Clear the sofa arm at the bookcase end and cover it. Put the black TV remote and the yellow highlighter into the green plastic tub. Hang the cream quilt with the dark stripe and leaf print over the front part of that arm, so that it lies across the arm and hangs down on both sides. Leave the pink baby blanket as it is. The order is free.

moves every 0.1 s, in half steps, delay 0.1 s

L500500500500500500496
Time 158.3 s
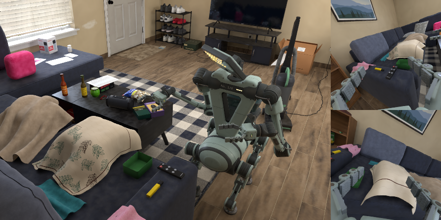C530 R471711631434507425425482564116e585747691 L573695536400507493494509599116e678752580

R498500491 L502502496500502497500
R497502477502498499494 L506502488502506496487
R493504452502494499500 L511506476504512489500
R490504429502490496489 L516508465506518482482
R488506410503488495500 L519510457508522481500
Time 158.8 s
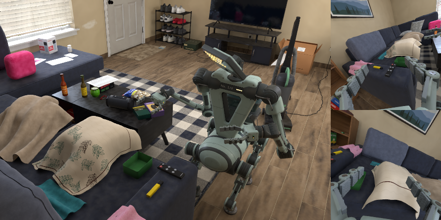C530 R470712623437508423423483562116e581749689 L575696532401513500501507600102e679750574

R489508402503488495486 L521508456508522481493
R489508399503488495500 L519506462505518483500
R491508398503488495493 L514504476503512488500
R494508398505488493500 L507504487502506493500
R497508398507488492493
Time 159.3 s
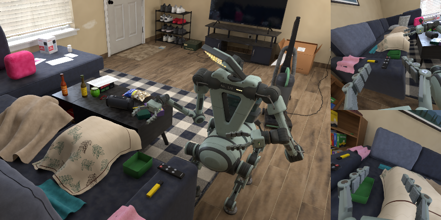C530 R467714595446513417416485552094e563756678 L580698523405527517518500598091e682740555

R499508399508490491500
R504508398508490491493
R508508397508492491500
R512510399510492490494
R518510400511494489500e481492401
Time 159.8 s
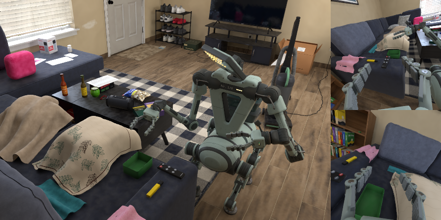C530 R468716567455524414411488543081e549758658 L580698522405527517518500598091e682740554

R522510401514494489494e496488388
R530508403516496488500e513478380
R537508405517498486494e513474393
R543508405519500485500e499472417
R546510410522500486494e482472435
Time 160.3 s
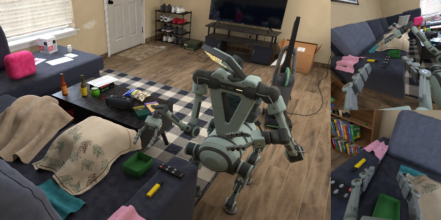C530 R475718540462541417408493539067e548754629 L580698522405527517518500598091e682740554

R549510413522502486500e505466422
R552512414522502486494e529458411
R552518414519502485500e525458422
R547526417520502487497
R535538424517502489500
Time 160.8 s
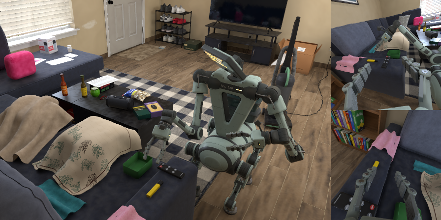C530 R488723516467562428408498540056e550744608 L580698522405527517518500598091e682740555

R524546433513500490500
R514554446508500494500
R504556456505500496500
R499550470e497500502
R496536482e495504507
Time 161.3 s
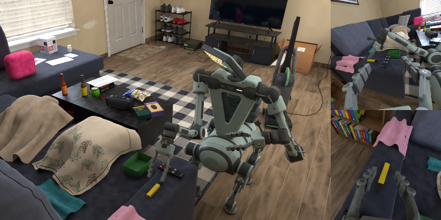C530 R493736500471571436408500540055e552737599 L580698522405527517518500598091e682740554

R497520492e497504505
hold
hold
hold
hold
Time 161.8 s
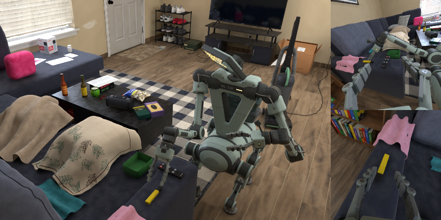C530 R493739498471571435408500540055e551738600 L580698522405527517518500598091e683740555

hold
hold
R499500488
R499498473
R498500456497498500500
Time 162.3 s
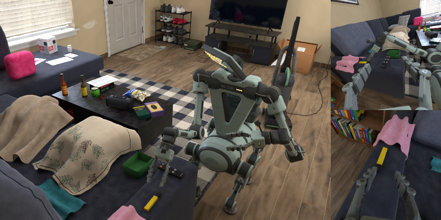C530 R493739495471570435408500540055e551736598 L580698522405527517518500598091e682740555

R498502446
R500504452498498501500
R501502466498498501500
R500502484
hold
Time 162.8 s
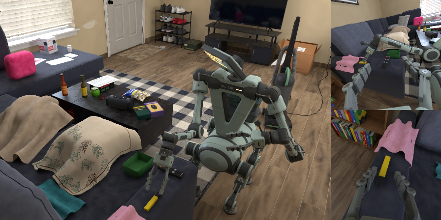C530 R492740485472570434408500539055e549731593 L580698522405527517518500598091e682740555

R502500499
hold
R500500497
R499498493498498501500
R499496486
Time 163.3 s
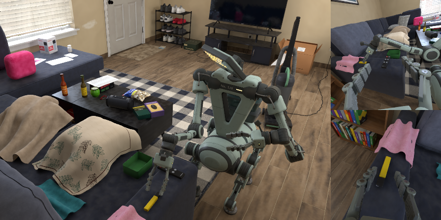C530 R492740484472569433408500538055e549731593 L580698522405527517518500598091e683740555

R497498477
R499500473498498501500
R499500476
R501500482
R500500490
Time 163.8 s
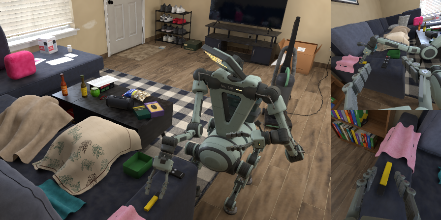C530 R492740478473568432407500537055e547728590 L580698522405527517518500598091e683740555

hold
hold
hold
R500506500499500498496
R499514498499500498487
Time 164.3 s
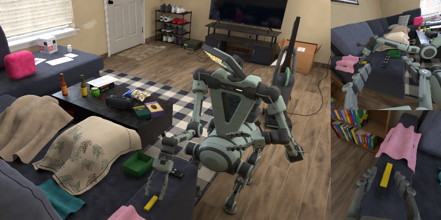C530 R492740477473568432407500537055e547727590 L580698522405527517518500598091e683740555

R498524497
R499528496500500500484
R499524496
R499516498
R500508500
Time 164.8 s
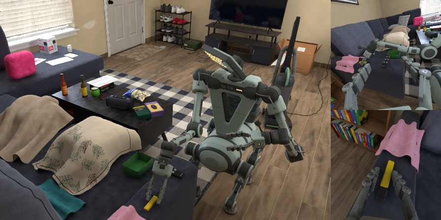C530 R491746476473568432407501537039e547728590 L580698522405527517518500598091e683740555

hold
R500500500
R500500500500500500470
hold
hold
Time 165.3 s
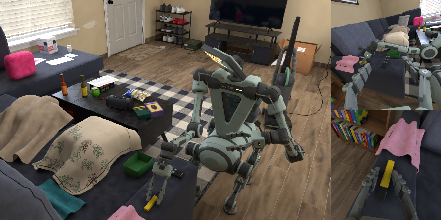C530 R491747477473568432407501537039e547728591 L580698522405527517518500598091e683740555

hold
hold
hold
hold
hold
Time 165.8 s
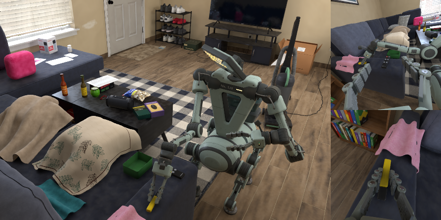C530 R491747477473568432407500537021e547728591 L580698522405527517518500598091e682740555

hold
hold
R498490504
R497476510
R495458519
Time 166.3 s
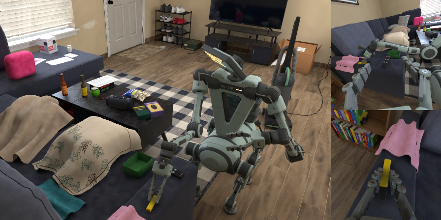C530 R491745477473568432407501537021e547728591 L580698522405527517518500598091e682740555

R492444529e494504505
R487442545500498500500
R483450562
R478466576503498500500
R474480587
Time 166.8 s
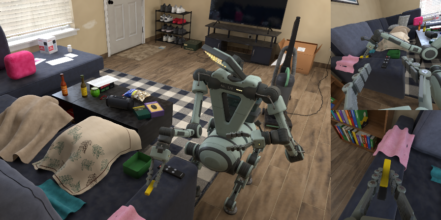C530 R488731489474568431407501536021e546731593 L580698522405527517518500598091e682740555

R474494594502498499500
R474502597502498499500e489536544
R473508598504498499500e486534547
R474512597e487532545
R473516595503498500500
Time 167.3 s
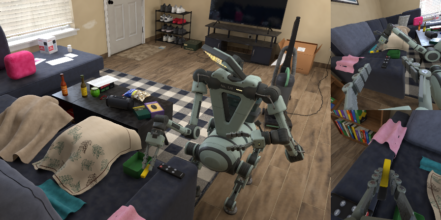C530 R482731516475569432406500534021e545740604 L580698522405527517518500598091e682740555

R473524595503498500500
R473532592
R475538591502498499500
R477544587e500530561
R477550584503498500500e501528563
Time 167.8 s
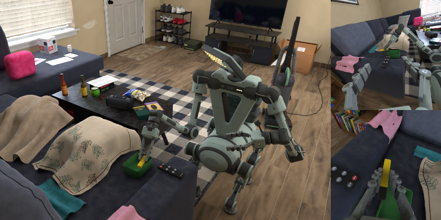C530 R475738541477569432406500533021e544749618 L580698522405527517518500598091e682740554

R479552577e506522559
R482548568
R485538550502500499500
R492524532
R497510515
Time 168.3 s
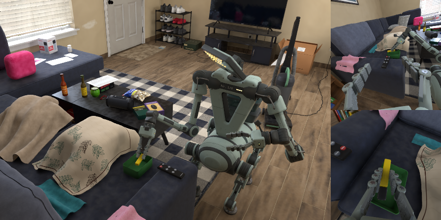C530 R470750559477570432405500532021e547755633 L580698522405527517518500598091e682740554

R498504504
hold
hold
R500508500
R498522501
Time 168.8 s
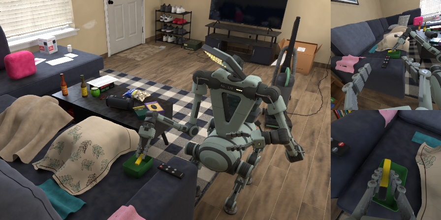C530 R470752560477570433405500532021e547755634 L580698522405527517518500598091e682740555

R497540502
R497552502
R498556501501500502500
R500554500e515506519
R500546500
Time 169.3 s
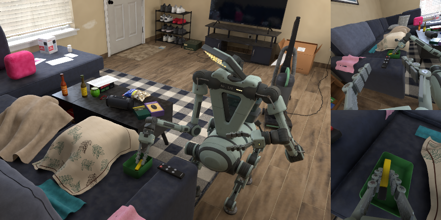C530 R469765560477571433405500532021e551757638 L580698522405527517518500598091e682740554

R498534501
R500520500
R500510500500500500510
R500504500
hold
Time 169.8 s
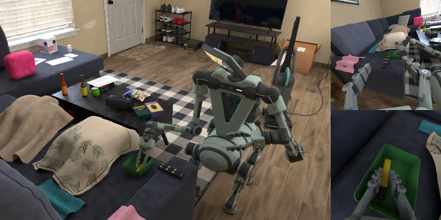C530 R469771560477571433405499532021e553757640 L580698522405527517518500598091e682740554

hold
hold
hold
hold
hold
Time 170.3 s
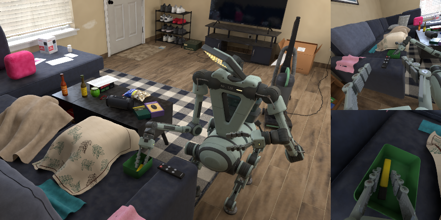C530 R469771560477571433405499532031e553757640 L580698522405527517518500598091e682740554

R501486502500498500500
R502468503500496500500
R502446503499492498500
R504428505499488498503
R507418502499482498500
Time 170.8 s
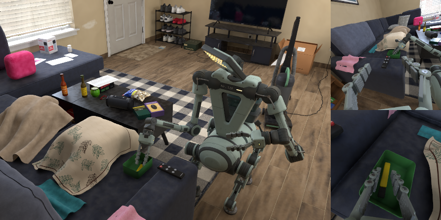C530 R470762561481571432404500528031e550757639 L580698522405527517518500598091e682740554

R515418496497476500512e443486489
R519428488497472500500
R524438481497468500518
R527452476498464497500
R526460475496464498516e444480493
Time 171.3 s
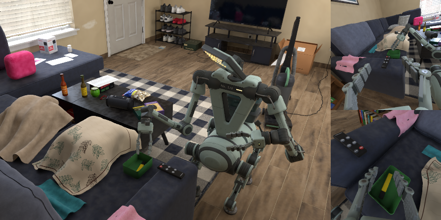C530 R475742558499569428400501503053e536753634 L580698522405527517518500598091e682740555

R526466475496464498500e441480509
R529468475496464498513e440478511
R530470474496464498500e442476507
R529474472496464498506e447474504
R529476472496466498500e450472501
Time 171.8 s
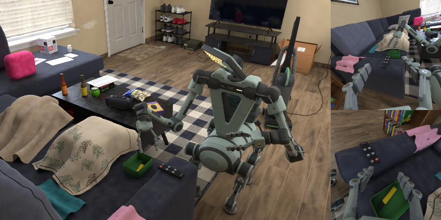C530 R483733551525567430405502468074e521747635 L580698522405527517518500598091e682740555

R532478472496466498500e453470499
R533482471496464498500e458470495
R532486470496464498500e460468491
R534494468496466498500e466470489
R538502468496466498500e470472488
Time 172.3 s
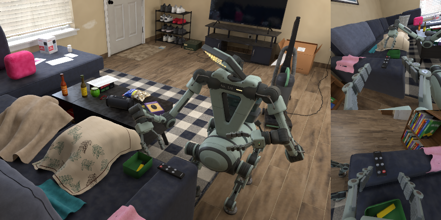C530 R492728542548564440421502438076e508738633 L580698522405527517518500598091e683740555

R540516466496466498500e474474490
R541530468496470498500e476476496
R541542471496476498500e485484497
R534548476497480500500
R525540483497486500500
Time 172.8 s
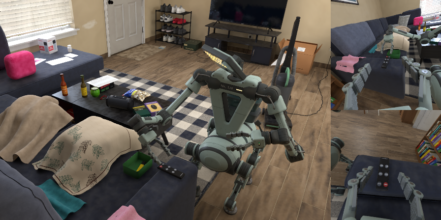C530 R502736534564562455442501419076e501731631 L580698522405527517518500598091e682740555

R517526489
R508512497498498501500
R502506499
R500502500
hold
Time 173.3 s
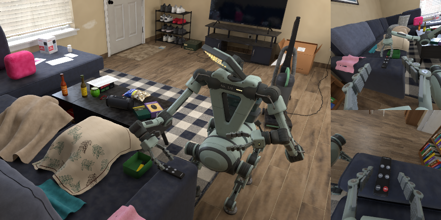C530 R505741532566561457446500416076e502732629 L580698522405527517518500598091e682740555

R500500500500500500496
R502506499
R503512498502500499488
R506522498
R507528499501502502484
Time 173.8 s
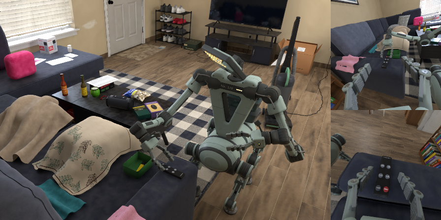C530 R506743532567561458446501416075e503732629 L580698522405527517518500598091e682740555

R507526499
R504516499500500500500
R502508499
hold
hold
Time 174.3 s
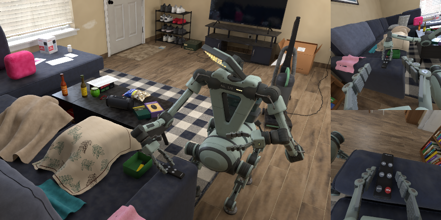C530 R507747531566562458446501416060e504734630 L580698522405527517518500598091e682740555

R500500500500500500470
hold
hold
hold
hold
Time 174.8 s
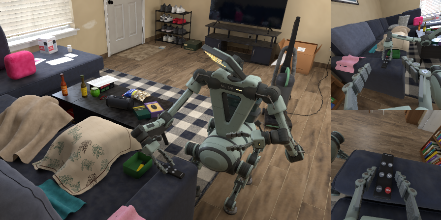C530 R507747531566562458446501416054e504734630 L580698522405527517518500598091e682740555

hold
hold
hold
hold
hold
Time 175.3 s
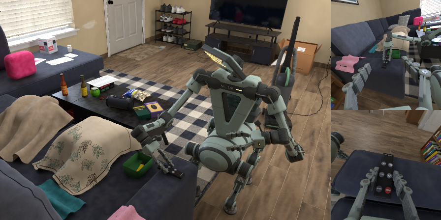C530 R507747531566562458446501416043e504734630 L580698522405527517518500598091e682740555

R497488502500502500500
R494474505501504502500
R487456510503510500500
R483444514506518501500
R476444519507524502500
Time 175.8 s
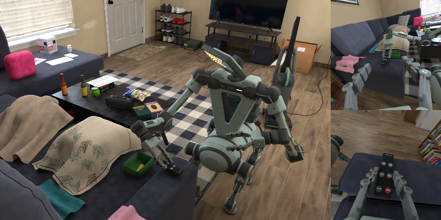C530 R505740533563563455441502420043e503733631 L580698522405527517518500598091e682740555

R473454521508528501500
R472470522510532500500
R472480522508532501500
R472490522510532503500
R470494523511534501500
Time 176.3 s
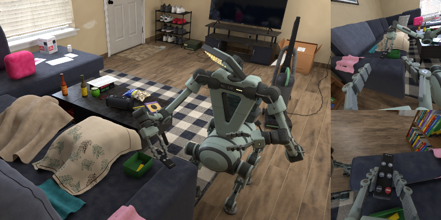C530 R498731539547568444420506440043e500733638 L580698522405527517518500598091e682740555

R472498522511534501500
R472500522510532503500
R472502522510532503500
R472504522510532503500
R470506523510534503500
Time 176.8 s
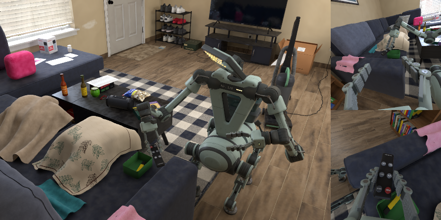C530 R490731545526575439405509470043e500734646 L580698522405527517518500598091e682740555

R469506525510534503500
R471508525511532501500
R471512525511532501500
R469514525510534503500e525522490
R467516526510534503500e553542461
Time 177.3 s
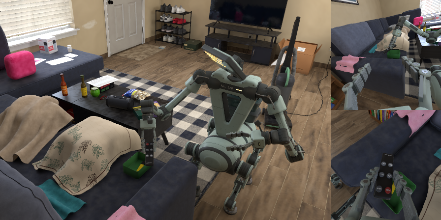C530 R481734552505581442400508502043e500735651 L580698522405527517518500598091e682740555

R468518528510534503500e562542449
R468520528512534503500e559532451
R468522528512534503500e553524458
R467524529512534503500e547520463
R467528529510532503500e542518469
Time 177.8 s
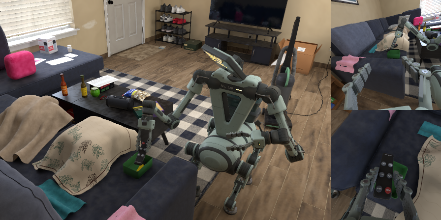C530 R472739560486586452406504535043e515745640 L580698522405527517518500598091e683740555

R470526526510528503500e537514473
R479520519508522501500e528508481
R487512513506514501500e517504486
R495506507
R498502501
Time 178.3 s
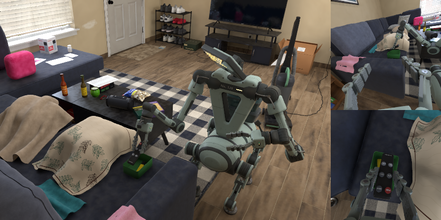C530 R466745566476589462416501554043e524748634 L580698522405527517518500598091e683740555

R500498500501500502500
hold
hold
R499510498e512506499
R499522498498500501500e526510495
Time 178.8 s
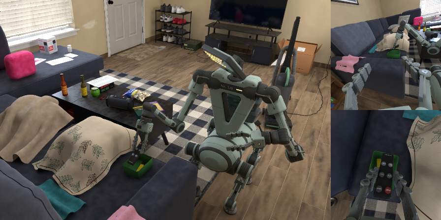C530 R466745566475589462416500554043e523748634 L580698522405527517518500598091e683740555

R500538500e544516488
R500550500e556516481
R502556499500502500500e558514483
R500550500e549510487
R500538500500500500500e535506490
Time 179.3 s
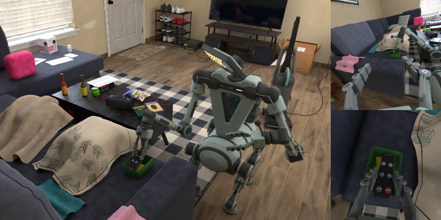C530 R466757565475589461416500554043e535751631 L580698522405527517518500598091e682740554

R500526500e525504490
R500516500e520502490
R501510502500500500511e517500489
hold
hold
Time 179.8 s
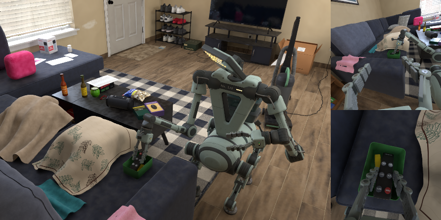C530 R466762566475589461416501554043e542752628 L580698522405527517518500598091e683740554

R499502498
hold
hold
hold
hold
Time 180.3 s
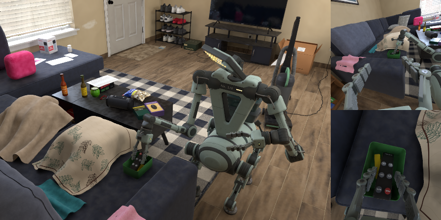C530 R466763565476589461416500554054e542752628 L580698522405527517518500598091e683740555

R502486503497500502500e513498487 L490504510499502498500
R505470506494500505500e524496476 L476510521498504497496
R507448512488498507500e520498484 L458518538495504497500
R509430518485496510500e510500497 L444524552493504495493
R507420528481498512500e505502506 L434528562492506493500
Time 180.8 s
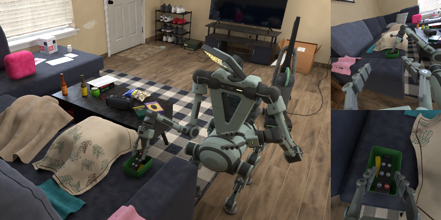C530 R467754568472585455415500553054e546752625 L573701529407530519521502598091e680741554

R502420539481500512500e501504507 L431532564493508491500
R495432555483502511500e494504512 L429532566494506492500
R484444571485504510503 L429530566492506493500
R476458583489506509500 L428530567491508492491
R469472590491510507504 L428532567491508492491
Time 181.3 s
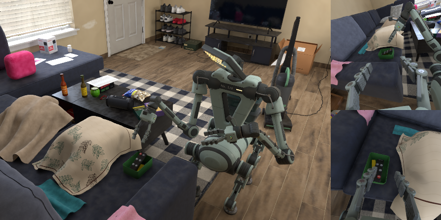C530 R465735582462573442416500554054e546753627 L553710546411539522527508596082e669744553

R463482592494510505500 L428532567492506493500e429516507
R459486593495510504505 L428532567492506493497e427516511
R452490591495512504500e468500533 L429532566493506491500e427510511
R447494588497512502500e465498533 L428532567493506491496e429506513
R439500581498512501500e458496531 L427534565492506493500
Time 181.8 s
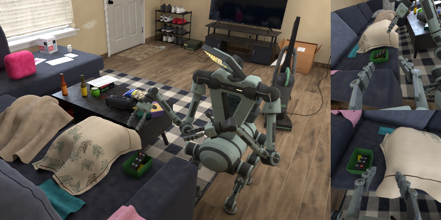C530 R454730608454567442422500562059e539754635 L533719565415547525534513593070e650747554

R434504577498512501504e455494530 L428536564492506493497
R428508574500512500500e455490530 L428538564492506496500e428516554
R425510569502512499500e454486529 L430540563492506496500e431516564
R420514563502512499500e453484527 L429544561492504496500e440512563
R416516558504512499504e453482527 L429544558492502499500e451504548
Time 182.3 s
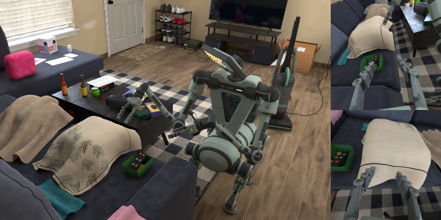C530 R435732628448567446429501570063e526751643 L513729582419553525540518590065e631750564

R415518557504510499500e454480529 L429548558493502501500e464494516
R416520555503510498500e454478529 L431550554494502502500e470486491
R414520552503512498500e453474527 L431556554494500505500e470482481
R413520551506512498500 L431556552494500505500e466480483
R411520549508510497500 L433558548494500505500e461480492
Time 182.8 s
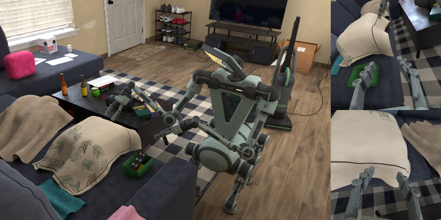C530 R411737643446570453435501576067e512745651 L494743598419554523541525588065e620747568

R412520544506510495503 L434556542497500505500e458480502
R413518538508508494500 L436552532498500504500e458486515
R419518533508508494500 L442548523497500502500e462492530
R440514524506506495500 L458536515498500501500e473498534
R463508514 L473522508e485502530
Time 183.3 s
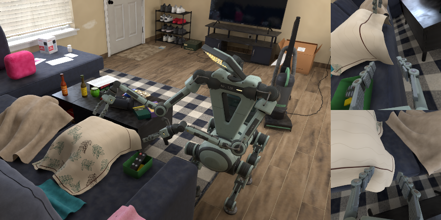C530 R388742654448576461441501580070e497732659 L477757608417552521541530586065e608743570

R482504506503502500500 Le494502518
hold
L500500500
hold
hold
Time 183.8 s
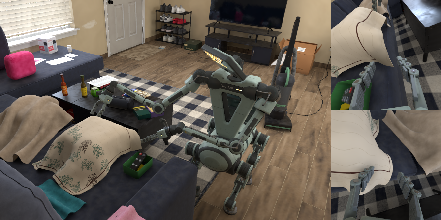C530 R385743656448576462441500581070e494729661 L474759608417552521540529587065e606743574

hold
hold
hold
hold
hold
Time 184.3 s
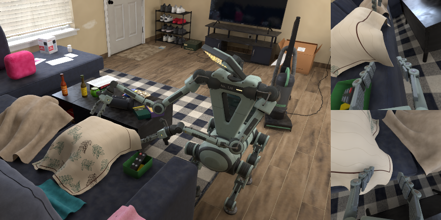C530 R385743656448576462441500581070e494729660 L474759608417552521540529587065e606743574

hold
hold
hold
hold
hold
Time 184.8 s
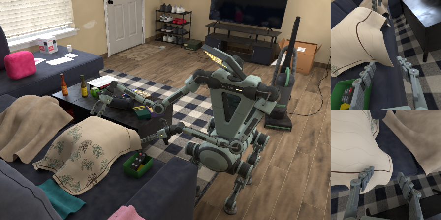C530 R385743656448576462441500581070e494729660 L474759608417552521540529587065e606743574

hold
R492512496
R485528491
R477544487500502500500 L494504499
R472556484 L487508500e494502518
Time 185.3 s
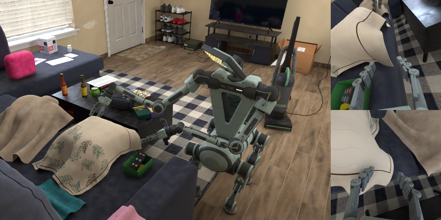C530 R383747654448577462441500581070e493728660 L474759608417552521540529587065e606743574

R475564484 L478512502e488502530
R480566488 L474518503e481496525
R488566494 L470518501
R493564498 L468518502
R497554500 L468518502
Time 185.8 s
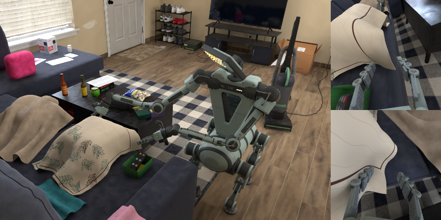C530 R377765651448577462442500581070e492727659 L467763609417552521540529587065e602742579

R500540500 L471518502
R501524502 L478514502
R502514499 L486508501
R502510499 L493504501
R502506499502500499500
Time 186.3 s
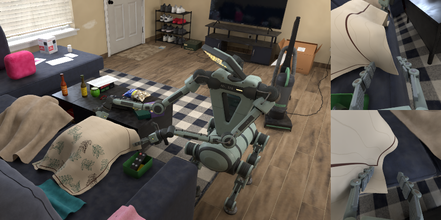C530 R377772651447576462442500581071e493728659 L461767609417552521540529587065e596738582

R500506500
R500506500502500499460 L500500500500500500460
R502506499502500499460 L500500500500500500460
R502504499502500499460 L500500500500500500460
hold
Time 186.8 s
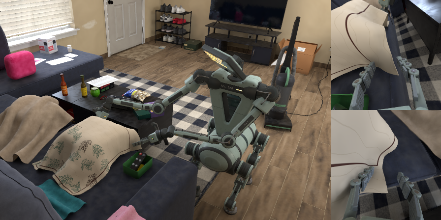C530 R377772651448577462442500581064e493728659 L461766609417551521540529587065e596738582

R500506500500500500460
R498508501503500500460
R500508500503500500461 L499502498
R500508500 L499502498500500500460
L500502500500500500490
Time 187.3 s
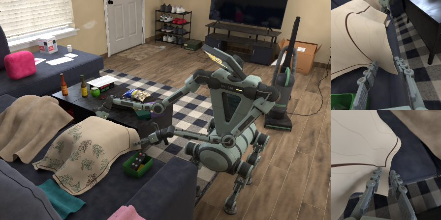C530 R377772651448576462442500581021e493728659 L461767609417551521540529587045e596738582

L500502500500500500490
L500500500500500500490
L500500500500500500490
L500500500500500500490
L500502500500500500462
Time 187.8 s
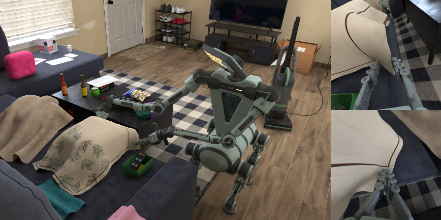C530 R377772651447576462442500581000e493728659 L461767609417551521540530587035e596738582

hold
hold
hold
hold
hold
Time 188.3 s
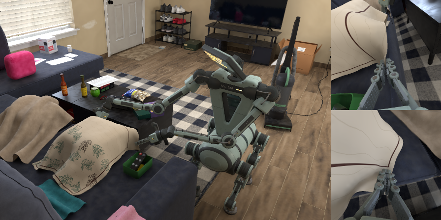C530 R377772651447576462442500581000e493728659 L461767609417551521540530587004e596738582

hold
hold
hold
hold
hold
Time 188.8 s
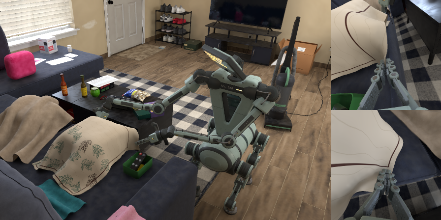C530 R377772651447576462442500581000e493728659 L461767609417551521540530587003e596738582

hold
hold
R500500500
R500494500502500499530
R503492495
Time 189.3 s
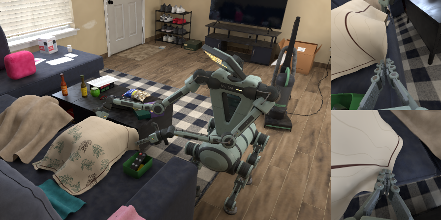C530 R377772651448576463442500581000e493728659 L461767609417551521540530587003e596738582

R507492489500500500540
R508498484500500500540
R505502483500500500540
R503506490500500500530
R502508496
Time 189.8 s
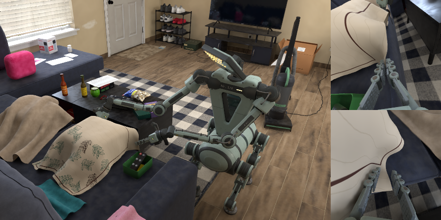C530 R379771648448577463442500581041e494730657 L461767609417551521540530587003e596738582

R502510499
R500512500
hold
hold
hold
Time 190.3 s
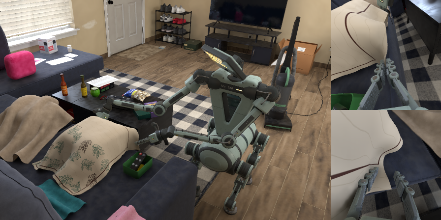C530 R379772648448576462442500581050e495730657 L461767609417551521540530587003e596738582

hold
R500494503502500499503
R502480509502500499511
R504458515
R505440519500500500521
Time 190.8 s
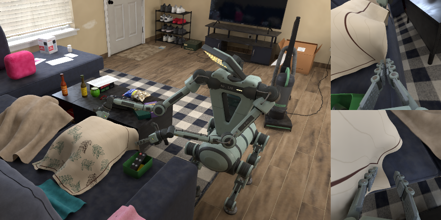C530 R379769649448577463442500581050e494730657 L461767609417551521540530587003e596738582

R510430523
R513430523500500500520
R514442517
R509460511e499498511
R504482505
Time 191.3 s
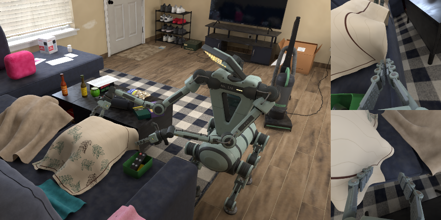C530 R382752654448577463442500582076e494729659 L461767609417551521540530587003e596738582

R501496502
R500500500
hold
R501500502
R510502510499496506500
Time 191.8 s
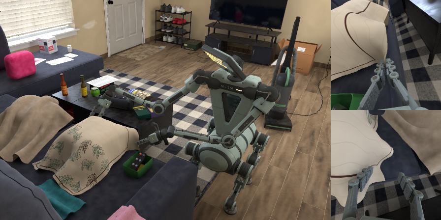C530 R382751655448577463442500581076e494729660 L461767609417551521540530587003e596738582

R520504520499490508495
R534508534497484512500
R546510545496480518491
R551514546495478519500
R551520539495476519495
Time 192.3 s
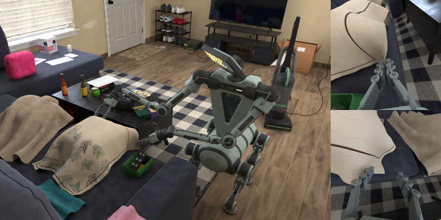C530 R391752663444569454432494573067e500736664 L461767609417551521540530587003e596738582

R549528527496476521500
R547536514495478519496
R542542502496478518500
R536542494497480515500
R527534489497486512500
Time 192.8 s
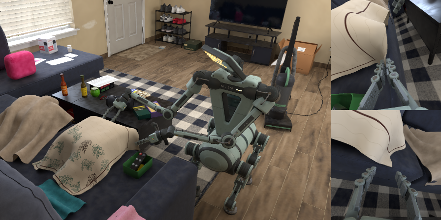C530 R404761668444557440420482558060e512744668 L461767609417551521540530587003e596738582

R517524492498492507500
R509512495500496503500
hold
R500500500
hold
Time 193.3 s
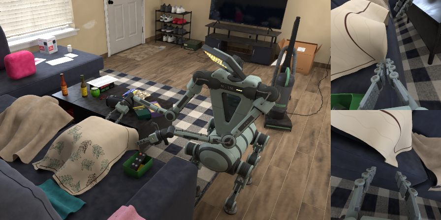C530 R407766666445553436418479554060e516747667 L461767609417551521540530587003e596738582

R499500498500500500497
R495502494
R490504485499500498500
R482506474
R474508464498502497497
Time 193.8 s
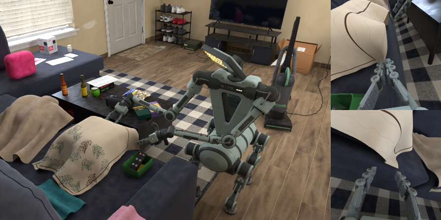C530 R406766664445553435418480554057e515746666 L461767609417551521540530587003e596738582

R472508461498504497500
R472508461
R473508460499504498500
R473508460498504497500
R475510461498502497500
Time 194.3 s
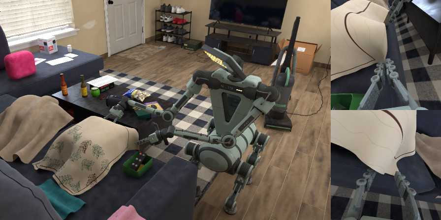C530 R398769653445553436419483556055e511744661 L461767609417551521540530587003e596738582

R474508464498502497497
R479506470
R487504480500502500500
R493502491
hold
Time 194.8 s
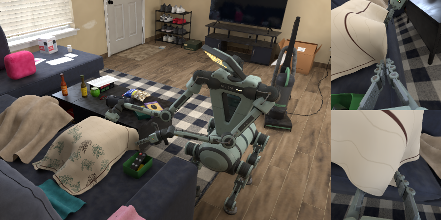C530 R393770645445553436420485558052e507742657 L461767609417551521540530587003e596738582

hold
R501500502500500500460
R501500502500500500460
R500500500500500500460
R500500500500500500465
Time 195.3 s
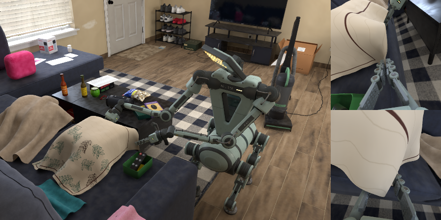C530 R393770645444553436420485558029e507742657 L461767609417551521540530587003e596738582

hold
hold
hold
hold
hold
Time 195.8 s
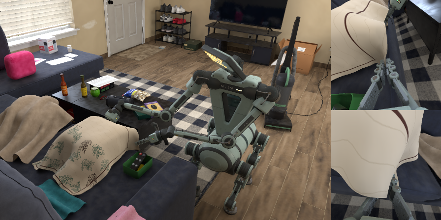C530 R393770645444553436420485558004e507742657 L461767609417551521540530587003e596738582

hold
R500496500 L500496500
R500486500e502486503 L500486500e499482496
R500472500e502470503 L500472500e499466496
R500458500e500460500 L500458500e499458498
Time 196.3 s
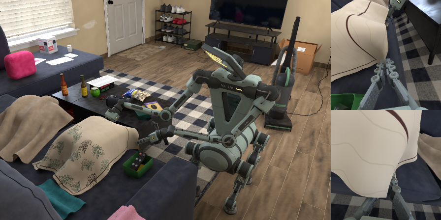C530 R393768645444553436420485558004e507741658 L461764609417551521540530587003e596737582

R500452500e499460498 L500452500e497458500
R500450500e500460500 L500450500e497458500
R500452500e500460500 L500454500e498458501
R500458500e500460500 L500460500e498458501
R499462498e500458500 L500460500e500458500
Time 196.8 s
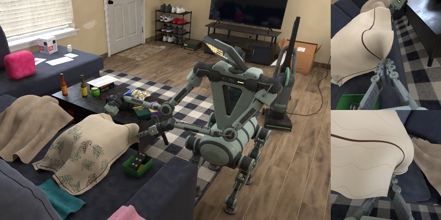C530 R393755645444553436420485558004e507729658 L461752609417551521540530587003e596726581

R499460498e500458500 L500458500e500458500
R500458500e500460500 L500460500e500458500
R500458500e500460500 L500462500e500460500
R500462500e500460500 L500462500e500460500
R500464500e500460500 L500462500e500460500
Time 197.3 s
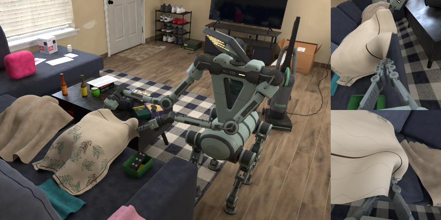C530 R393744645444553436420485558004e507718658 L461740609417551521540530587003e596714581

R500470500e502460499 L500470500e501460502
R500484500e502472499 L500484500e501472502
Le500490500
hold
R500498500
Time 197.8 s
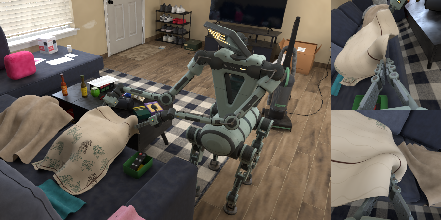C530 R393739645444553436420485558004e507710658 L461735609417551521540530587003e596706582

hold
hold
hold
hold
R498488497 L501488494
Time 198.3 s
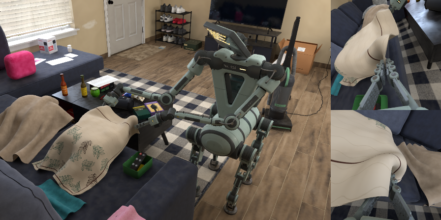C530 R393739645444553436420485558004e507710658 L461735609417551521540530587003e596706581

R495472491 L500474487
R491452482 L500456474499498498500
R486434473 L500440464
R481416466501502502500 L498422456497496500500
R480406462 L498412448496496501500e489476463
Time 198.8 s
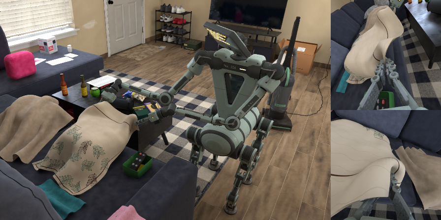C530 R390727640444553436420485558004e505708655 L461724603417552520539530587003e596705578

R479400460 L498408446497496500500e485470458
R479400460 L500408444497496500500e483468462
R479400460501500502500 L499408447496496498500e481466466
R479400460 L499408447494496499500e478462466
R479402460501500502500 L499408447496496501500e481460466
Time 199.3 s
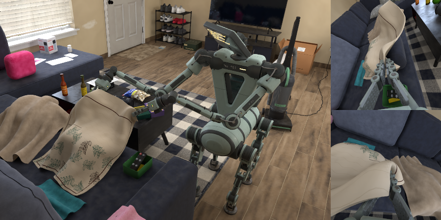C530 R384699630443554438420484558004e497700650 L461699588417553515536533587003e591697568

R481400459 L501408446497494500500e481456466
R484400457500500503500 L501410443497494500500
R484402457 L501410443496494501500
R487404454500500503500 L504410443496494501500
R489404453 L506410442497494500500e485446468
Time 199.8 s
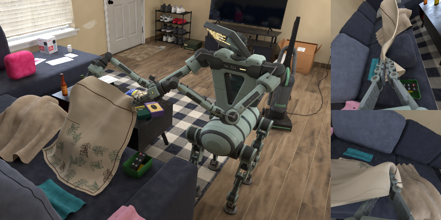C530 R379672618443554438421482558004e486687645 L461673572416554509532536588003e586685559

R493404449500500503500 L507410438498492501500e488444466
R496404447500498503500 L508412435497490502500e491446469
R500408444 L512414435497490502500
R503410442500498503500 L515416432497488502500
R510412439 L517418428497486502500
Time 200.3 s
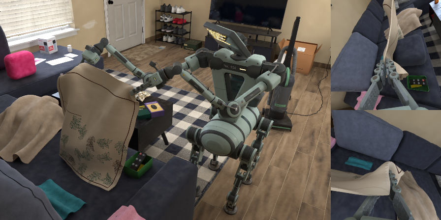C530 R378647603443554438420481558004e479670639 L464649555415553501525538589003e583670551

R516416436497498502500 L520420428497486502500
R520422431497496502500 L525424425497484502500e507448469
R526426429498494504500 L528428422498482504500e511452469
R533430426497494502500 L532432421500482503500
R538436422497496502500 L537436420500482503500
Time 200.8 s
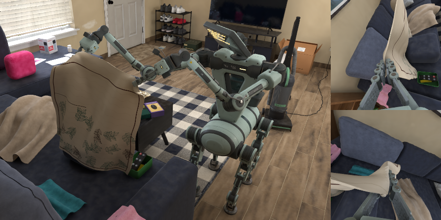C530 R383624584443552436419480555004e478654629 L470628534415552488511540591003e584656543

R544444420497494502500 L541444417498482504500
R551450419497494502500e514482463 L546452416498482504500
R557458417497494502500 L553458415498482504500
R560466417497492502500 L557464417500482503500e532484467
R563470418497492502500 L560472415500484503500e534486466
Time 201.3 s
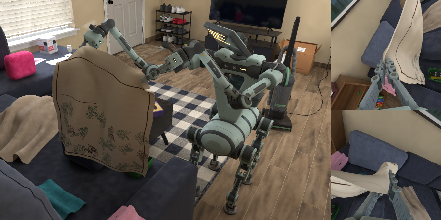C530 R397611562445549432417479552004e481647617 L483614511417549473495541591003e589648536

R563478422496492501500 L564478417498486501500e540494466
R566484425497492500500 L567484417498486501500
R567490427498492501500 L570488417500486503500
R568494428498492501500 L573496418500486503500
R568498428498492501500 L575500418498488501500
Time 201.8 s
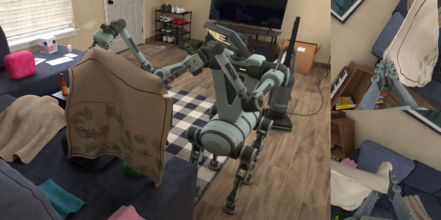C530 R415606541449547428414479547004e488648605 L502609488420547463482541589003e600647527

R570500430497492500500 L577504419498490501500e549512472
R569502433497494500500 L578506421500488503500e552512472
R569506433498492501500 L579508423500488503500e547512476
R569510433498492501500 L578508424498490501500e545512480
R569510436497492500500 L579510423498490501500e548510480
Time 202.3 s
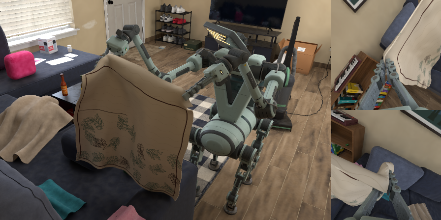C530 R435607521453545424412478542004e498651595 L522611467424546455473542587003e613651520

R571508434497492500500 L581512421500490503500e549510482
R569508436497492500500 L581510421501490502500e544506485
R566510438499492498500 L581510421500490500500e543502487
R559508446499492498500e545504467 L571510429498490501500e541500488
R548506455497494500500 L563510438498490501500
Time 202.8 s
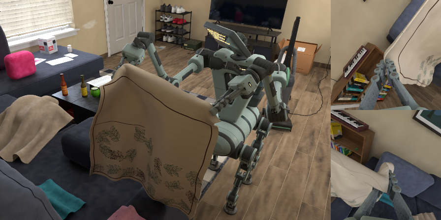C530 R455610502457544421410478536004e508655587 L543613446427545449467542584004e625652515

R532504470497496500500 L548508455500492500500
R516502485498496497500 L531504471501494502500
R502500496498496497500 L518502484
L510502490
hold
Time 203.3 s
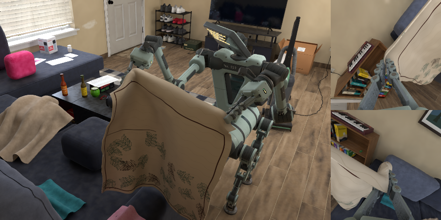C530 R463611495459544420409478534004e515655582 L551615438428544446463542583004e630653514

hold
hold
hold
hold
hold
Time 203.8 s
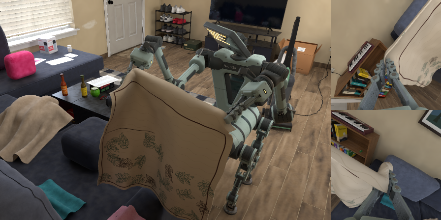C530 R463611495459543420409478534004e515655582 L551615438428544446463542583004e630652514

hold
hold
hold
hold
hold
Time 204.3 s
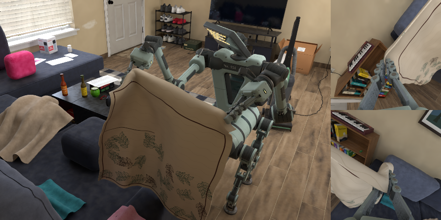C530 R463611495459544420409478534004e515655582 L551615438428544446463542583004e630652514

hold
hold
hold
hold
hold
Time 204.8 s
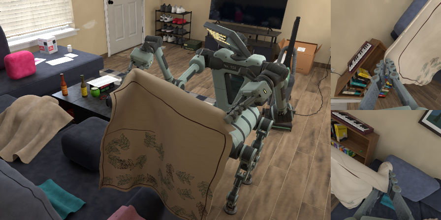C530 R463611495459543420409478534004e515655582 L551615438428544446463542583004e630652514

hold
hold
hold
hold
hold
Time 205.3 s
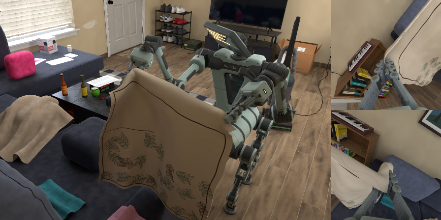C530 R463611495459544420409478534004e515655582 L551615438428544446463542583004e630652514

hold
hold
hold
hold
hold
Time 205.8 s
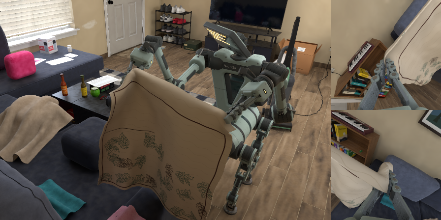C530 R463611495459544420409478534004e515655582 L551615438428544446463542583004e630652514

hold
hold
hold
hold
hold
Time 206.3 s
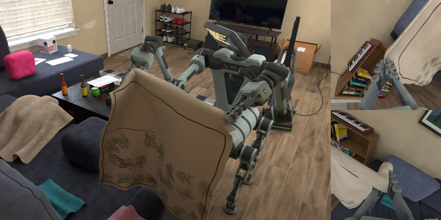C530 R463611495459543420409478534004e515655582 L551615438428544446463542583004e630652514

hold
hold
hold
hold
hold
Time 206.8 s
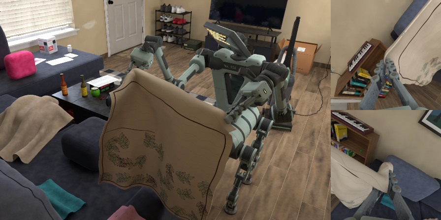C530 R463611495459544420409478534004e515655582 L551615438428544446463542583004e630652514

hold
hold
hold
hold
hold
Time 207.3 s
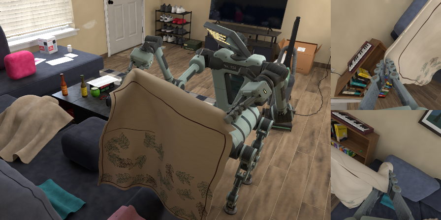C530 R463611495459543420409478534004e515655582 L551615438428544446463542583004e630652514

R489498499 L501502489
R491502492500498497500 L499506486502496499500
R498516491502498496500 L500518490503496498500
R507530499503498495500e517512492 L504532499505496496500
R518548516505498493500e529536492 L514552517505498493500
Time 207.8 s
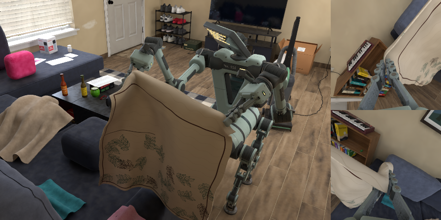C530 R464613492460545420408478533004e516655581 L551617437430546446463542583004e630652514

R529566533508496494500e528558501 L521566537507498492500
R533576548506494495500e521574511 L528576552507500492500
R534580557508494497500e519580521 L530580561507502492500
R537584560508492497500e519582528 L531582565507502492500
R538584562506490495500e522580531 L531582565507502492500
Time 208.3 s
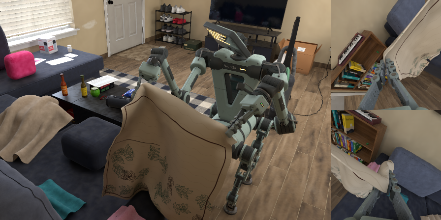C530 R473632503464551421407479529004e524672583 L558636449433552447465541584003e638668516

R537584563506490495500e523578536 L529584566508504494500
R535584561506490498500 L529584566508504494500
R535584561506490498500 L529584566507504492500
R537584560506490498500 L529584566507504492500
R537584560506490498500e530570555 L529584566508504494500
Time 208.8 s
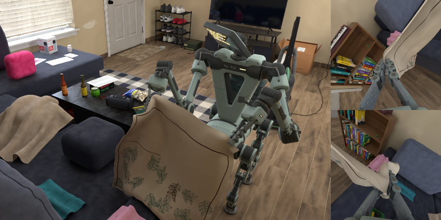C530 R484655520472554421404480520003e532694593 L566658467435559451470539587003e651687524

R537584560504488499500 L529584566505504493500e555550544
R538586562504488499500 L528582567505504493500
R538586562506490498500 L529582569508504494500
R538584562506490498500e541554575 L529584569508504494500
R537584560506488498500e532552589 L529584566505504493500e530554573
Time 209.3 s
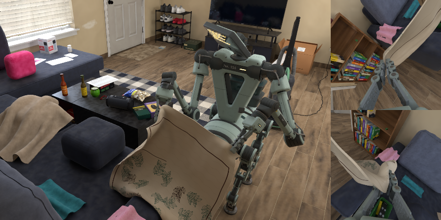C530 R495677536480557420403480511003e543713610 L575681485437564456474536589003e665701537

R537584560506488498500e537546593 L529582566505504493500e525554580
R538584562506488498500e547540593 L529582566507506492500
R538582562504488499500 L529582566507506492500
R535582561507488499500 L531582565505508493500
R535580561509486498500 L531582565505510493500
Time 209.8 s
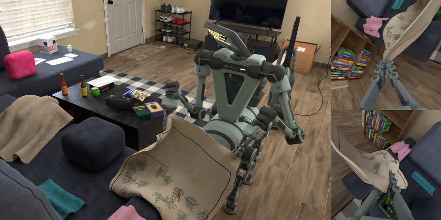C530 R505700553489560421402481499003e556725636 L584703503439569461480534592003e677713558

R535580564510484500500 L532580564505510491500
R534580562510482500500 L532580564505512491500
R532580564513482500500 L532580564504516492500e562486563
R532578564516480500500 L534580562505518491500
R531578565516480500500e513490581 L534582562505520491500
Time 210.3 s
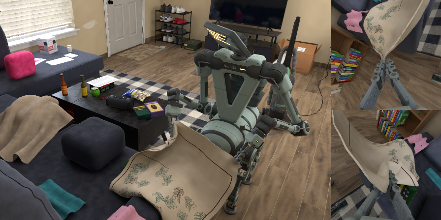C530 R515722570500568427403481483003e569727660 L593726520441575471494532595003e693713579

R529580563516478500500 L533584561505522491500
R527582563516478500500 L531586559505522491500
R523586558516480500500 L529588553503522490500
R518588552513482500500 L527592547501520492500
R515590544511482501500 L521596542502520493500e520484510
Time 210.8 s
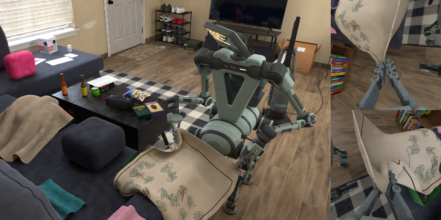C530 R522745587513577438409484462003e573723680 L601750536443581486516528595003e706707591

R510592538508484501500 L517598535503518495500e510490500
R505584529506486501500 L511588524503516495500
R503570523506490501500 L509576518501514494500
R501550514504494502500 L506554511499508496500
R502532509503496500500 L502532506499504498500
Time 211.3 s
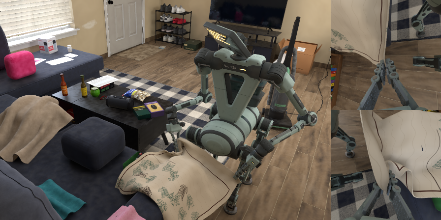C530 R524767595520581445415487450003e573720688 L605774544446584495531525592003e708705593

R501514504 L500514503
R498502501500498500500 L500504500500502500500
hold
R500500500
hold
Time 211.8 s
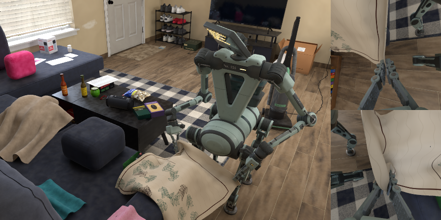C530 R524770596520581446415487448003e573720689 L605776544446584496533526591003e707706593

hold
R500488497500502500500 L500488497
R501474492 L501472494501496502500
R500454484499506498500 L499450488501492502500
R500434477496508498500 L496430482500490503500
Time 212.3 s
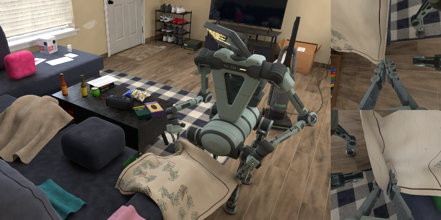C530 R524766595519582445415486450003e573720688 L605772544445584495531525592003e708705593

R498418468494512499500 L493412475500488503500
R496408460494514499500 L490404467499486506500e502496483
R493406452492516499500 L485402458499482506500e494502477
R488408449489518499500 L480404452498480507500e485510474
R484412441486520498500 L476406447496480508500
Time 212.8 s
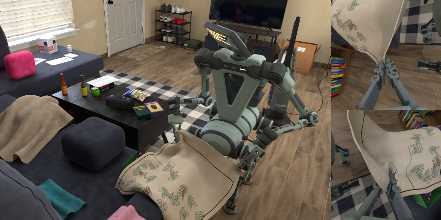C530 R523740583511577437408484465003e573723677 L601744533443581485514528595003e707705588

R481414436483520498500 L474410441497480510500
R477416435483522498500 L472414438497478510500
R477418435484522500500 L471414437496478511500
R475416433484520500500e464508434 L471416434495482509500
R472416433487518500500e441506442 L471416434496484508500
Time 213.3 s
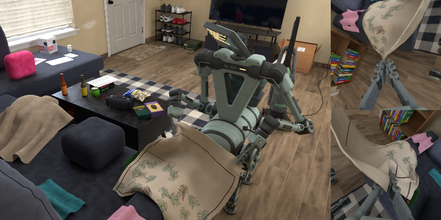C530 R517719567499568427403482484003e570726660 L595722518441576472495531595003e698710579

R471418434488518501500e446500428 L471416434496486508500
R472418435490516500500e459494412 L472418433495488509500
R469418435490514500500e459486402 L472418433495490509500
R468418436493514501500e456476402 L472416433495490509500
R468416436493514501500e455468403 L474416431495492509500
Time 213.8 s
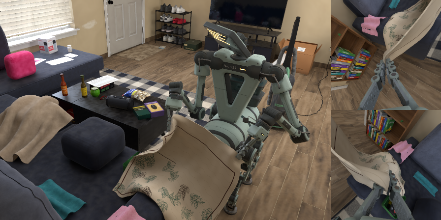C530 R509696549488561422402481500003e555725638 L587699499439570463482533593003e683710558

R468416436494512502500e454460406 L474418431495494507500
R466418438496512501500e466452402 L472418433495496507500
R466416438496512501500e471444405 L474416431493496508500
R468416436496510501500 L475418433495496507500
R468418436497510502500 L474418431495496507500
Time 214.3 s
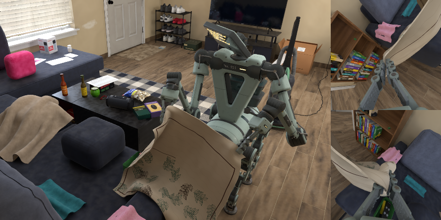C530 R500673531479559422403481512003e544713611 L579676480437565457476536590003e668701538

R466418438495512504500 L474418431493496508500
R466416438494512502500 L474418431493496508500
R466416438494510502500e467430445 L474418431493496508500e460442455
R465416436494510502500e467428452 L474420431493496508500
R466418438494510502500e473426455 L476418430493496508500
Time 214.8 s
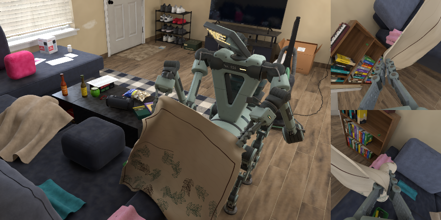C530 R489648512470556423405480523003e533689589 L571651459434559453471538588003e653682522

R466416438494510502500e478422459 L474418431495496509500
R466416438492508503500e480422465 L475416433493496508500
R469416438491506505500e482422471 L475416433492498509500
R467416439490506503500e483422475 L477416432492498509500
R469416441488504504500e484422480 L477418435490496510500
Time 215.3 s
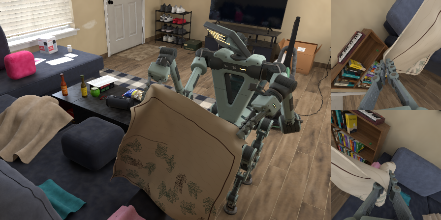C530 R482627496463552423407479530003e528671580 L565630443431552450467539586003e643666515

R472424445489502506500e486428486 L480426442492496509500
R477436455491502505500 L483438450493498508500
R482454468491502502500 L489456463493498508500
R488472481492500503500 L494474477
R494488492 L497490487
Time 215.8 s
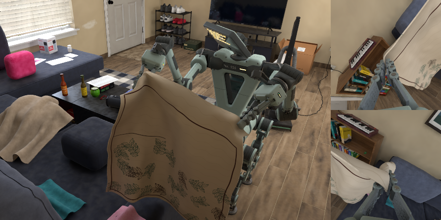C530 R476609484460545420408479534003e525651576 L560613430428545447464541583003e634648513

hold
R497500500499500498500 L502502499
hold
L502500499
hold
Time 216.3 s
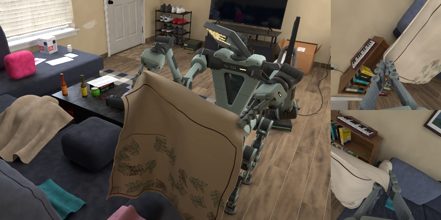C530 R475608483460544420408478534003e524650576 L560613429429544446463542583003e633647513

hold
hold
Re489502506
Re479504512
Re473502514
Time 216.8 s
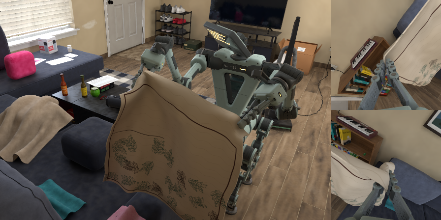C530 R475608483460544420408478534003e524650577 L559613429429544446463542583003e633647513

R504506505 L504504505
R510514513e507522499 L510510513
R517530522503498498500e528536493 L519526524500498497500
R522548531506498498500e529552498 L523548533503500495500
R528566542508498497500 L525566544505500493500
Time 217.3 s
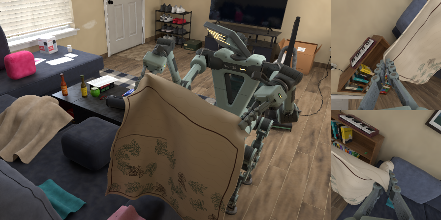C530 R478613487461545420408479533003e523655578 L562617433430545445463542583003e635652513

R532580551509498495500 L529580553507502492500
R536586556509496495500 L533584561508502491500
R539586556509494495500 L533586561508502491500
R539586556508492497500e519580534 L531586562507504492500e551568526
R540586558506492498500e518580542 L531586565507504492500e553564529
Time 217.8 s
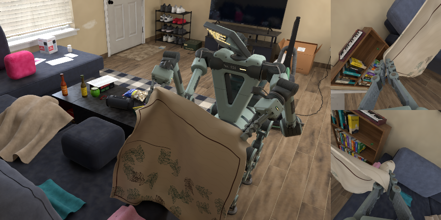C530 R488638503466551421406479527003e531681584 L571641450433553449467540585003e649675518

R539586559506490498500e523580545 L530586568507504492500e552564533
R539586559506490498500e527576547 L529584566507504492500
R539586559506490498500e529572553 L529584566508504494500
R540586560506490498500e531570559 L530586568505504493500
R541586559506488498500e534568562 L530584568505504493500
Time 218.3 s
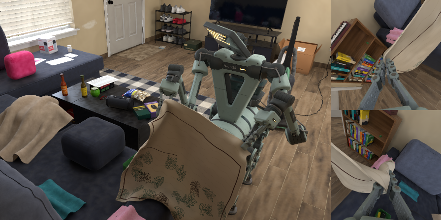C530 R498658518472554421404479519003e537699596 L579662466435559453471538588003e660689527

R540586558506488498500e536564568 L529584566507504492500
R539584559506488498500e539560576 L529586566507504492500
R540584560506490498500e528556590 L530584568505504493500
R540586560506490498500e527554599 L530584568505504493500
R540586560506488498500e536548601 L530584568507504492500
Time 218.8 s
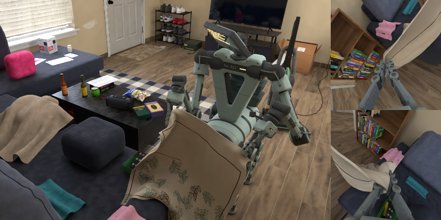C530 R508680533479557420403479510003e547718618 L587683483436563456475537589003e676704544

R500500500500500500500 L501506502502500499500
R501500504498500501500
hold
L500500500
hold
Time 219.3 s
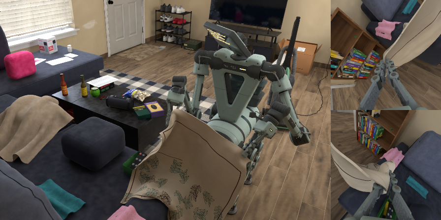C530 R508680533479557421403479510003e547718618 L587684483437564456475537590003e676704545

R500500500
hold
hold
hold
hold
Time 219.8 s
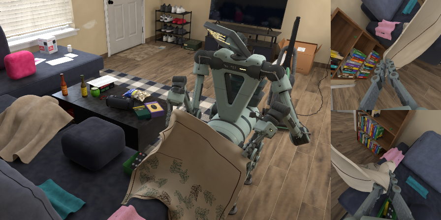C530 R508680533479557421403479510003e547718618 L587684483437564456475537590003e676704545

hold
hold
hold
hold
hold
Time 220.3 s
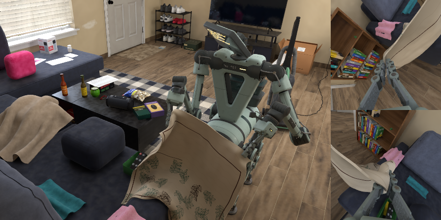C530 R508680533479557421403479510003e547718618 L587684483437564456475537590003e676704545

hold
hold
hold
hold
hold
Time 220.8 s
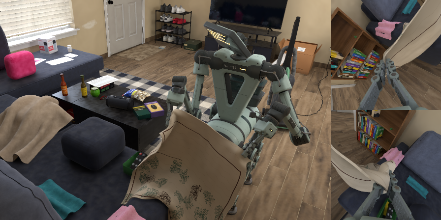C530 R508680533479557421403479510003e547718618 L587684483437564456475537590003e676704545

hold
hold
hold
hold
hold
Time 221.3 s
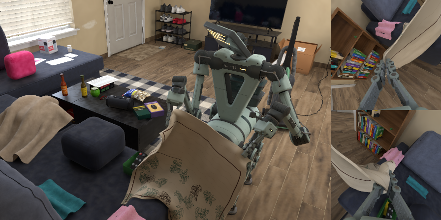C530 R508680533479557421403479510003e547718618 L587684483437564456475537590003e676704545

R498500501500496500500 L500500503
R498502504500490500500 L499502506
R497504510499484498500 L500506510502502499500
R497506515499478498500 L501508514
R496512521500470500500 L500512520502502499500
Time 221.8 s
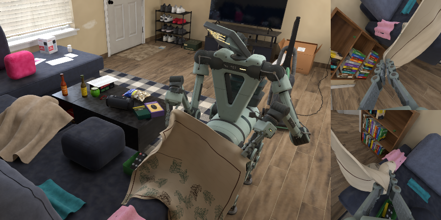C530 R507681535487557419402479502003e546718619 L587685485437565457476536590003e676704545

R497518528500466500500 L501520527503502498500
R504530538500468497500 L507532538505504496500
R510542545502472499500 L513540546502504496500
R518554555503476500500e507522563 L519552554503504495500
R524564563504478499500e502526590 L521562560505506493500
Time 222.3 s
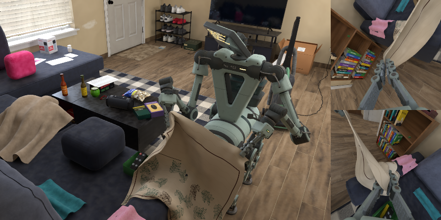C530 R509689545510557418405480474003e542720627 L589693495438567460479535591003e681707552

R526570566506482501500e504524606 L523570565505508493500
R526574566506484501500e521518601 L525572564505508493500
R529578566507484499500 L525576564504510492500
R528580565508486501500 L525578564504512492500
R525582564511488504500 L525580561504514492500e548492571
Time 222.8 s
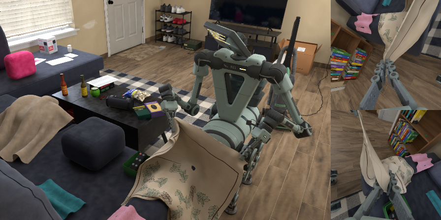C530 R516709563522561424411481459003e548726653 L596713512439572467489533594003e693711572

R524580563512490503500 L524582560505516491500e548484561
R523582558514490504500 L524584560505518491500e542480553
R522584557514492504500 L524586557504520489500e538480549
R520586555515492503500 L524586553503520490500e534480540
R518588552514494504500 L521588550504520492500e528482532
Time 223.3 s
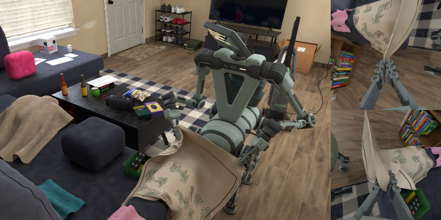C530 R522732579525570433415482450003e560725674 L602736529441578480507530595003e705707589

R514590547514496504500 L519592546504520492500e520486522
R513590543512498503500 L515594542503518490500e511490514
R508592537511498504500 L512598534502518493500
R503592530511500504500 L509596528503518495500
R503584523508502504500 L507586522502514496500
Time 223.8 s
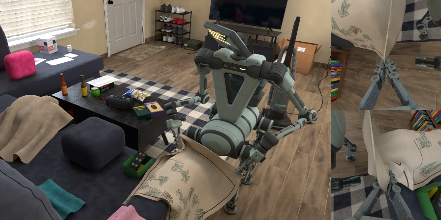C530 R526758591524578442418485445003e569721687 L606762540444582492526526593003e709704595

R502568519507502502500 L504570515499510496500
R500548513 L502550509500508497500
R499530508 L501532504500506497500
R501514504 L502514503
L501504502
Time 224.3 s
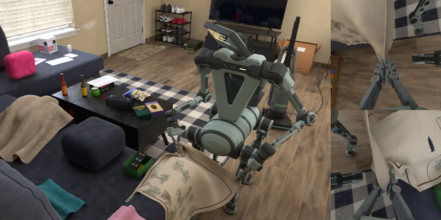C530 R526772594522581445417486446003e572720689 L607777543446584497534525590003e707706595

hold
hold
hold
hold
hold
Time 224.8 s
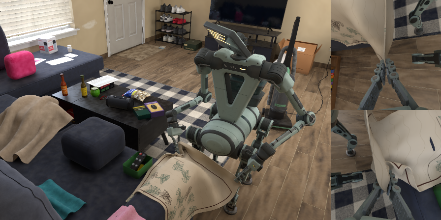C530 R526772594522581445417486446003e572720689 L607777543446584497534525591003e707706595

hold
hold
hold
R498500501501500502540 L500500500500500500540
L500500500500500500540
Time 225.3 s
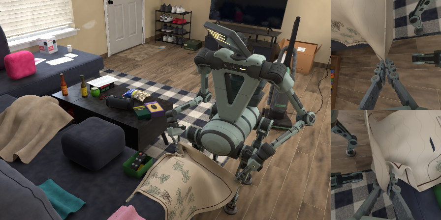C530 R526772594522581445417486446003e572720689 L607777543446584497534525591003e707706595

L500500500500500500540
L500500500500500500540
L500500500500500500538
hold
hold
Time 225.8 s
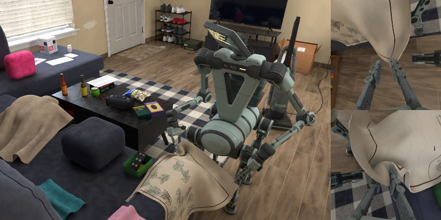C530 R526772595521581445417486446031e572719689 L607777543446584497534525591040e707706595

hold
hold
hold
R498496501 L504494499
R495486507 L509486498
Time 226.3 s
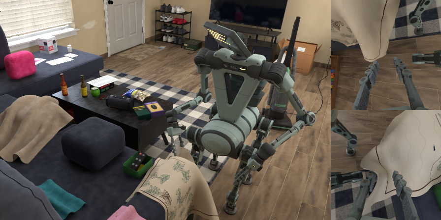C530 R526772594521581445417486446043e572719689 L607777543446584497534525591044e707706595

R490470516500502500505 L519470495500500500504
R480450523 L531450491
R470434526502502499507 L537434486500498503500
R462424522502504499500 L537426479500496503500e544452485
R460418517500506500500 L532420470501494502500
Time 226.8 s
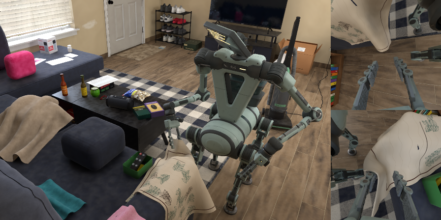C530 R520759600520581446416486448049e570719692 L615764541445584496533526591048e714699594

R455418510501508502500 L527418463500492503500
R454420506503508500500 L526422462500492503503
R456426502502508499500 L522426463500492503503
R464438500500506500500 L517438466500492503503
R476458501501504502500 L513458477500494503503
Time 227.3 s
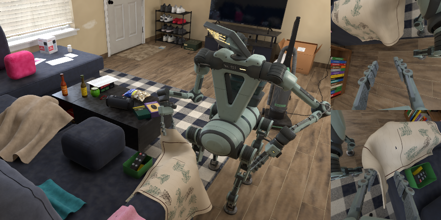C530 R509738602516582445412486454051e557720690 L622743531444582492525527593048e722689590

R486476501 L506476485
R494490499500502500500
hold
hold
L500500500
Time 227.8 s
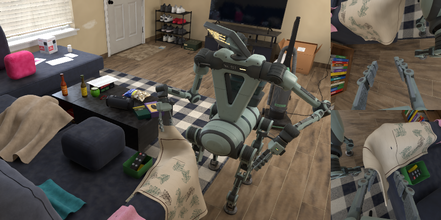C530 R506733602515582445412486455050e553721688 L623739528443582491524527593051e723687589

hold
hold
hold
hold
hold
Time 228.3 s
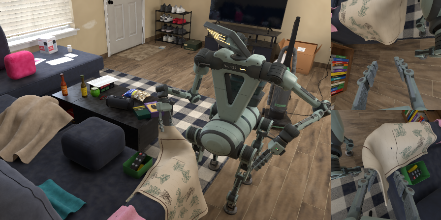C530 R506733602515582445412486455050e553721688 L623739528443582490523527593051e723687589

hold
hold
hold
hold
hold
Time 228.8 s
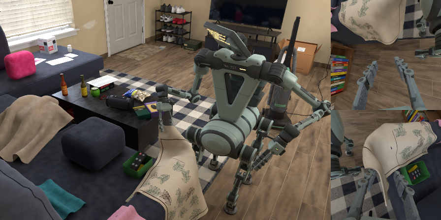C530 R506733602515582445412486455050e553721688 L623739528443582490523527593051e723687589

hold
hold
hold
hold
hold
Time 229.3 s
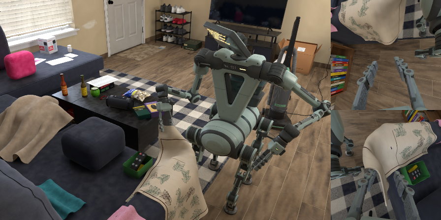C530 R506733602515582445412486455050e553721688 L623739528443582490523527593051e723687589

hold
hold
hold
hold
hold
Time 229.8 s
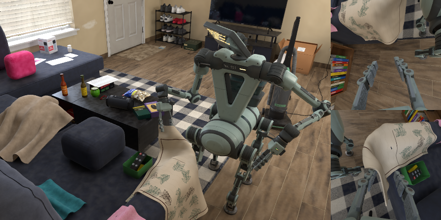C530 R506733602515582445412486455050e553721688 L623739528443582490523527593051e723687589

hold
hold
hold
hold
hold
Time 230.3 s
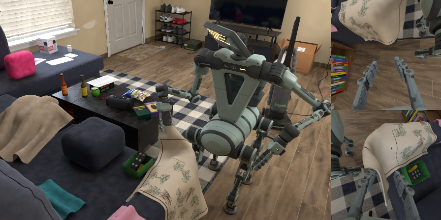C530 R506733602515582445412486455050e553721688 L623739528443582490523527593051e723687589

hold
hold
hold
hold
R495494507500500500505e487492510
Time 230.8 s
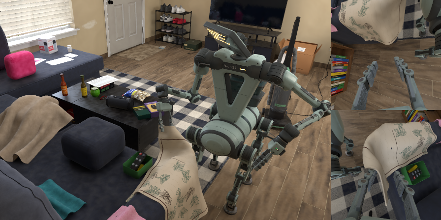C530 R506733602515582445412486455050e553721688 L623739528443582490523527593051e723687589

R488484514502500499517e473486524
R481472525503500500500e457474542
R479464532503500500527e450470547
R476460534503500500500e448464551
R478460533503500500511e455464543
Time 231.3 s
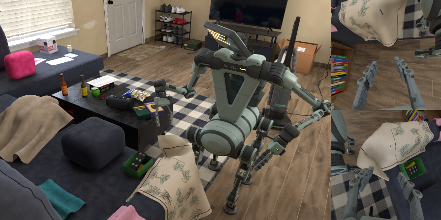C530 R501725609514584447412487455079e541714699 L623739528443582490523527593051e723687589

R481468525e468472530
R488480517e479480522
R493492508
hold
R500500500
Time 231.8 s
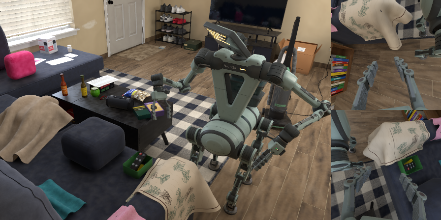C530 R498720613514584448412487455085e536709704 L623739528443582490523527593051e723687589

hold
hold
hold
hold
hold
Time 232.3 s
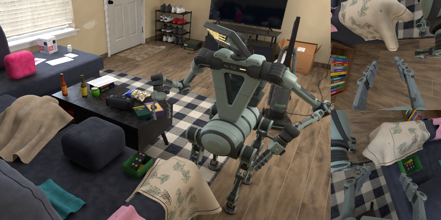C530 R498720613514584448412487455085e537709704 L623739528443582490523527593051e723687589

hold
hold
hold
hold
hold
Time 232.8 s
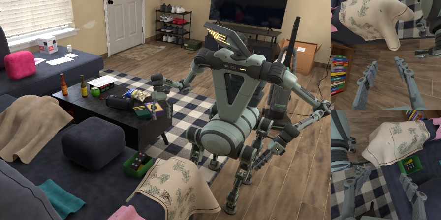C530 R498720613514584448412487455085e537709704 L623739528443582490523527593051e723687589

hold
hold
hold
hold
hold
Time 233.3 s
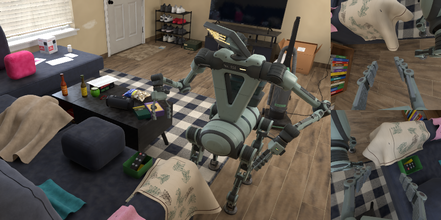C530 R498720613514584448412487455085e537709704 L623739528443582490523527593051e723687589

hold
hold
hold
hold
hold
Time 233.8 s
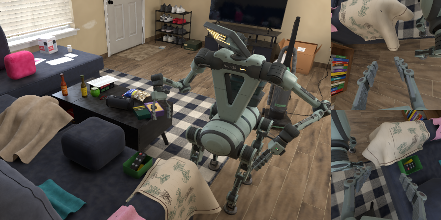C530 R498720613514584448412487455085e537709704 L623739528443582490523527593051e723687589

hold
hold
hold
hold
hold
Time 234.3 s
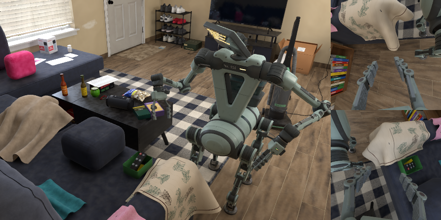C530 R498720613514584448412487455085e537709704 L623739528443582490523527593051e723687589

hold
hold
hold
hold
hold
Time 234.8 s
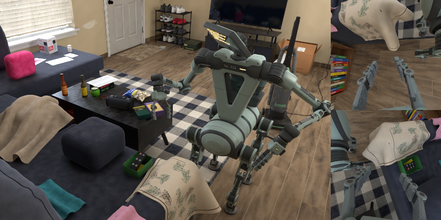C530 R498720613514584448412487455085e537709704 L623739528443582490523527593051e723687589

hold
hold
hold
hold
hold
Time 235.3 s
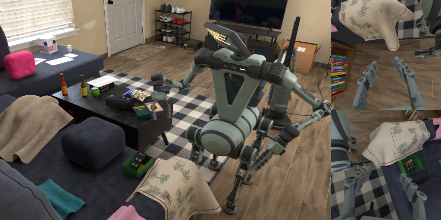C530 R498720613514584448412487455085e537709704 L623739528443582490523527593051e723687589

done
